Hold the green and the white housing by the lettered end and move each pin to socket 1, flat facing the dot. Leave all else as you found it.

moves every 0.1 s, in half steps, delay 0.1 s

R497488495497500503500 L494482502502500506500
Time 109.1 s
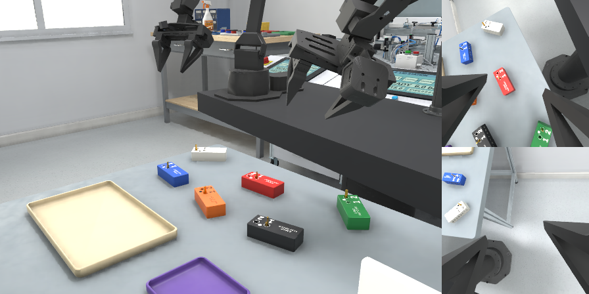C520 R472532490474585455413499549066 L534536401463581545592540503066

R499492490499494502500 L494486500501500504500
R505498480502486506500 L493490496
R517504464505468509500 L494494491500502500500
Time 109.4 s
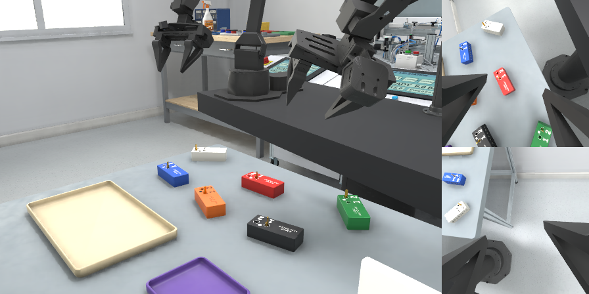C520 R472532490474585455413499549066 L534536401463581545591540504066

R531504444507448517500 L496498485499504498500
R547502421509422527500 L498502478499506496500
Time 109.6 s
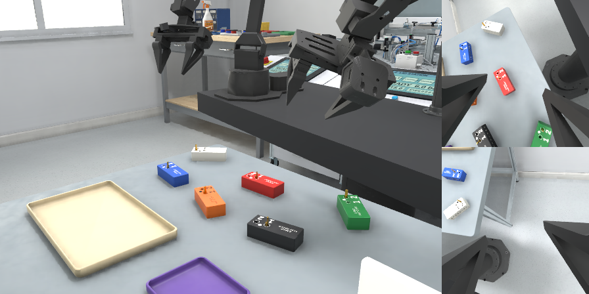C520 R473534489476586455410497544066 L534536401463581545592540503066

R561500403509400535460 L499502471498510494491
R573502387509384541460 L498504469498512494500
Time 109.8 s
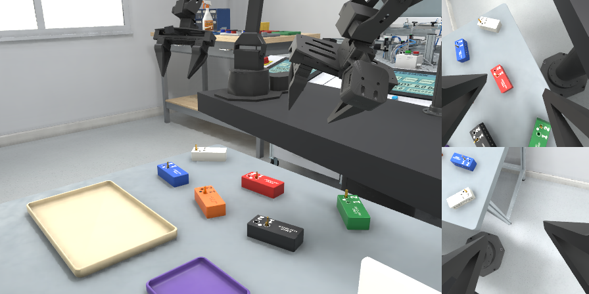C520 R476536485479587454404491526066 L535537399466582545593538501066

R579502379506376544464 L499506467500512492500
R583502376502374547500 L499506467500512492500
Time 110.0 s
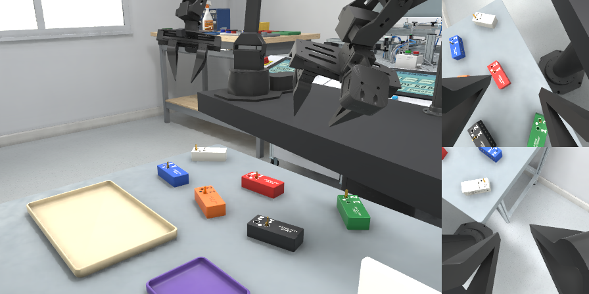C520 R481537477485587453402480494026 L536539397470584545594535498057

R585502376498374548500 L499506467502512491500
R586502375495376549500 L499504467502512491500
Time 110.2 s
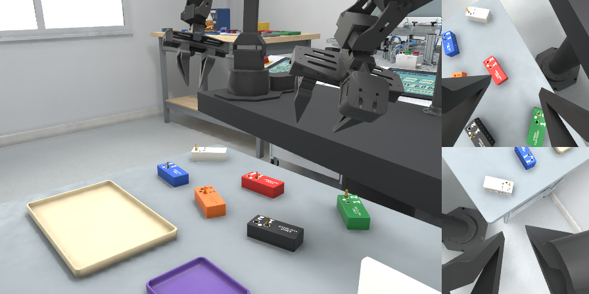C520 R488539469492587451414469460026 L537541394474585546595532494057

R588504373490376548500 L501504465504512491500
R590504372486376549500 L501504465504512491500
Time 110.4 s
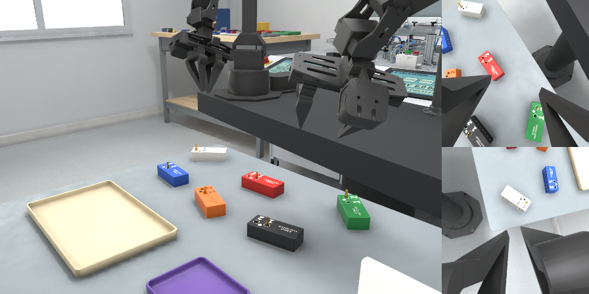C520 R494540460498586450438460433015 L538542392479586547595528491057

R591504370481376551500 L503506464506514490500
R595502369476378550500 L503506464506514490500
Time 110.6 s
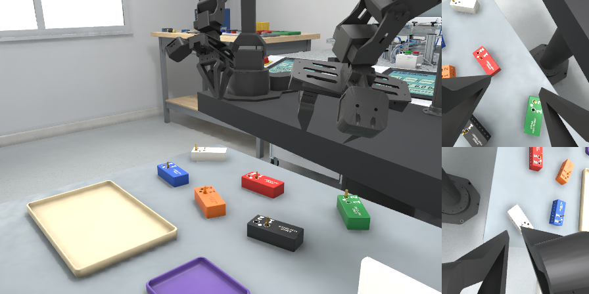C520 R501542451505586449471452417015 L539544389484586548596525487057

R599500368472378551500 L503508466508514490500
R603498367468380550500 L503508464508512490500
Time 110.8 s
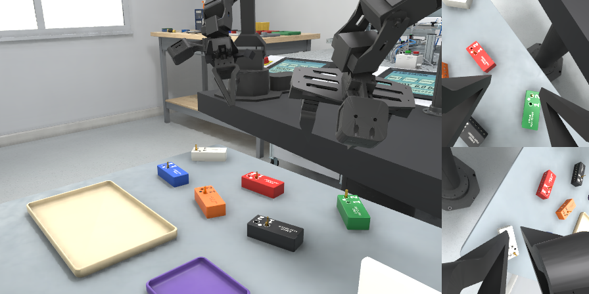C520 R508544442511585448508447416015 L540546386490586549596521483057

R604496364464380551500 L503508464510512489500
R606494364458382551500 L503508464510512491500
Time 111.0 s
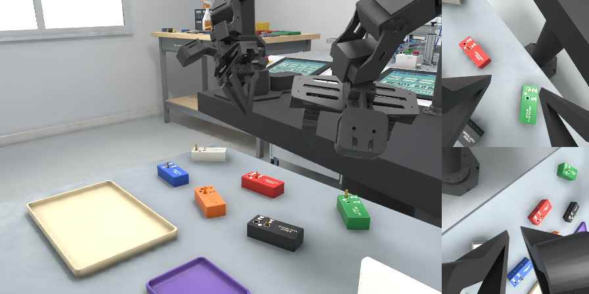C520 R515545432517583447543445428015 L541547383495586551596517480057

R607492366453384550500 L503508464512512491500
R608490369449386549500 L503508464512512491500
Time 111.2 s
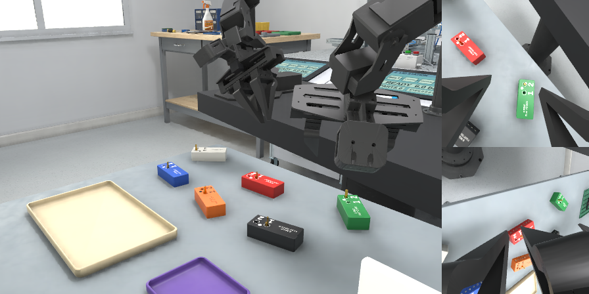C520 R523547423523581446572448453015 L542549381500585553596514477057

R607490376445390550500 L503508464512512491500
R605490381440394547500 L503508464514512492500
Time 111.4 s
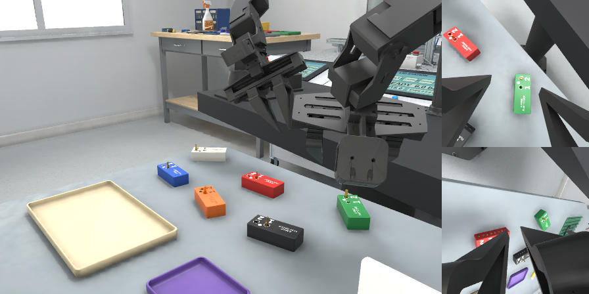C520 R531548413530578446589456485015 L543551378506583556596511474057

R600488388438402546500 L501508467514510492500
R589484399442414538500 L500506469513508494500
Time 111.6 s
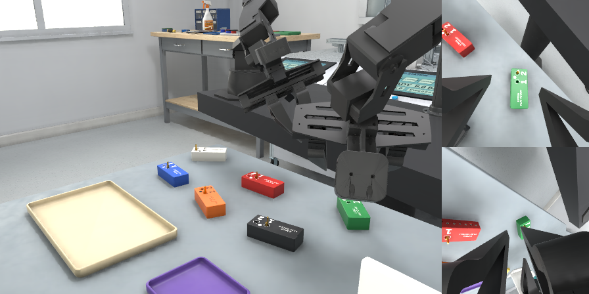C520 R538549404536575445593470519015 L544552375511581558595508471057

R573478416448432531500 L498504476511506495500
R555474435458450522500 L495500481508506498500
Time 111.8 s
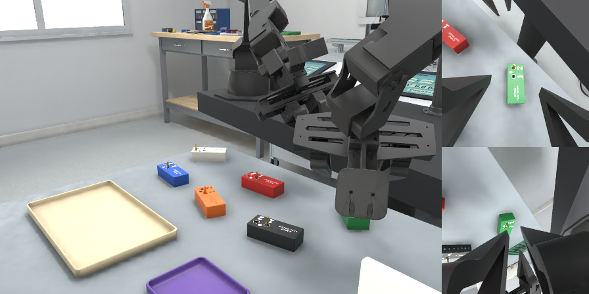C520 R545551397542571444587486547015 L545554373515578561595506469057

R537472453467466515500 L492496488506504500500
R525470468477480508500 L491494490
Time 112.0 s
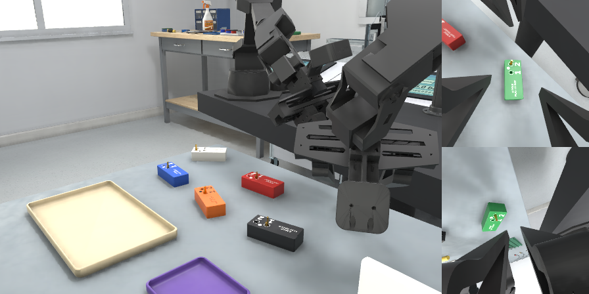C520 R550551391546569443579498561015 L546555371517576562594505467057

R517470479
hold
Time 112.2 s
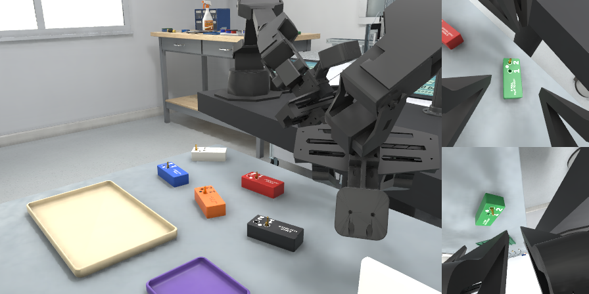C520 R551552389547567443574505567015 L546556371519576563594505466057

hold
R508468490 L491490498501500504500
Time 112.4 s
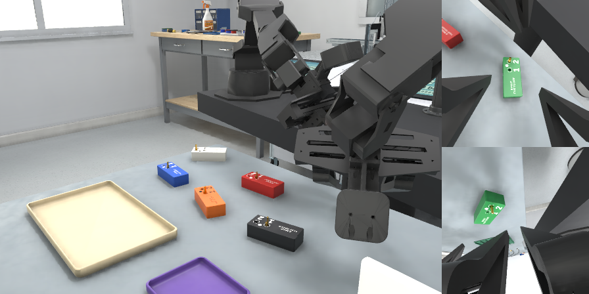C520 R552552389548567443574505567015 L546556370519575563594505466057

R500470485 L495496503
R492474479492500500500 L498504509502502501500
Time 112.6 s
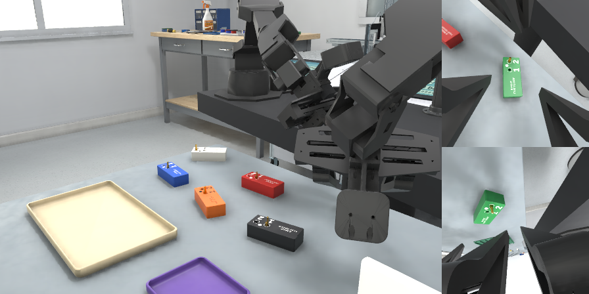C520 R552552388548567443574505568015 L546556370519575563594505466057

R490480470491502498500 L500516515503502503500
R486484462489502499500 L503528518
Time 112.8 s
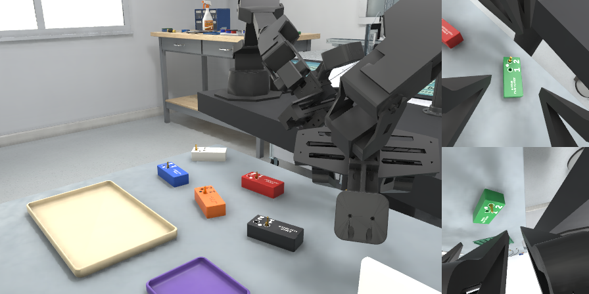C520 R552552388548566443573506568015 L546556371519575563594505466057

R485488460 L503538520503500503500
R484492463 L503542518503500503500
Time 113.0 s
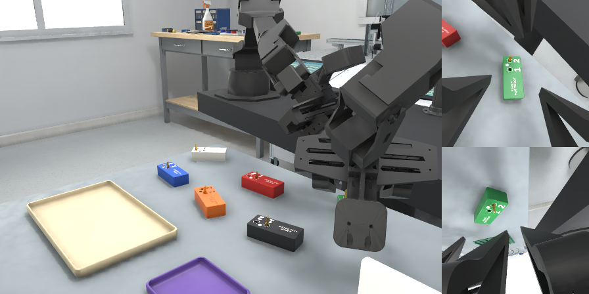C520 R552553386548566442573506568015 L547559372519575563594505466057

R487492468491500498500 L502542516
R491490475 L502538514
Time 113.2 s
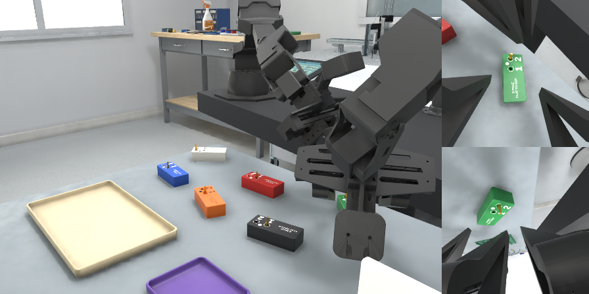C520 R551555384548565442573507568015 L547563373518575564594506466057

R493486481 L501530512
R494482487 L499520511
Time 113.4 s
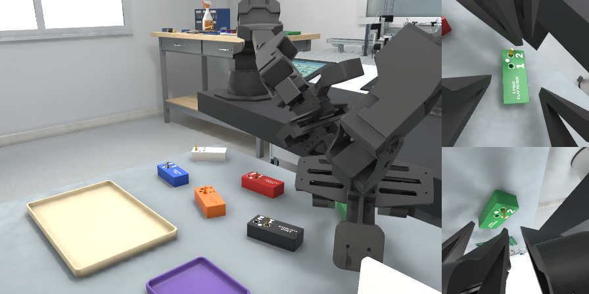C520 R551557383549565442573507568015 L547566373518575564594506466057

hold
hold
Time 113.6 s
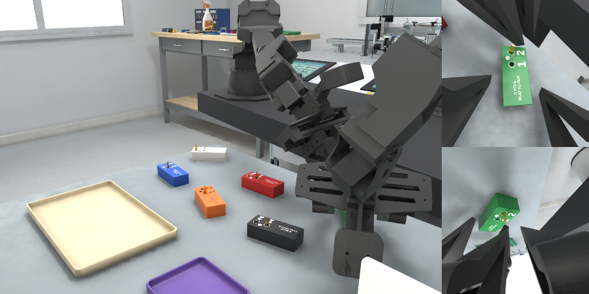C520 R551558382549565442573507568015 L547568374518575564594506466057

hold
hold
L499496504501502502460
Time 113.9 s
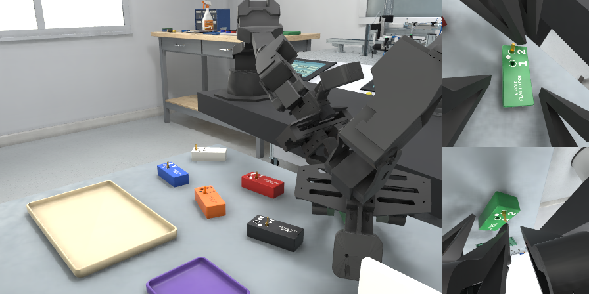C520 R551558382549565441573507568015 L547569374518575564594506467057

L499496504501502502460
L499496504501502502460
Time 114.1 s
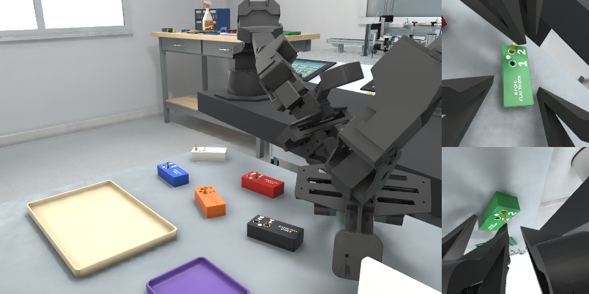C520 R551558382549565441573507568015 L547569374518575564594506467036

L499494504501502502471
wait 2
R494468493492500500500 L497508497498500501500
R495468495492498500500 L497520490494500502500
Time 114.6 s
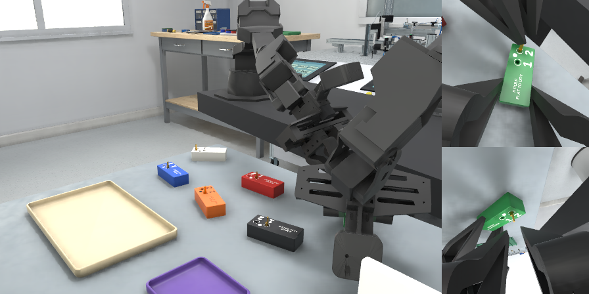C520 R551558382549565441573507568015 L547569374518574564594506466029

R493482498494498500500 L497522488
R493492498496498499500
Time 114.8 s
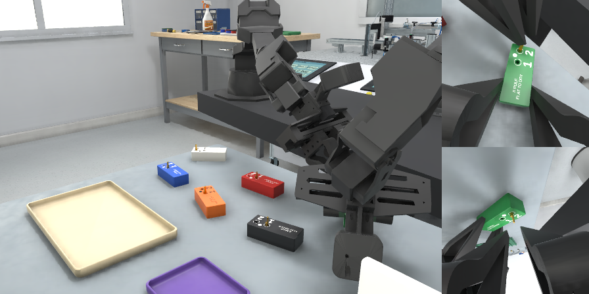C520 R551559382549564441572507569015 L547569374518574564594506467029

R491494496
R490496494
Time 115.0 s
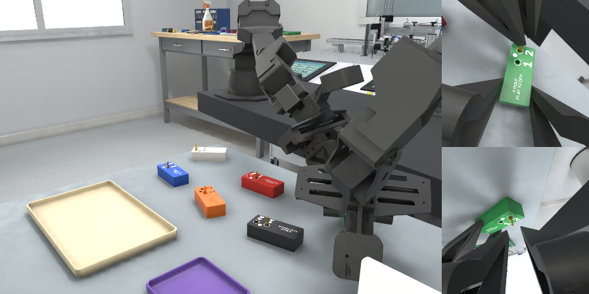C520 R551559383550564442571508570015 L547569374518574564594506467029

hold
hold
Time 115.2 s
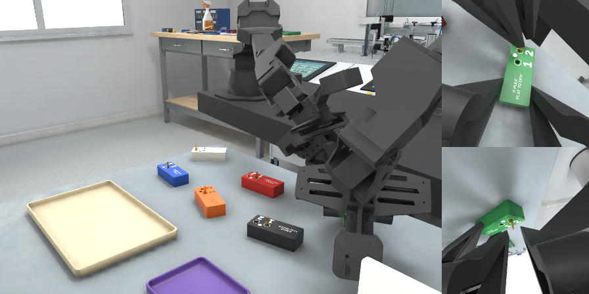C520 R551560383550564442571508570015 L547569374518574564594506467029

hold
hold
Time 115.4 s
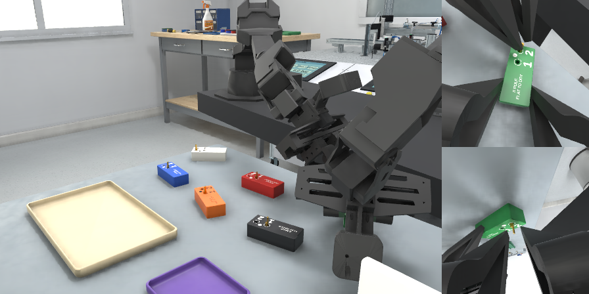C520 R551561383550564442571507570015 L547569374518574564594506467029

R492480494496502499485
L497522490
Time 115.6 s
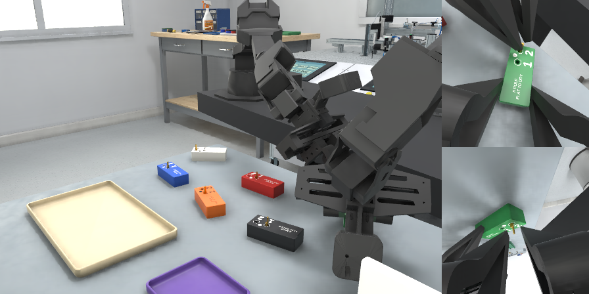C520 R551561383550564442571507570015 L547569374518574564594506467029

hold
hold
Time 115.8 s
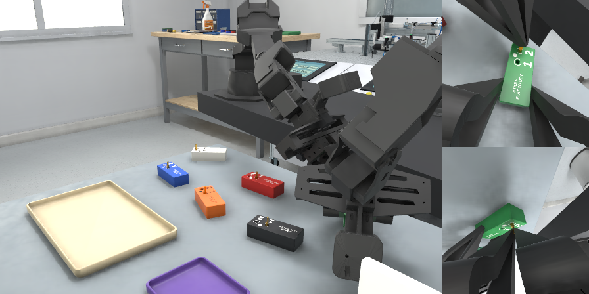C520 R551561383550564442571507570001 L547569374518574564594506467029

hold
R498430486487502499500
R503388479481502497500
R504372476476502496500
R504364476
R504360476
R504356476
hold
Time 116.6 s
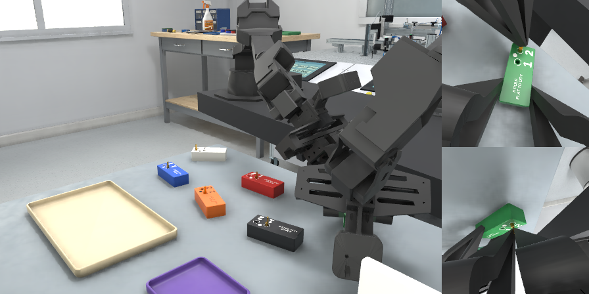C520 R551561383550564442571507570001 L547569374518574564594506467029

R504358478479500497500
R502370483481500499500
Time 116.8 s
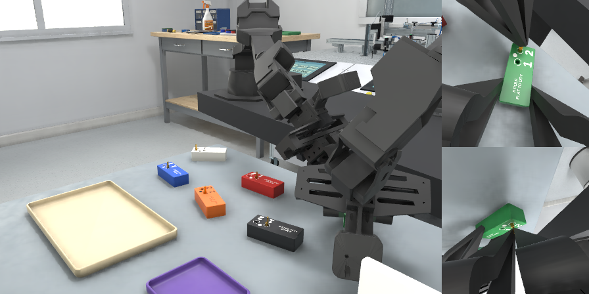C520 R551561383550564442572507569001 L547569374518574564594506467029

R500382485484500500500
R501386487485500500500
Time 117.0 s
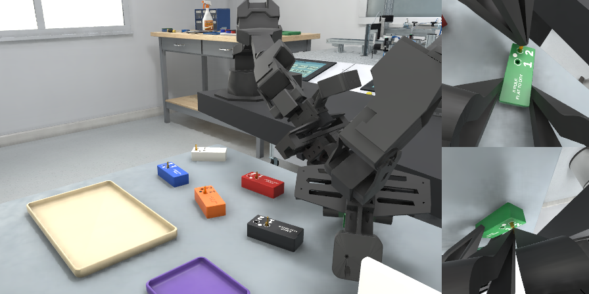C520 R551561383550565442572506570001 L547569374518574564594506467029

L497524488492500500500
R502388485 L499524488
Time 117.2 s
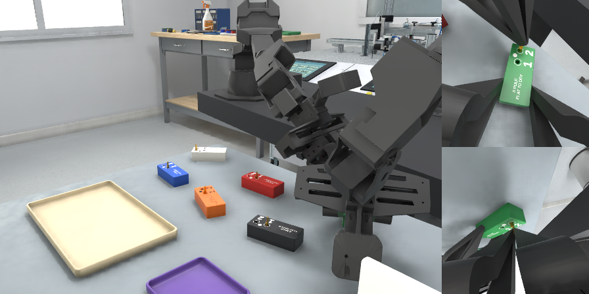C520 R551561383550565443572506569001 L547569374518574565594506467029

hold
R504384482481500497500
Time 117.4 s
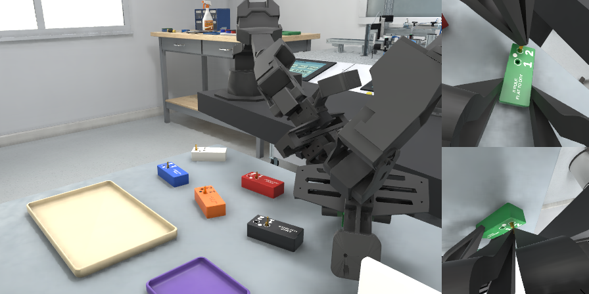C520 R550561384549566443572506570001 L547569375518574564594506467029

R504372476476500496500
R505356472474502495500
R504346470472502495500
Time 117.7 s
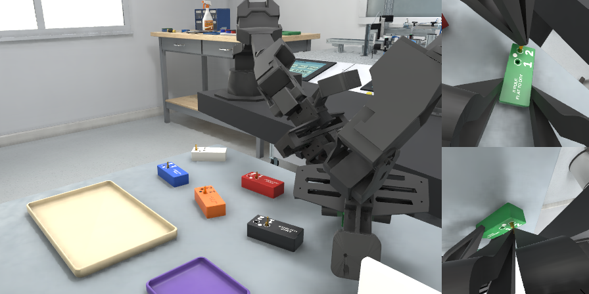C520 R550561384549566443571506570001 L547569375518574564594506467029

R506336469
R506332469
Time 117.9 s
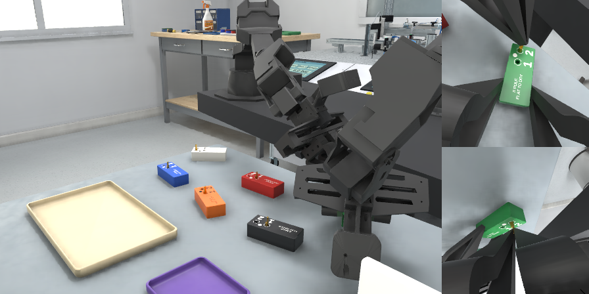C520 R550561383550566443571506570001 L547569375518574564594506467029

R506330469470502496500
R505342472472502497500
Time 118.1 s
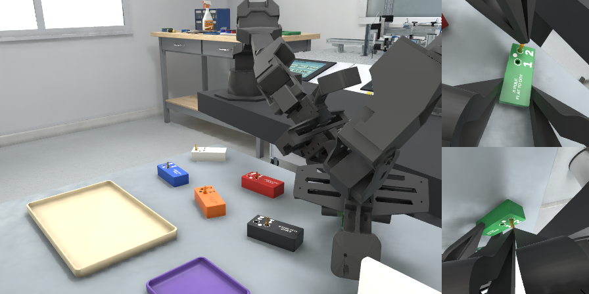C520 R550559383550566443572506569001 L547569375518574564594506467029

R503366479477502498500
R500432494492500500500
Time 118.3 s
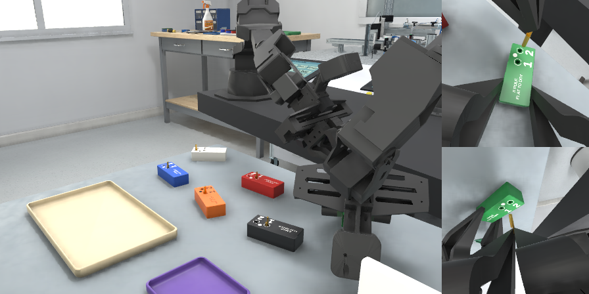C520 R550552381550562440572509569001 L547569375518575564594506467029

R501474502501498502500
R501478502
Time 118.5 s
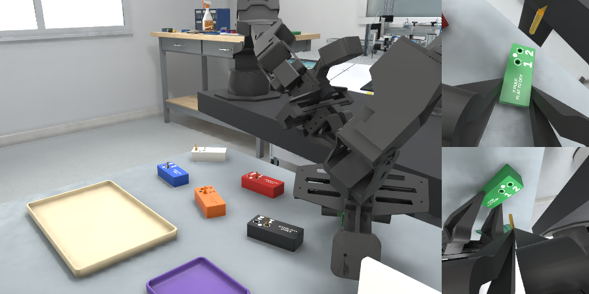C520 R550549381550562439572510568001 L547569375518575564594506467029

R499474498
hold
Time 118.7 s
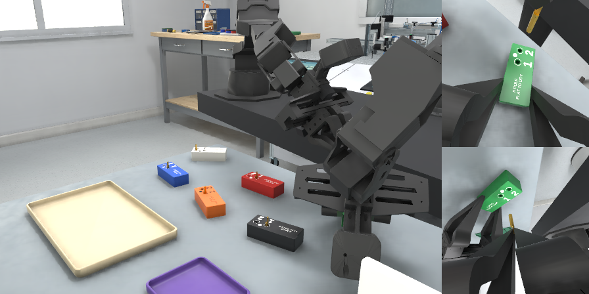C520 R550550382550564441572509569001 L547569375518575564594506467029

hold
R502454493492504500500 L495502491497494503500
R504440493491510498500 L492484494499486504500
R500438492491522498500 L492480494500470506500
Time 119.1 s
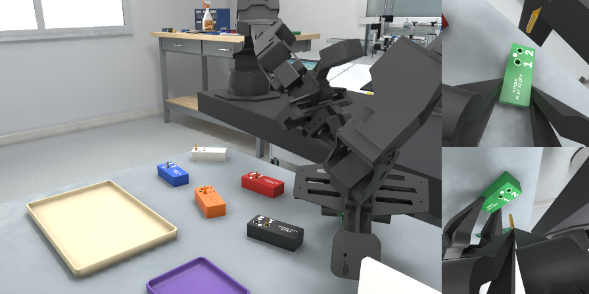C520 R550550382549564441572509569001 L547569375518575564594506467029

R502430491489532497500 L496480493501458504500
R501432489487542497500 L498480494501446504500
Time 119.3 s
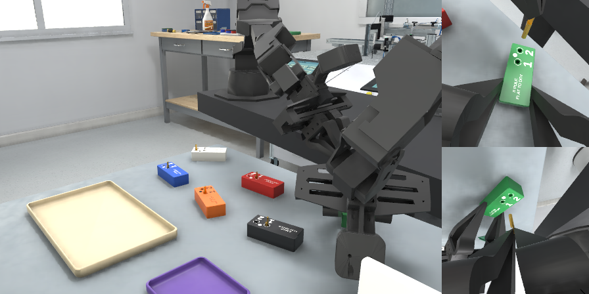C520 R549552382547564439575507566001 L547569374514575565596506472029

R502442491487550497500 L501482496501438504500
R500448492489554497500 L502482499501432504500
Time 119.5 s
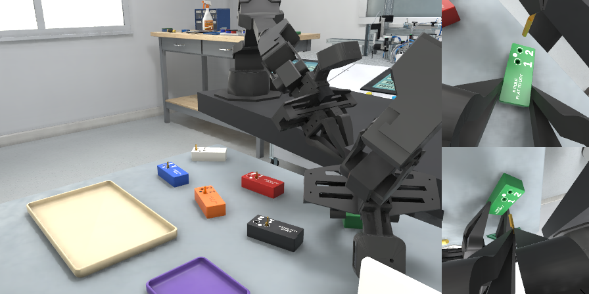C520 R549551382540564434582507557001 L547569374506574567599506484029

R499448490489554497500 L502484501501430504500
R503458487489552499500 L503484503499432504500
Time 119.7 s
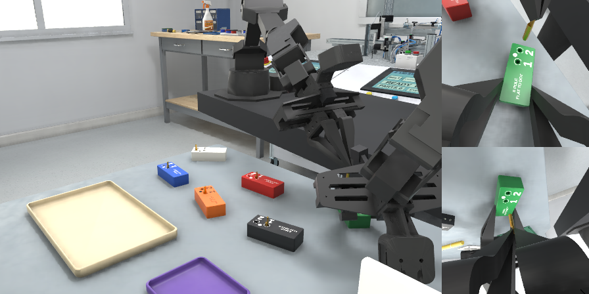C520 R548552382530564429590506543001 L548569374495574567600506501029

R507468486489550499500 L503484505499432504500
R510470485490550501500 L505486509499434504500
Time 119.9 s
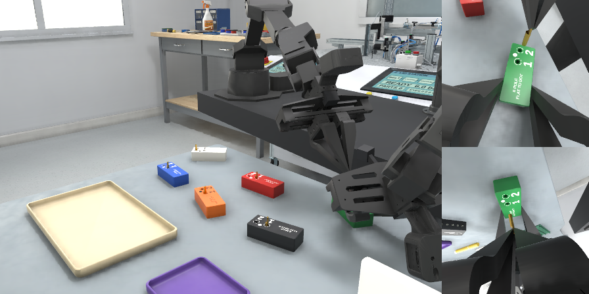C520 R547553381519564426596503528001 L549569374483574565598506519029

R511474487492548502500 L505486511501434504500
R509478487495544503500 L505488511501438504500
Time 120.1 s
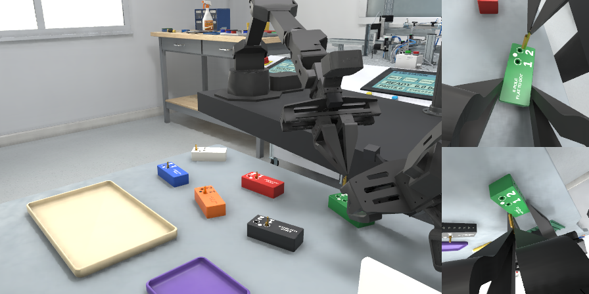C520 R547553381509564423599501512001 L550569375472575560593505537029

R507478486495540505500 L506488507501444502500
R504474484493532504500 L509494504498456501500
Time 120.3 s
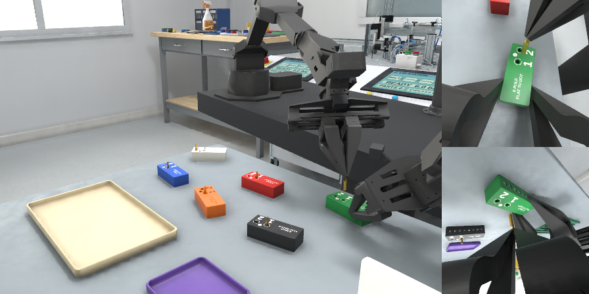C520 R548554381498564424600501499001 L551569376462574555585505552029

R503470487492522502500 L510500499498468499500
R505468488492512502500 L508500500
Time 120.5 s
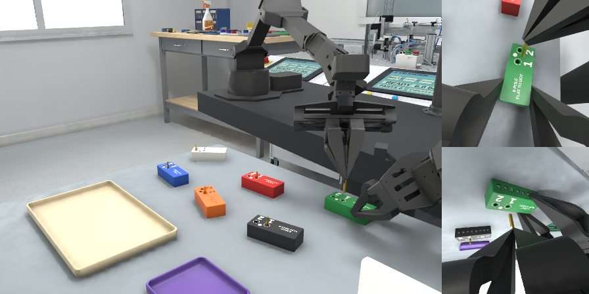C520 R548555380490565425599502488001 L551569376455575549577505563029

hold
L506500500
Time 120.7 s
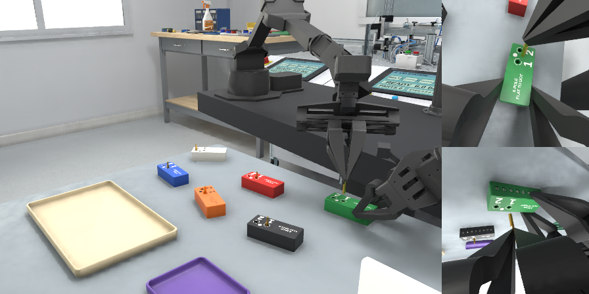C520 R547555380486564425599503483001 L552569376452575545573505569029

hold
hold
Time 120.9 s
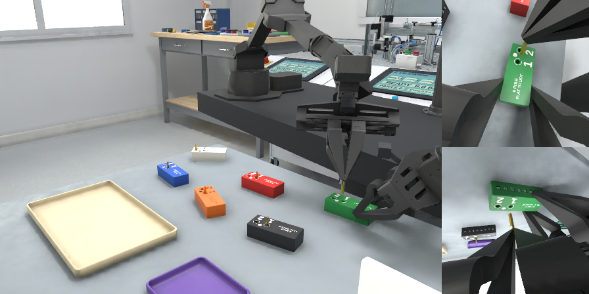C520 R547555380484564425598503482001 L552569376451575545572505570029

R512474492492498500500
R513482494490498501500
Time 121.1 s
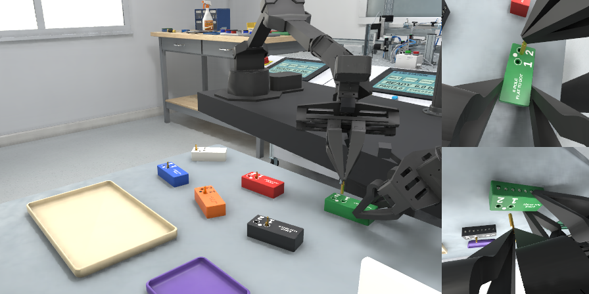C520 R547555380484564425598503482001 L552569376451575545572505570029

R515486494488498501500
R514488496490498503500
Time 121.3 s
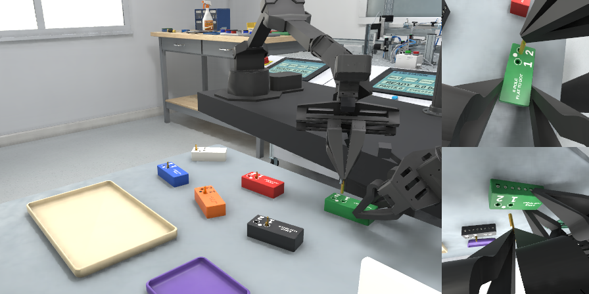C520 R547555380484563424598503482001 L552569376451575545572505570029

R513484494
R513482494492498502500
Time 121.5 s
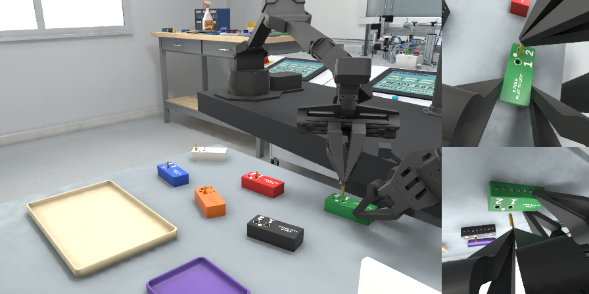C520 R547556380484562423598503482001 L552569376451575545572505570029

R511482495
hold
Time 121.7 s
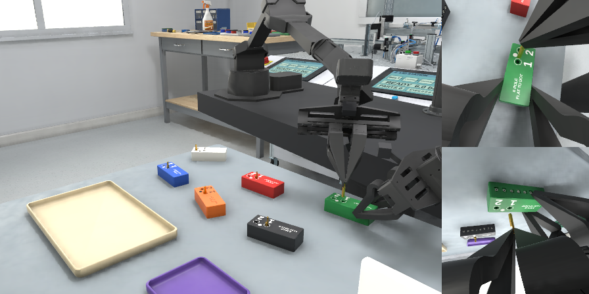C520 R547556380483561423598504482001 L552569376451575545572505570029

hold
R509480494496496499500
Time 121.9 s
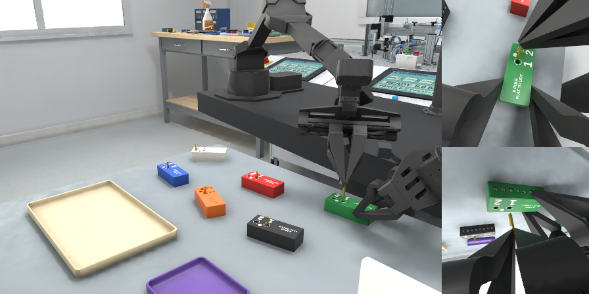C520 R547556379483561422598504482001 L552569376451575545572505570029

R508478492
R506480492
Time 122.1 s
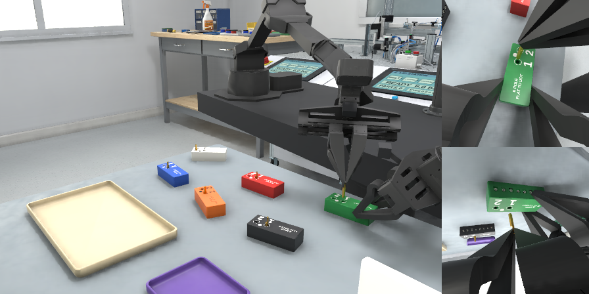C520 R548556379483560422598504482001 L552569376451575545572505570029

R504480493
R502480493494498500500
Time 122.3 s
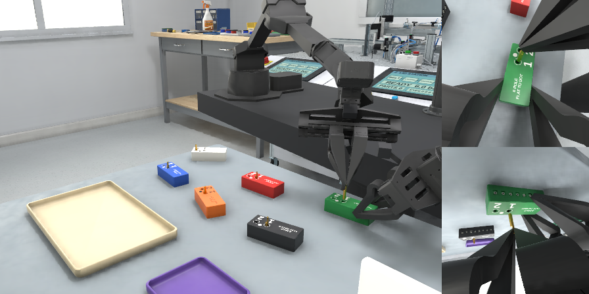C520 R548558380484561423598504483001 L552569376451575545572505570029

R502486493496498501500
R501488496
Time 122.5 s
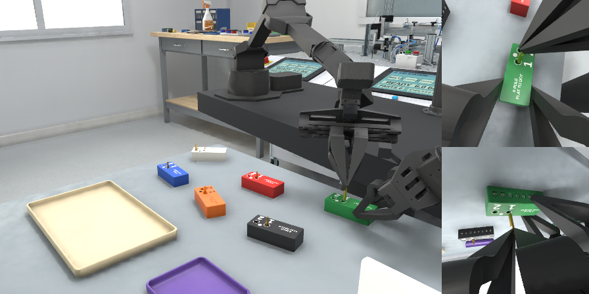C520 R548557379484561422598504483001 L552569376451575545572505570029

hold
hold
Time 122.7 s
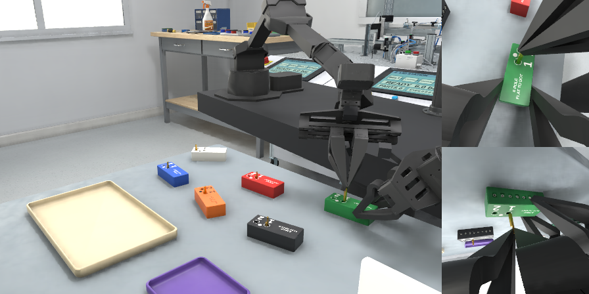C520 R548558379484561422599505483001 L552569376451575545572505570029

R500454492491500498500
R499430488489502497500
hold
R497438488
R498456492491500498500
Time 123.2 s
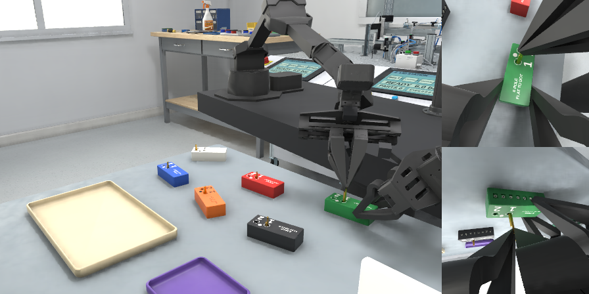C520 R548558379484561423598505483001 L552569376451575545571505570029

R498474494494500500500
R498478494496500499500
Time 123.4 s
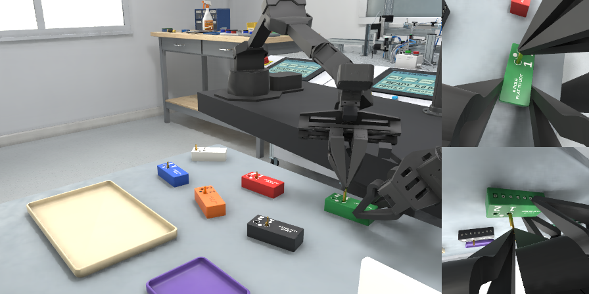C520 R548558379484561422598504483001 L552569376451575545571505570029

R498478494
hold
hold
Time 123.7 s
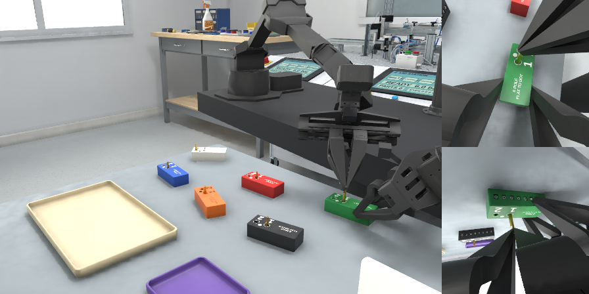C520 R548559379484561422598504483001 L552569376451575545571505570029

R500478494
R500480494
R501488496
R499498498498500499500
R499516502502500499500
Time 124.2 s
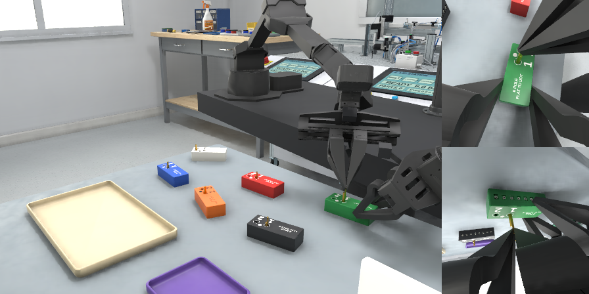C520 R548559379484561422598504482001 L552569376451575545571505570029

R496536509506502500500
R493552514509502502500
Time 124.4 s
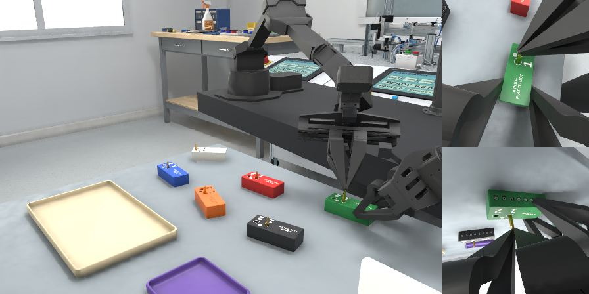C520 R548559379484561422598504483001 L552569376451575545571505570029

R490564517513504501500
R489562520
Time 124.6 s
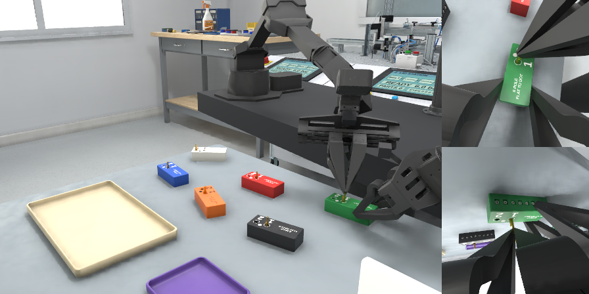C520 R548560379484561422598504483001 L552569376451575545571505570029

R489560520
hold
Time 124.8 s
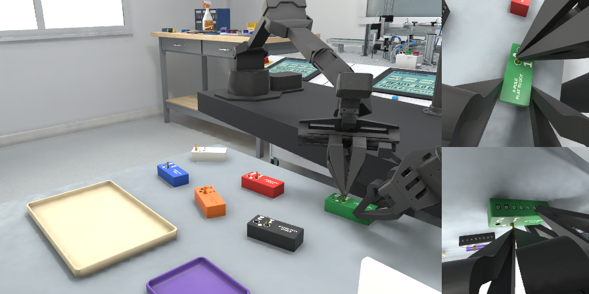C520 R548561380484561423598505483001 L552569376451575545571505570029

hold
R495496505502502499500
R503450495493500498500
R505438495491500498500
R504438493
hold
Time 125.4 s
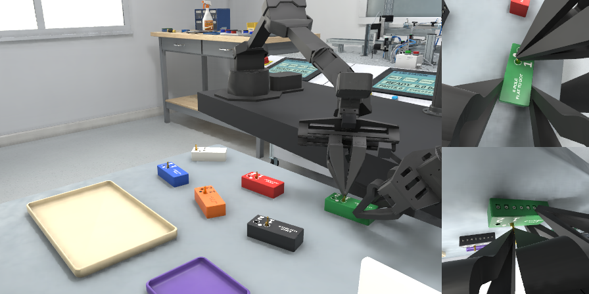C520 R548561380484561423598504483001 L552569376451575545572505570029

hold
R504444491 L498494499499500502500
R504448491491500498514 L492488500501500504500
hold
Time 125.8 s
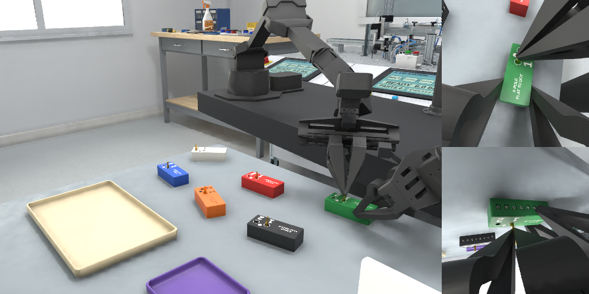C520 R548561380484561423598505483001 L552569376451575545572505570029

R504450491
hold
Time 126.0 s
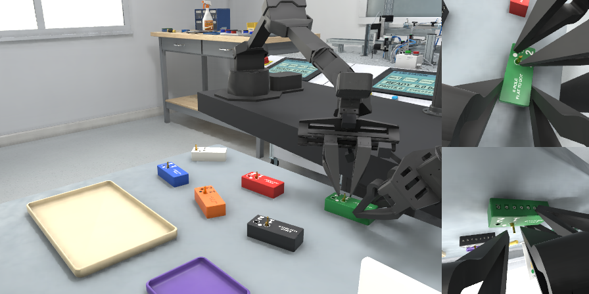C520 R548561380483561423598504482015 L552569376451575545572505569029

R504444491
R503422489489498499500 L492490500
R503398489487498497500 L494494500501498502500
R499384496
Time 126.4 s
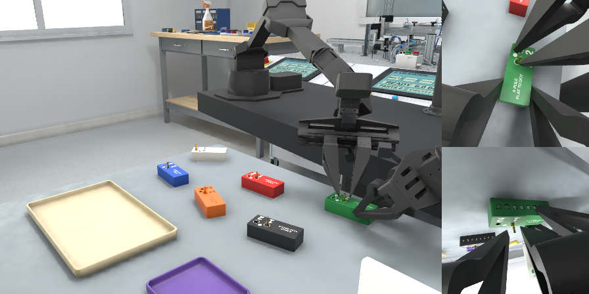C520 R548561380483562423598505482015 L552569376451575545572505569029

R496382507489500497500 L494494500501500502500
R493394519 L493496498501504502500
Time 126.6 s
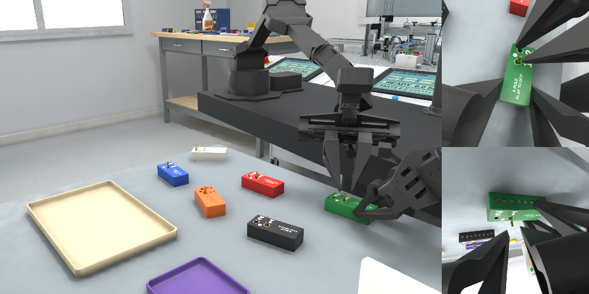C520 R548558380484561422598504483015 L552569376451575545572505570029

R490408525 L490500494501508502500
R493418519 L487500491501518502500
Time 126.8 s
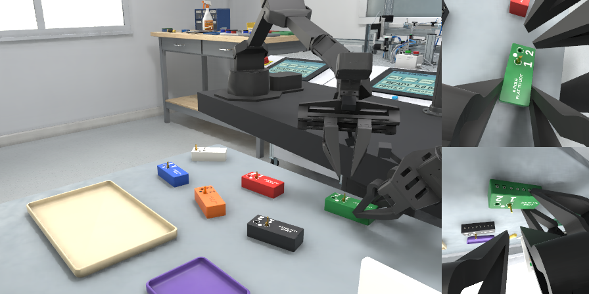C520 R548554382484561422598504483015 L552569376452575545572505569029

L485500490501528502500
R498434499 L486500485500542500500
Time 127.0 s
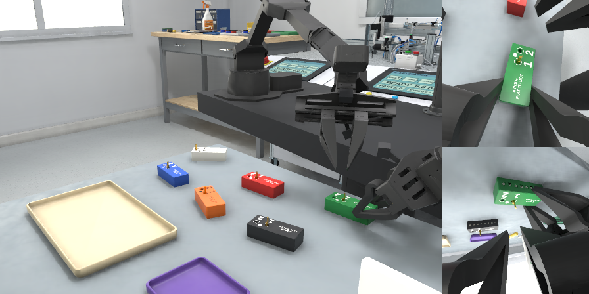C520 R547552384484561423598504483015 L552569376453575547575505566029

L487502483498554501500
L487502481498564501500
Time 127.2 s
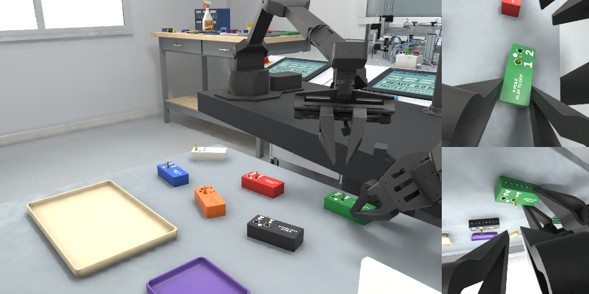C520 R547551385484561423598504483015 L551569376458574552581504559029

L486502479499570502500
L486500479497572503500
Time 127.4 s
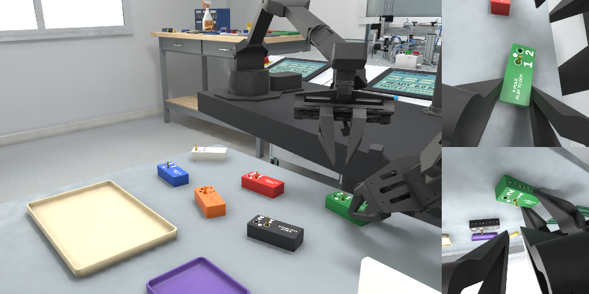C520 R547551385484562423598505483015 L550569375467574558589505545029

L487500481497570503500
L488500485497562503500
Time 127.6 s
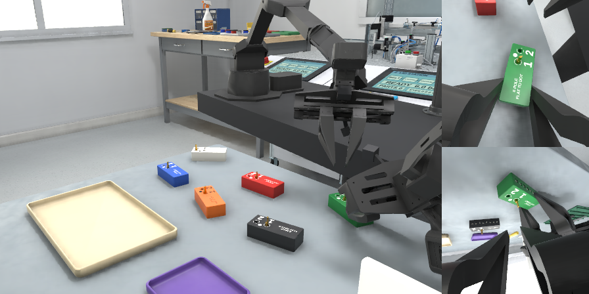C520 R547551385484562423598505483015 L549569375478574564596505526029

L489500490497554503500
L490500492497540503500
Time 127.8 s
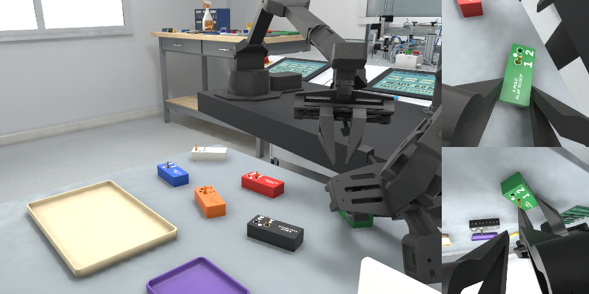C520 R547551385484562423598505483015 L549569374490574567599505509029

L490500494497528503500
hold
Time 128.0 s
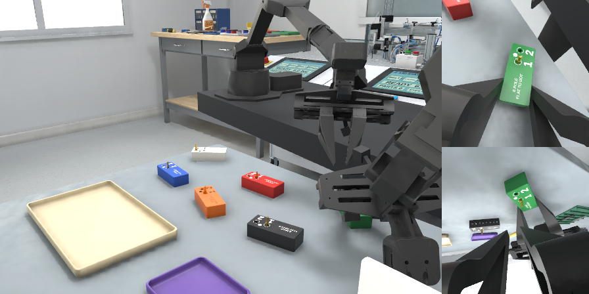C520 R547551385484562423598505483015 L548569374498574567600506496029

hold
hold
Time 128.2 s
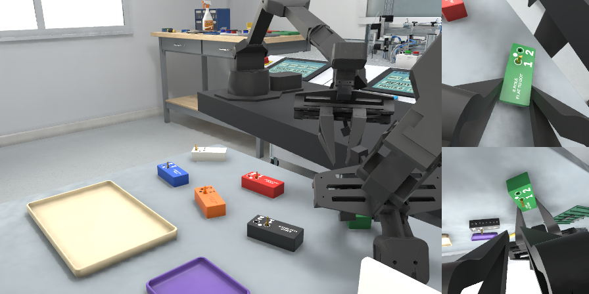C520 R547551385484562423598505483015 L548569374502574567599505491029

R500444492491500498500 L491492498499502504500
R502452491 L489486499499500504521
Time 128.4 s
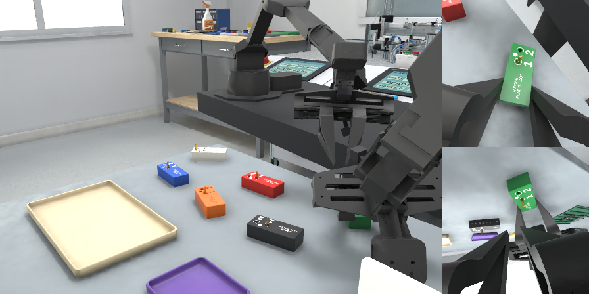C520 R547551385484562423598505483015 L548569374503574567599505490029

L489484499
R502452491
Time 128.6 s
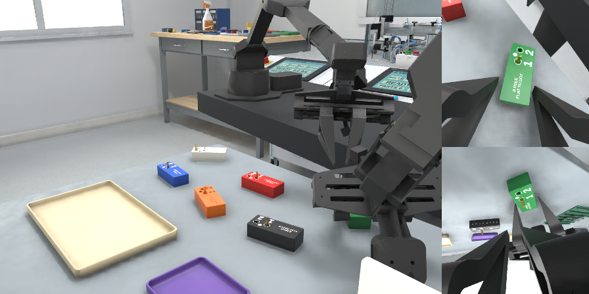C520 R547551385484562423598504483015 L548569374503574567599505490050

hold
L490480501500498506500
L490464501501498510500
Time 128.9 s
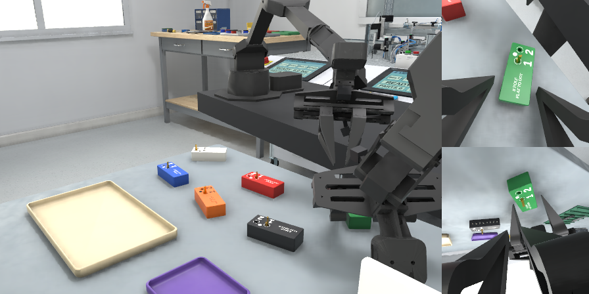C520 R547551385484562423598505483015 L548569374503574567599505490050

R500452494 L494442500498500517500
R487446499494498502500 L498424501494506524500
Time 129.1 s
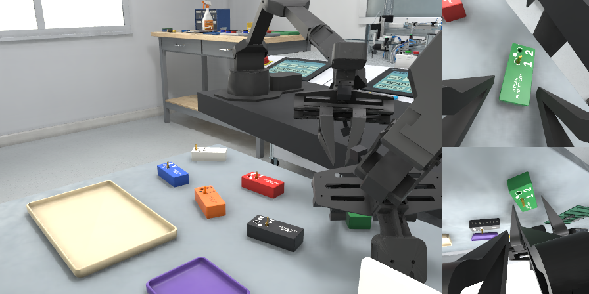C520 R547551385484561423598505483015 L548568374502574567599506491050

R473438507498496507500 L503418503488514534500
R454428521502492516500 L506422509481530544500
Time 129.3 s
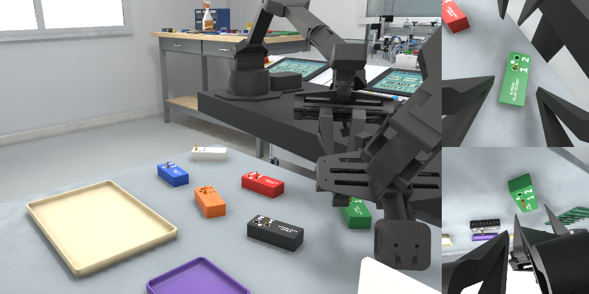C520 R547552386484562423599506484015 L548563373499575566599511489050

R432414531504488524500 L506426515473546555500
R413408544509482533500 L503430526462566568500
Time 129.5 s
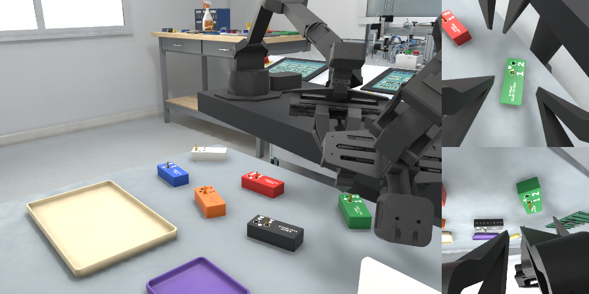C520 R544551388483564425599511487015 L549558374495578562596521481050

R401404554513474540500 L499430533455582578500
R398406559516470543500 L494430541450594584500
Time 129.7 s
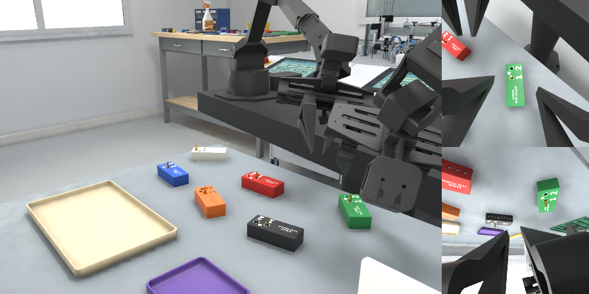C520 R538548392481566427597522494015 L550554375492583556586534462050

R401408562518468543500 L494428545448602584500
R407414560520468542500 L488430547448604584500
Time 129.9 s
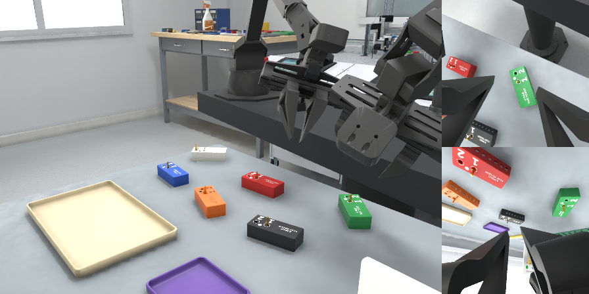C520 R530544397479568430594534506015 L550550379487587547564544437050

R411418561522466542500 L484430548448606582500
R415420560522464542500 L477430554447608581500
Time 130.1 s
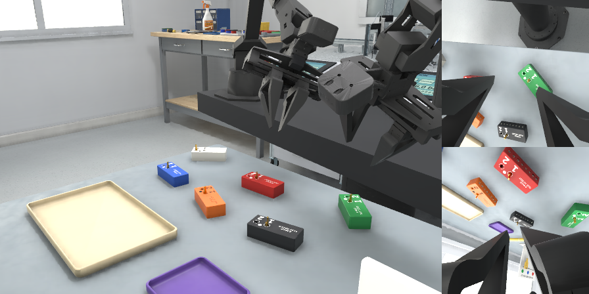C520 R523541402477571433587545518015 L549546382480590539532544416050

R417424560524462541500 L474432557446608577500
R419430559527460540500 L469446562445610571500
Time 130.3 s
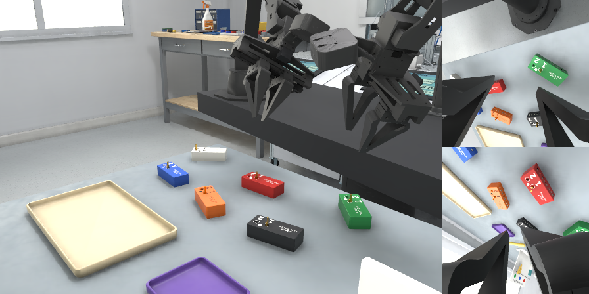C520 R517538406476574437579553532015 L548542386473590534497534406050

R421436561531458537500 L465458563443612567500
R424438558532456535500 L458462567442614563500
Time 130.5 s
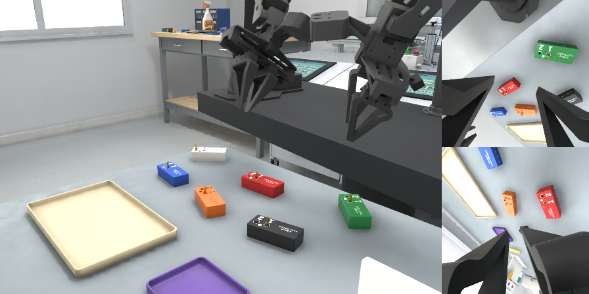C520 R511536411474577441567558547015 L547540390467590529464516408050

R427442553534454532500 L455466572442614561500
R431462552541452528500 L452474575439614558500
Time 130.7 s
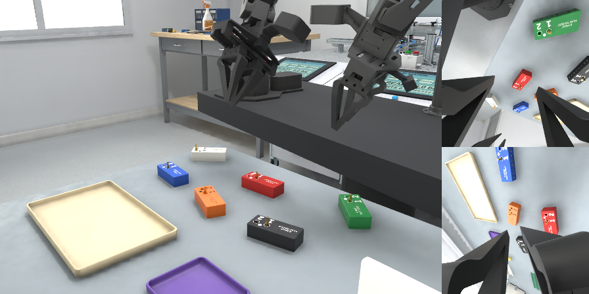C520 R506535416474581447554558562015 L544538395461588526435494424050

R435482551548448524500 L447480581436612555500
R441488549550444518500 L441486582433612551500
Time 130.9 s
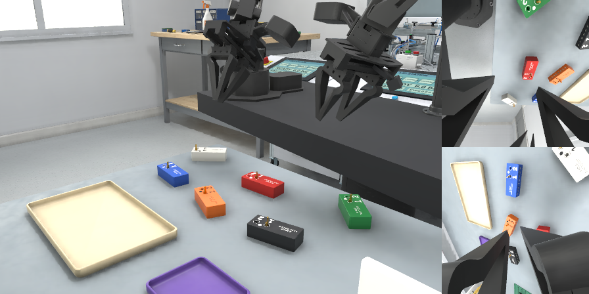C520 R501535421474586455539552576015 L541538401457587525418473450050

R444494546555440510500 L438492585431612550500
R448506545558434501500 L432498587430612546500
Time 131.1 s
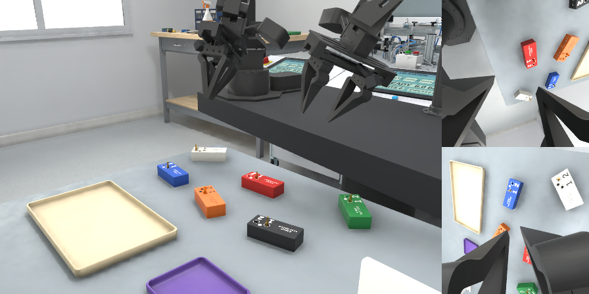C520 R496535425476591465522540589015 L538538406453586522412456484050

R451510542558430493500 L427504590427612545500
R455516539557424482500 L422512594424610541500
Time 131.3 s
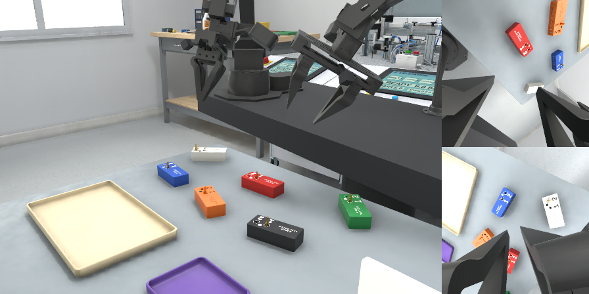C520 R493538429481596477504524597015 L533539413450584520418447521050

R460522536555420473500 L416516597422608542500
R465526532552418461500 L413520598422602540500
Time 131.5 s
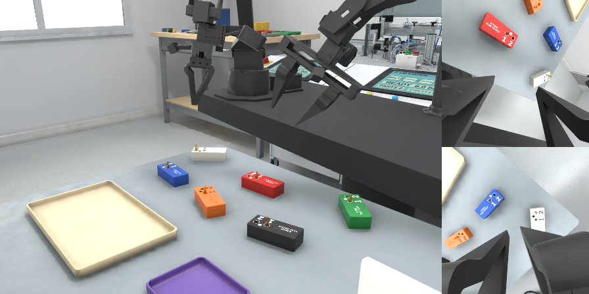C520 R490540433489599491483507598015 L527542419448583518436447556050

R471528531546418455500 L411520599424596539500
R478528527536420449500 L409520593427588538500
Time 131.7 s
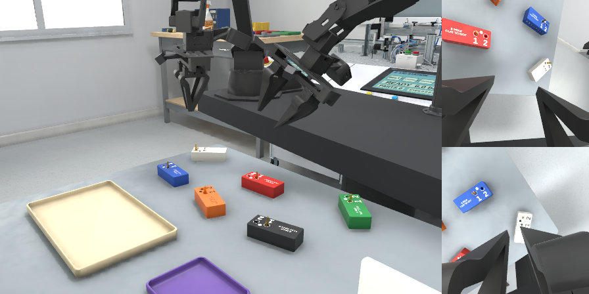C520 R487544435500600506460495591015 L521545426445582515460458581050

R483526523528424449500 L412516588433578537500
R492520515517434454500 L419510576444562532500
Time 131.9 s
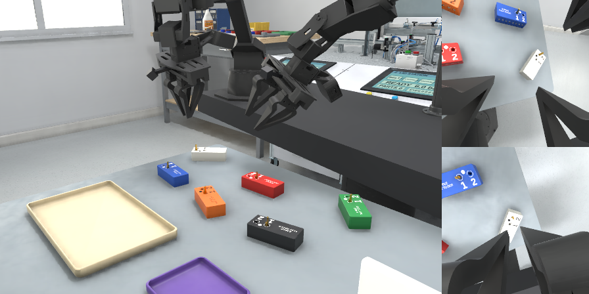C520 R486548438512598519439492579015 L515549433441580513485474595050

R498512509510446462500 L428500565458548528500
R508502498503460472500 L443492551473534522500
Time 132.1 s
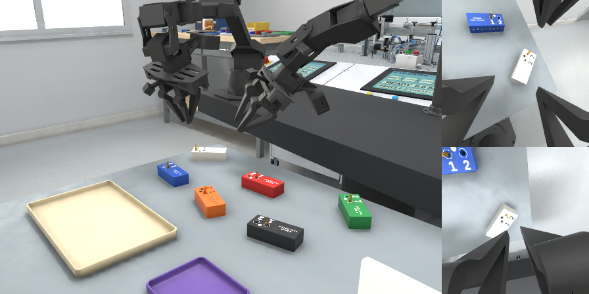C520 R485551440520594528425497566015 L509552438437577511503489599050

R514494492499472482500 L455484539484522519500
R512488491497484490500 L468478527
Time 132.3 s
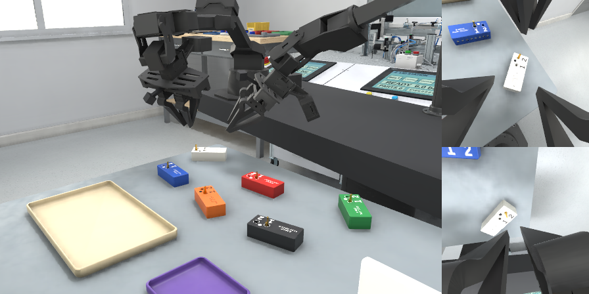C520 R486553440525591532418502557015 L505553441435575510513497599050

hold
L488474516500504506500
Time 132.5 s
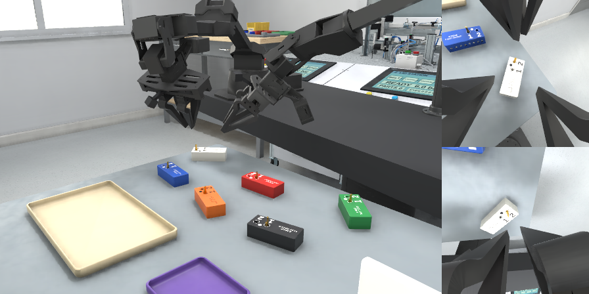C520 R487553440526591534416504554015 L503554442433574510515500599050

R506482492494496500500
hold
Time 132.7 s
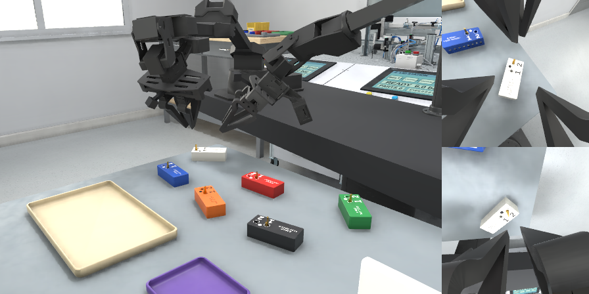C520 R487553440526590534416504554015 L503554443433574510516501599050

hold
R507472494 L491478506503500505500
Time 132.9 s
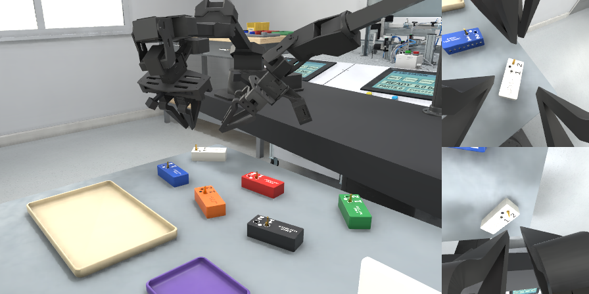C520 R487554440526590534416505554015 L503554443433574510516501599050

R509466494492500502500 L486484502505500505500
R513470494 L482494501506498507500
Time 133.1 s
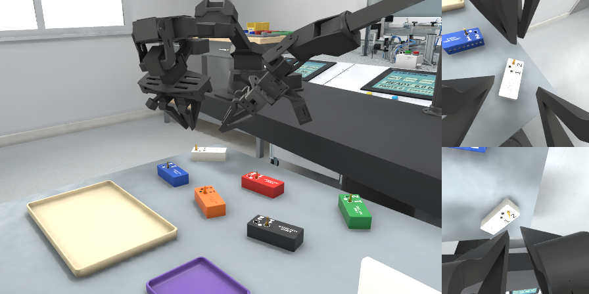C520 R487554440526590534416505553015 L503554443433574510516501599050

R517476493 L475506500
R517478493 L472518497506498507500
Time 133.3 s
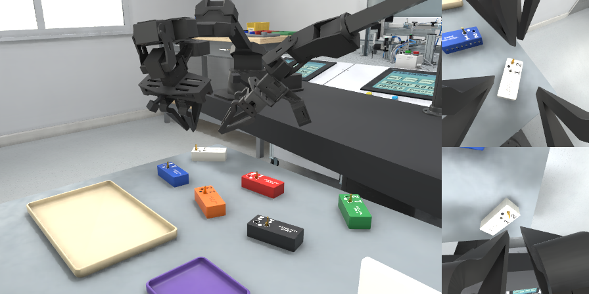C520 R487555440527590534416505554015 L502555443433573510516500599050

R517486493490498501500 L472524497
R512500497494498500500 L471522500
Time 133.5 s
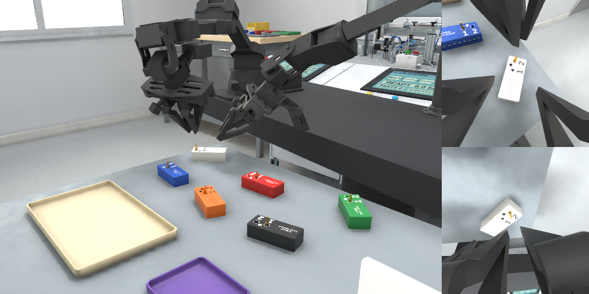C520 R488556440527590534416505554015 L501559442433573510515500599050

R508510498496498499500 L474520503
R505506497 L476510504
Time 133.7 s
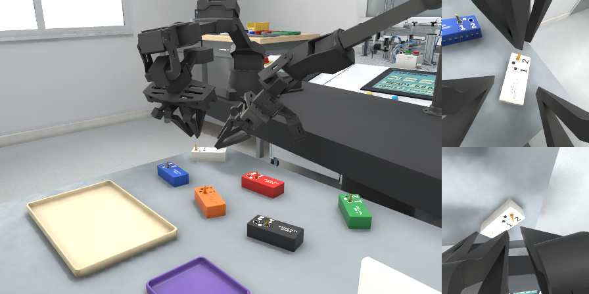C520 R489559441527590534416505554015 L500563442433573511515500599050

R505500495 L479500506
hold
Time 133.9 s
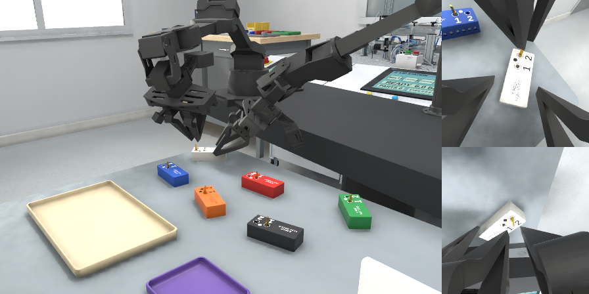C520 R489561441527590534416505554015 L499566442433573511515500599050

R503488495
L485474504
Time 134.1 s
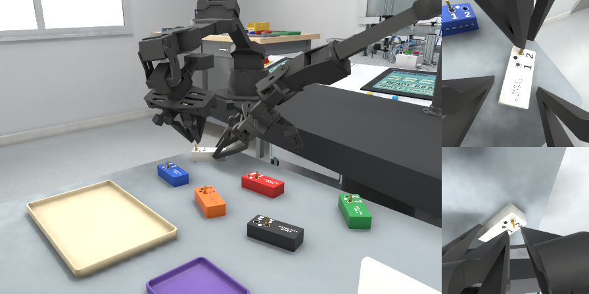C520 R489561441527590534416505554015 L499567442433573511516500599050

hold
L486472504505500505460
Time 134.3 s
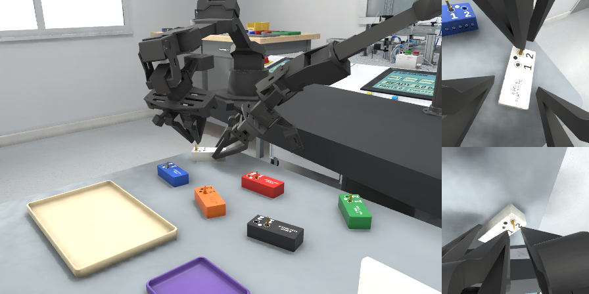C520 R489562441527590534416505554015 L499567442433573511515500599050

R502486491497500503500 L486472504505500505460
R499490490 L486472504505500505462
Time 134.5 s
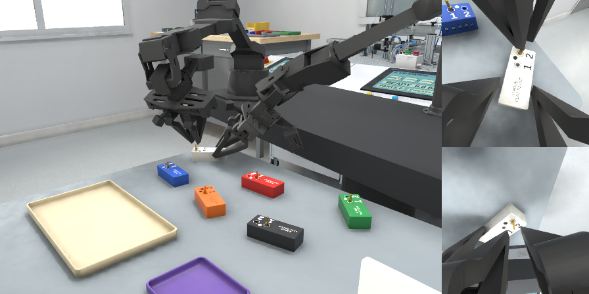C520 R489562441527590534416505554015 L499567442433573511515499599030

R502496491
R502500493499500502500
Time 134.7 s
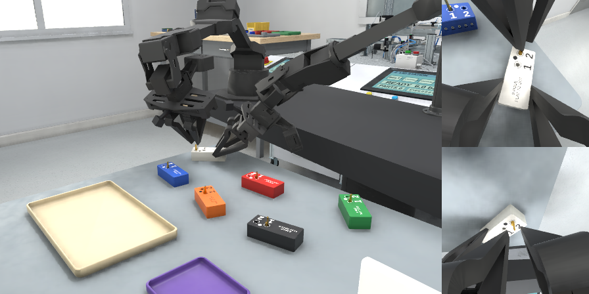C520 R489562441527590534416505554015 L499567442433573511516499599029

R504498493
R505500495
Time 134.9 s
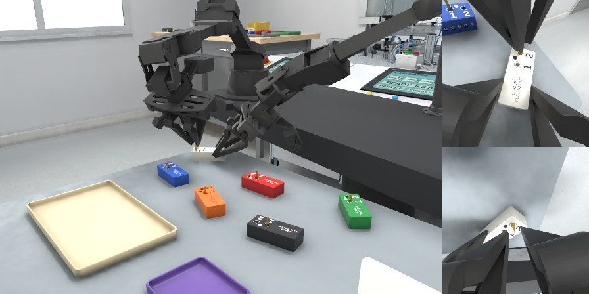C520 R489563441527590534416505554015 L499567442433573511516499599029

R504494493
hold
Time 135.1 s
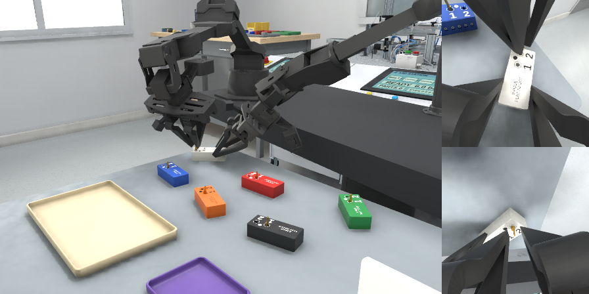C520 R489564441527590535416504554015 L499567442433573511516499599029

hold
hold
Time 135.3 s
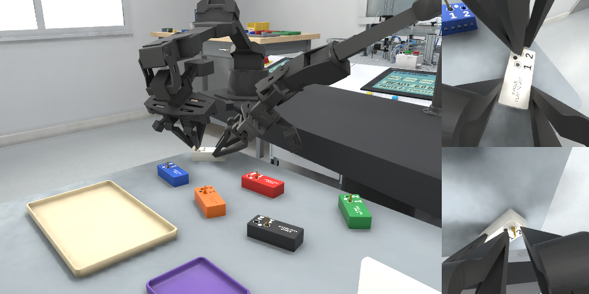C520 R489564441527590535416504554015 L499567442433573511515499599029

hold
R504488493496500501485 L508524490497498495500
L524568481492498486500
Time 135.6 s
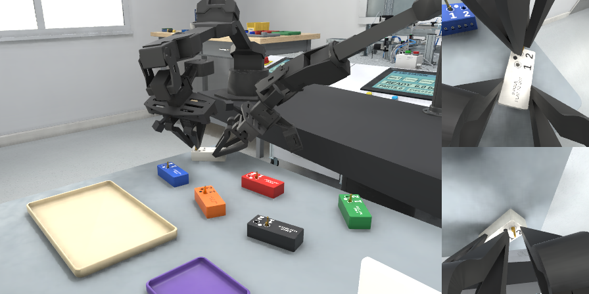C520 R489564441527590535416504554015 L499567442433573511515499599029

L529578478491498484500
hold
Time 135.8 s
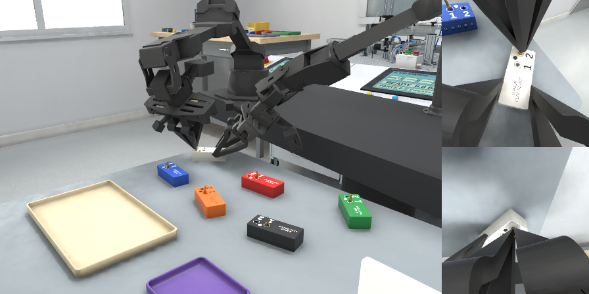C520 R489564441527590535416504554001 L499567442433573511516499599029

hold
R499464488492500502500
R496442485488500503500
R495432483486500504500
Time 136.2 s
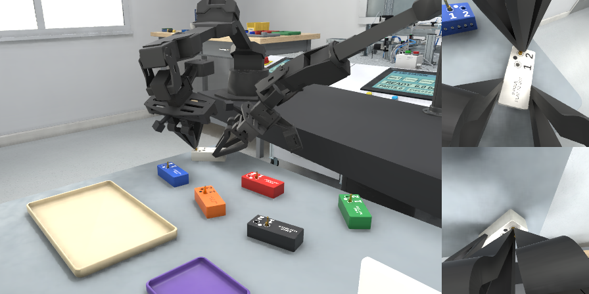C520 R489564441527590535416504554001 L499567442433573512516499599029

R495424481485500504500 L529578476
R495422481
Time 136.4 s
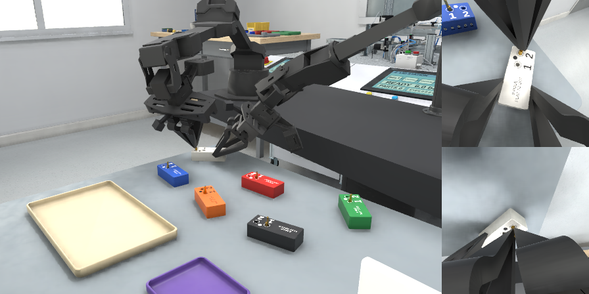C520 R489564441527590535416504554001 L499567442433573512516499599029

R495420481
R495422481
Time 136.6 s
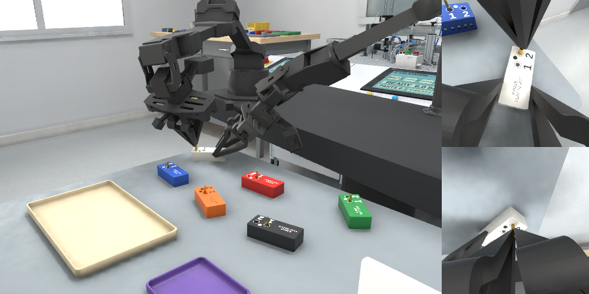C520 R489562441527590535416504554001 L499567442433573512516499599029

R497434482
R499448488490502503500
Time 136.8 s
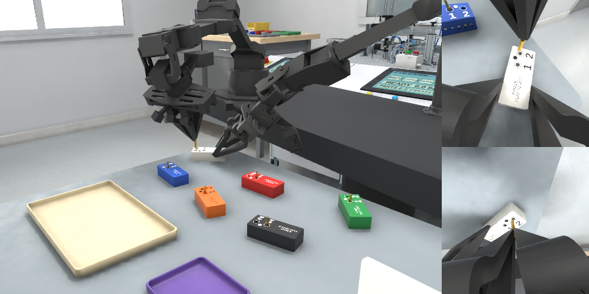C520 R489560440527591533416505554001 L499568442433573512516499599029

R499454490
hold
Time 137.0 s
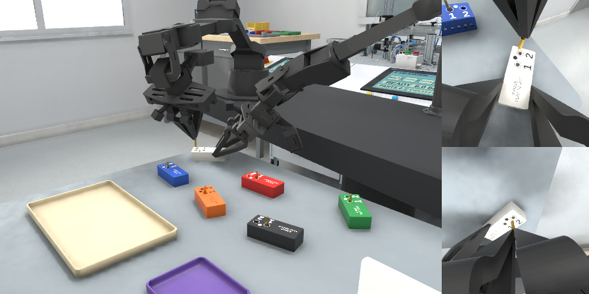C520 R489559440527590533416505554001 L499568442433573512516499599029

R497456488491500505500
hold
hold
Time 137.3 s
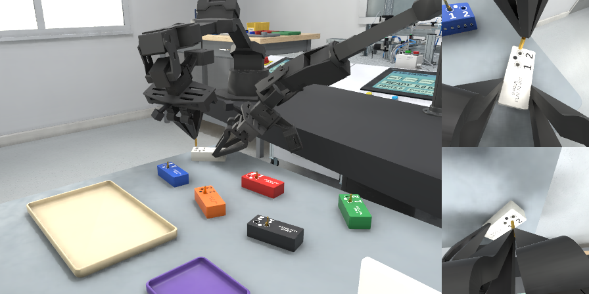C520 R489559440527590533416505554001 L499568442433573512516499599029

R497458490490508503500
R497460490492516502500
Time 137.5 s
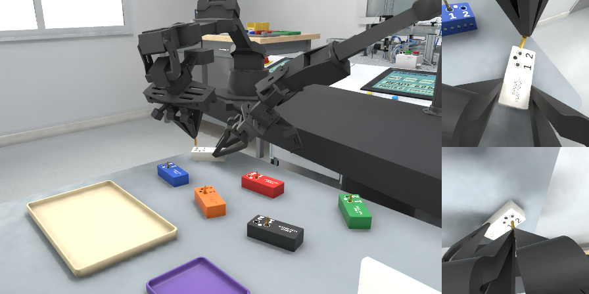C520 R489559440527590534416505554001 L499568442433573512516499599029

R497458490492532500500
R496458493492548500500
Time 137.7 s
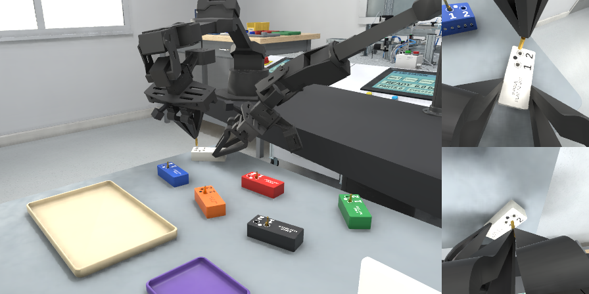C520 R490559440528590533418504558001 L499568442433573512516499599029

R494456493490568501500
R494456493489584499500
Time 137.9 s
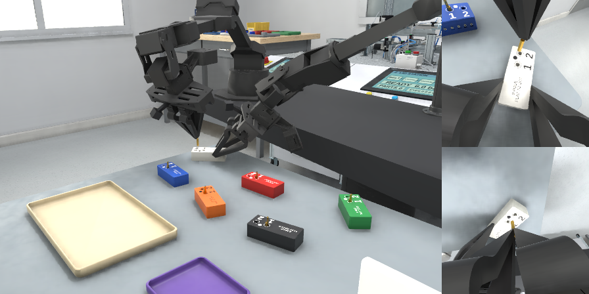C520 R490559440532590529427504568001 L499568442433573512516499599029

R496458493489594499500
R498460492489600497500
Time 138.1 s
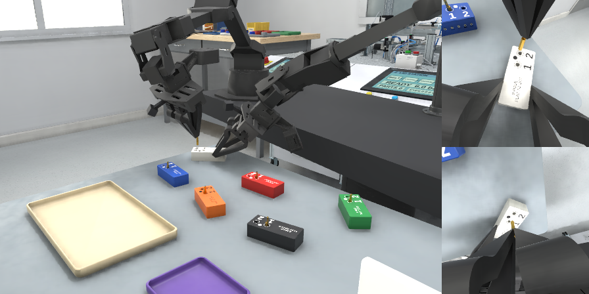C520 R490558440538590521444504583001 L499568442433573512516499599029

R500462492489600499500
R500462492489600499500
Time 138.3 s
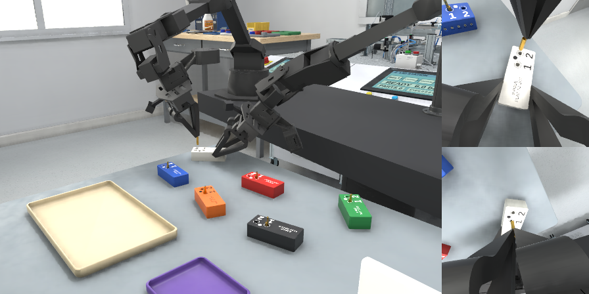C520 R490558440543590509469505595001 L499568442433573512516499599029

R500464492491600498500
R500464492489600499500
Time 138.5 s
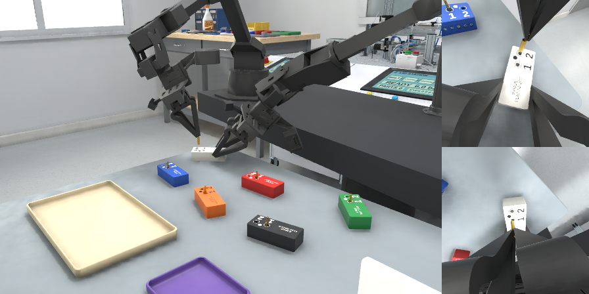C520 R491558440544590497496505600001 L499568442433573512516499599029

R504466491489600499500
R505466488489600499500
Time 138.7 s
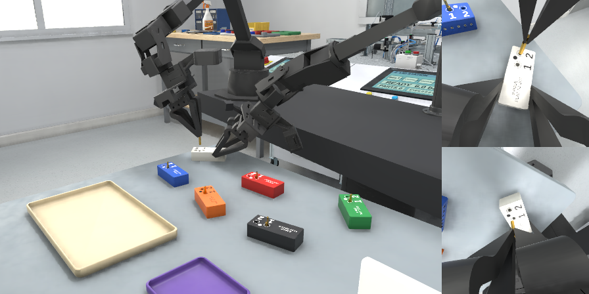C520 R491558440542589485523505597001 L499568442433573512516499599029

R506466490489600499500
R508466490489596499500
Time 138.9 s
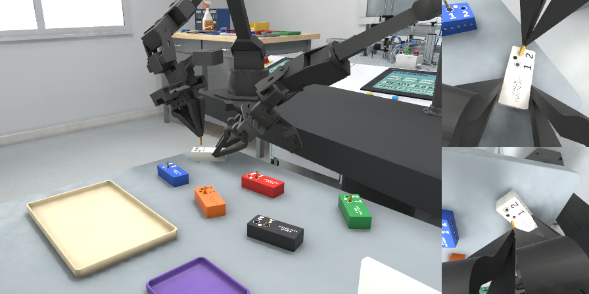C520 R491558440537589474550505587001 L499568442433573512516499599029

R508468492490584501500
R508468492490568501500
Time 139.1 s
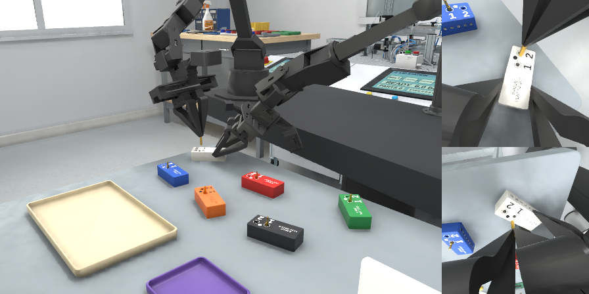C520 R492558440529589464571505570001 L499568442433573512516499599029

R504470493490550503500
R502470491490534503500
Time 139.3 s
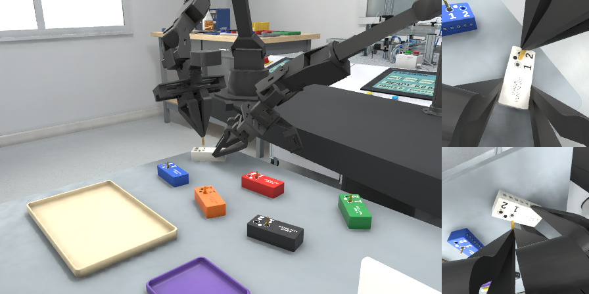C520 R492558440522589459583505555001 L499568442433573512516499599029

hold
hold
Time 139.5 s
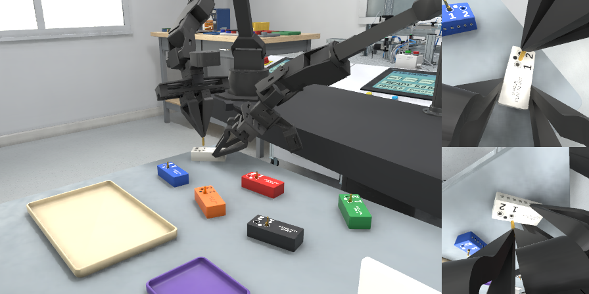C520 R492558440518588457588505547001 L499567442433573512516499599029

R502476493495504503500
R504482493
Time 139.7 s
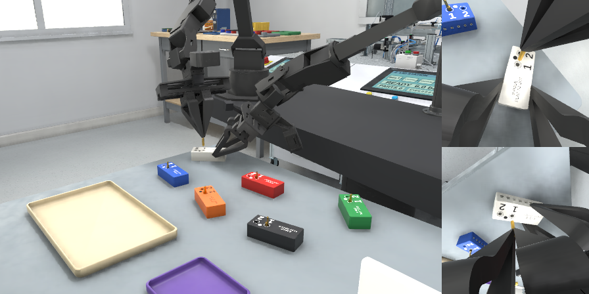C520 R492558440517588456589505546001 L499567442433573512516499599029

R504486493497504503500
R506486492497504503500
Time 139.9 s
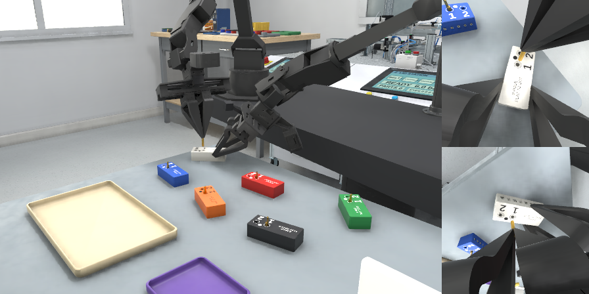C520 R492558440516588456589505545001 L499567442433573512516499599029

R504486493497506503500
R505488495
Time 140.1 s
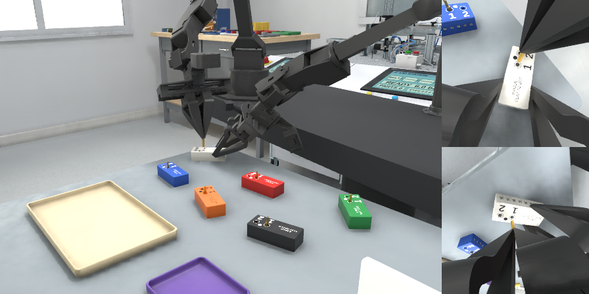C520 R492559440516589456590506543001 L499567442433573512516499599029

hold
hold
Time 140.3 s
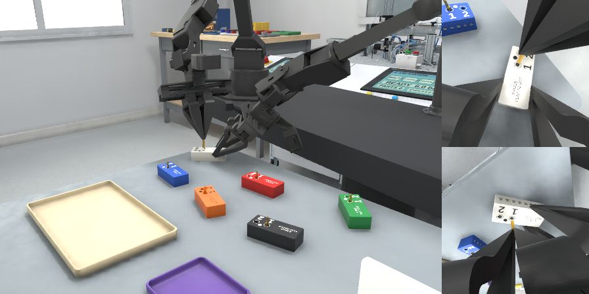C520 R492559440515589456590506542001 L499567442433573512516499599029

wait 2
R502486491495498503500
R499490490
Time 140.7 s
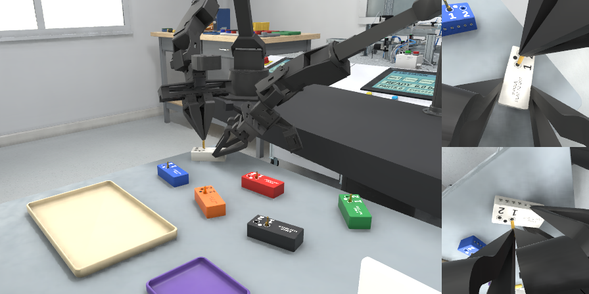C520 R492559440514589456590506542001 L499567442433573512516499599029

R499492490
R500494492
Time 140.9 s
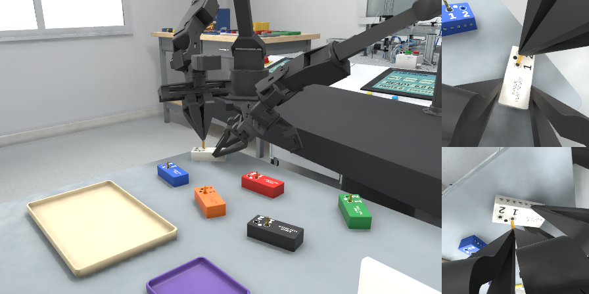C520 R492559439514589456590507542001 L499567442433573512516499599029

R502500493498498501500
R503504495
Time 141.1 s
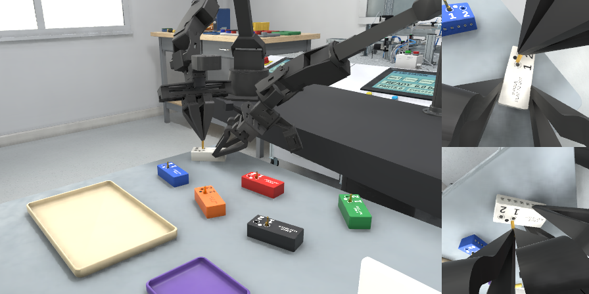C520 R492560439514589456590507543001 L499567442433573512516499599029

R503502495500498500500
hold
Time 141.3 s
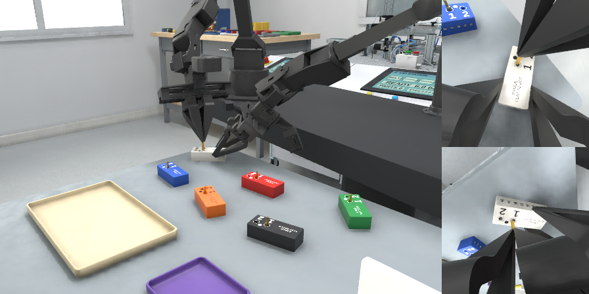C520 R492560439514589456590507543001 L499568442433573512516499599029

hold
R502480491494500502500
R501464487490500503500
R501466487492500502500
R501474489
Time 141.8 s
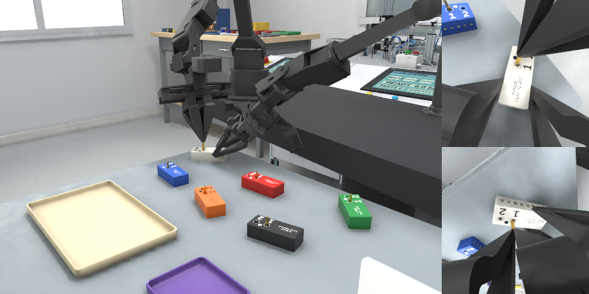C520 R492560439514589456590507543001 L499568442433573512516499599029

R502486493496498501500
R503498495500498500500
R503500495
R503500495
hold
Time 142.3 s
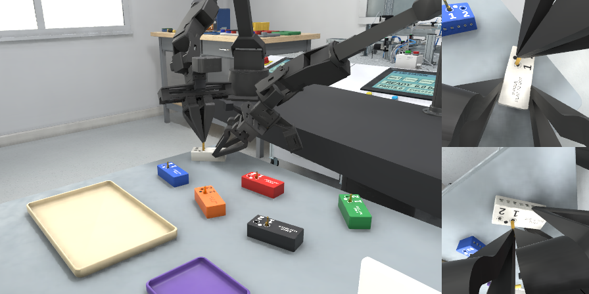C520 R492560439514589456590507543001 L499568442433573512516499599029

hold
R500480494496500501500
R500466492492500502500
R500466492494502502500
R500474494
R501486496498500501500
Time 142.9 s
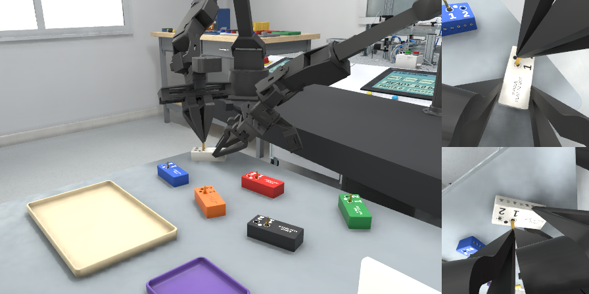C520 R492560439514589456590507543001 L499568442433573512516499599029

R501496498500500500500
R501500498
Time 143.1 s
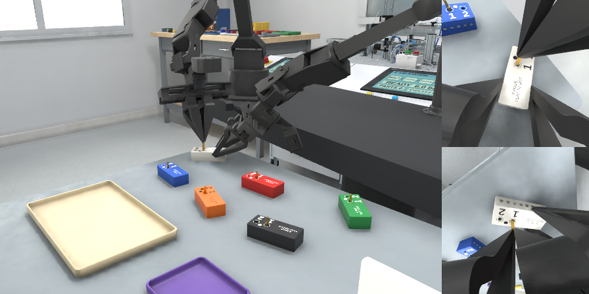C520 R492560439514589456590506543001 L499568442433573512516499599029

hold
hold
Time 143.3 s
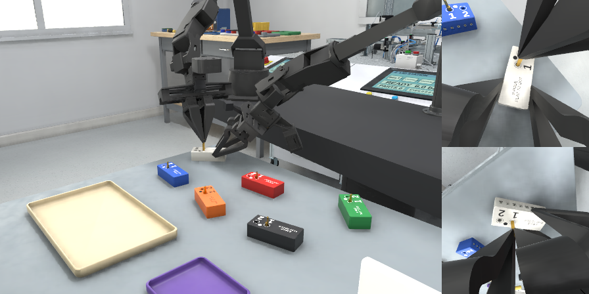C520 R492561440515589457590506543001 L499568442433573512516499599029

R499496496
hold
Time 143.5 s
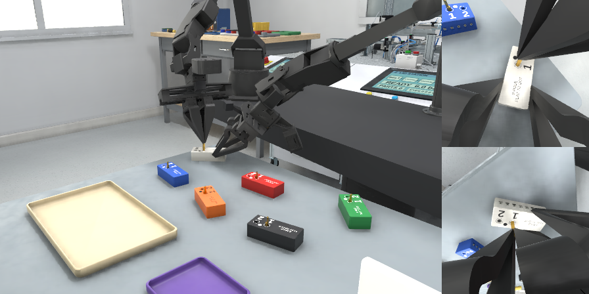C520 R492561440515589457590506543001 L499568442433573512516499599029

R498496494
R498496492496500501500
R498502492498500501500
R498506494
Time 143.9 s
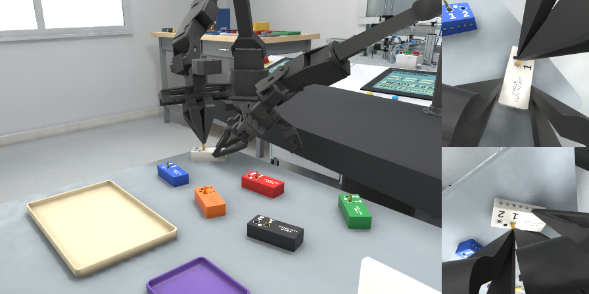C520 R492561440515589457590506543001 L499568442433573512516499599029

R500516500502498499500
R502522506504498499500
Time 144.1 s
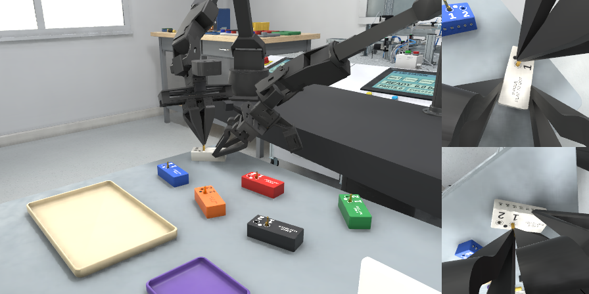C520 R492562440515589457590506543001 L499568442433573512516499599029

R503530510506498498500
R504534515508498498500
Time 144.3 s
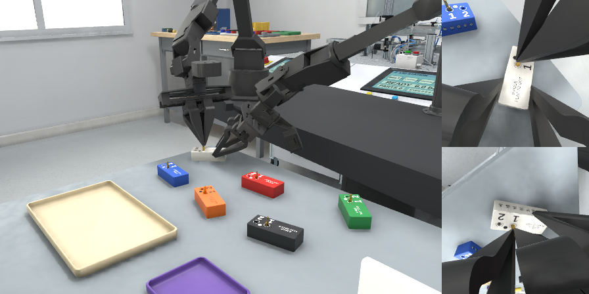C520 R492563440515589457590506543001 L499568442433573512516499599029

R504530515
hold
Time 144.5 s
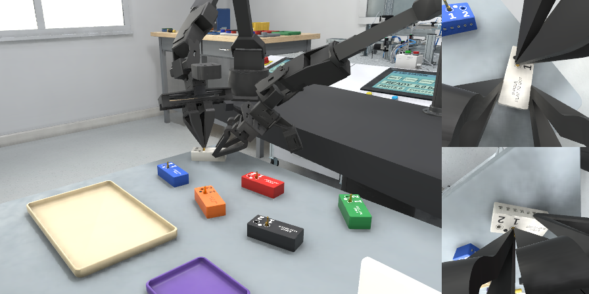C520 R492563440515589457590505543001 L499568442433573512516499599029

hold
R501498502501500502500
R497472490495500503500
R496466486493500504500
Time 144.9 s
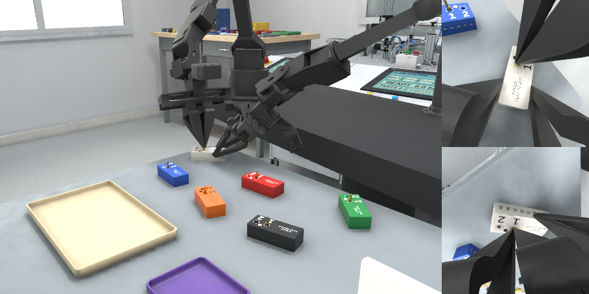C520 R492563440515589457590505543001 L499568442433573512516499599029

hold
R496466486
hold
L525568479492496486500
R496472486 L510520491498498494500
R496476486494500502514 L494472502503500503521
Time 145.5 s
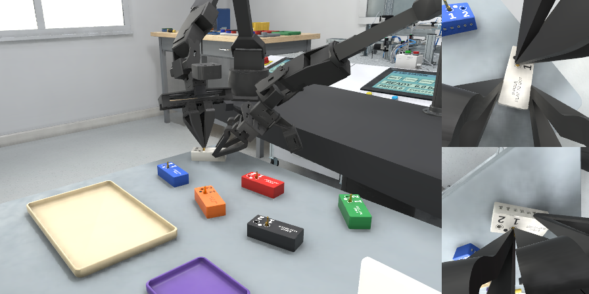C520 R492563440515589457590506543001 L499567442433573512516499599029

L491462505506500507500
L488456508
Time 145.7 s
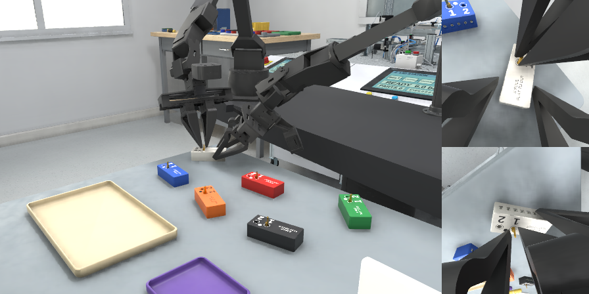C520 R492563440515589457590506543015 L499568442433574512516499599050

hold
R496474486 L488450508
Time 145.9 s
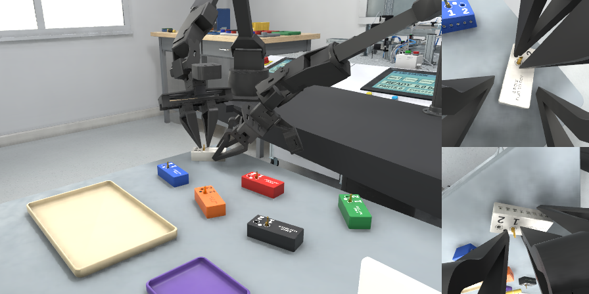C520 R493563440515589458590505543015 L499568442433573512517499599050

R497456488489502505500 L489432505506500509500
R495434491485502506500 L489408505509500510500
R491412498482504509500 L497386503509502512500
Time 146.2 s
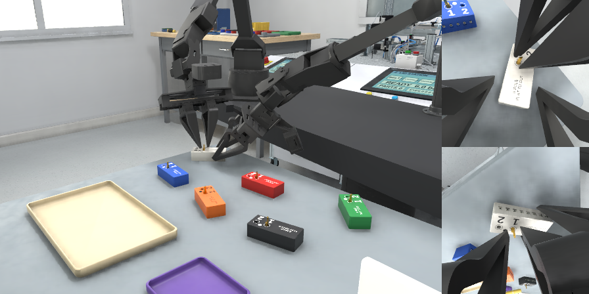C520 R492563440515589457590505543015 L499568442433573512516499599050

R488398509480506510500 L506374500
R484398525480508512500 L522376490507500511500
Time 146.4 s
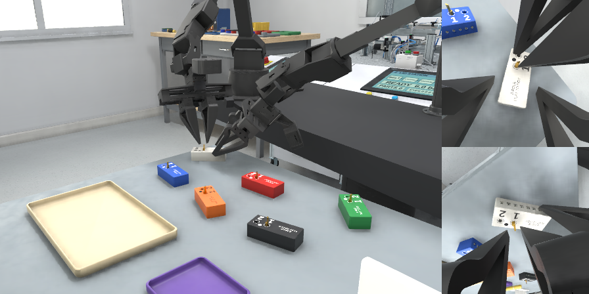C520 R492560440514588455590508543015 L499564442432573513517498599050

R480400541479512514500 L538382481
R475398561479514514500 L561380473506500507500
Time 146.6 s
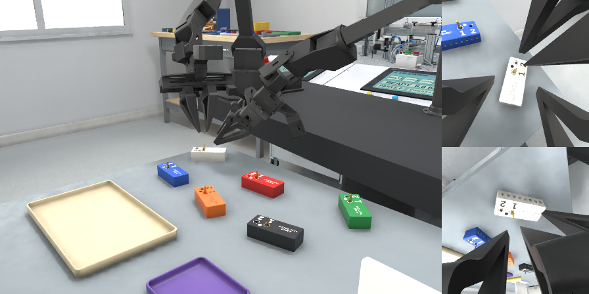C520 R492554441511587452590512541015 L500558441432572514517497599050

R479398574483512513500 L577380471503500505500
R490408571495504503500 L576394475503502503500
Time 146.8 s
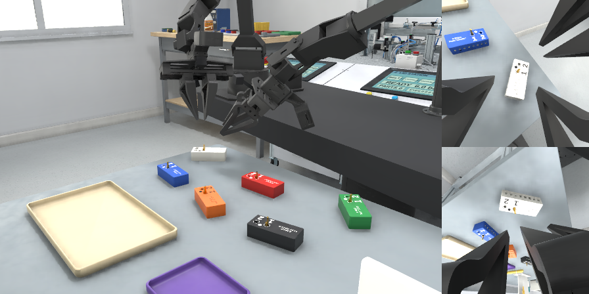C520 R491548445507585448591516538015 L504553439431572513516497599050

R504428559508496492500 L564418485502502501500
R517462539519490485500 L541450499502502501500
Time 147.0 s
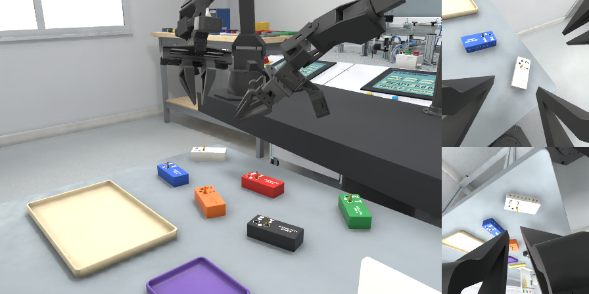C520 R490542451504584446591519536015 L511546436432572513516498599050

R522486519519488485500 L519472507501502502500
R515488500510492491500 L503478512
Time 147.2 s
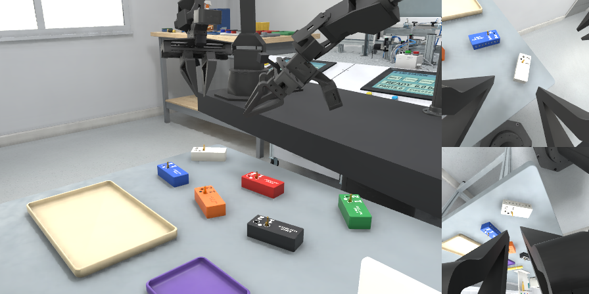C520 R492540456509587452591512539015 L515544435433573513516498599050

R507492494
R502490491500498500500 L496474509
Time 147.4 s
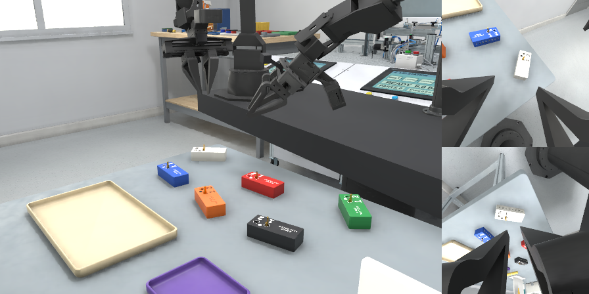C520 R493540457514589456590507543015 L516545435433573512517498599050

hold
hold
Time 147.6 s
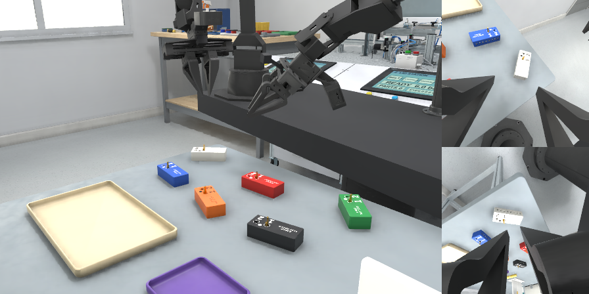C520 R494541458515589458590505543015 L516545435433573512517498599050

R499484488
hold
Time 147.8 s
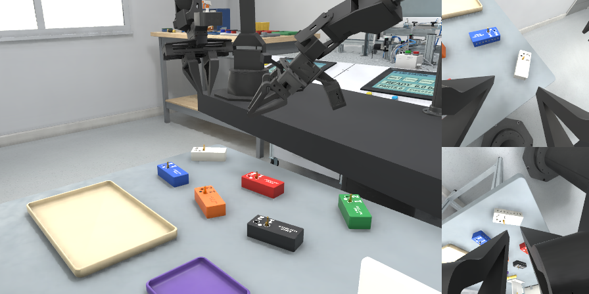C520 R493541458515590458590505543015 L516545435433573512517499599050

hold
hold
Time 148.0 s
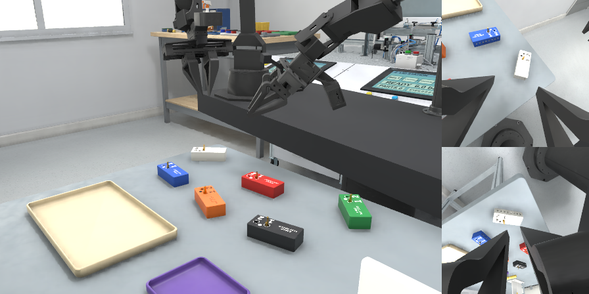C520 R493541458515590458590505543015 L516545435433573512517499599050

hold
hold
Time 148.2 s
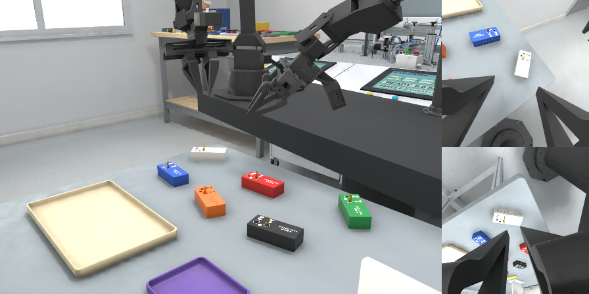C520 R493541458515590458590505543015 L516545435433573512517499599050

hold
hold
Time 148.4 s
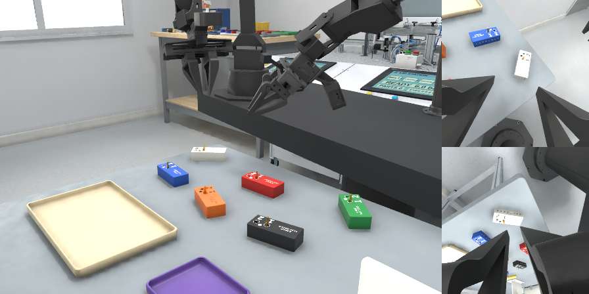C520 R493541458515590458590505543015 L516545435433573512517499599050

done
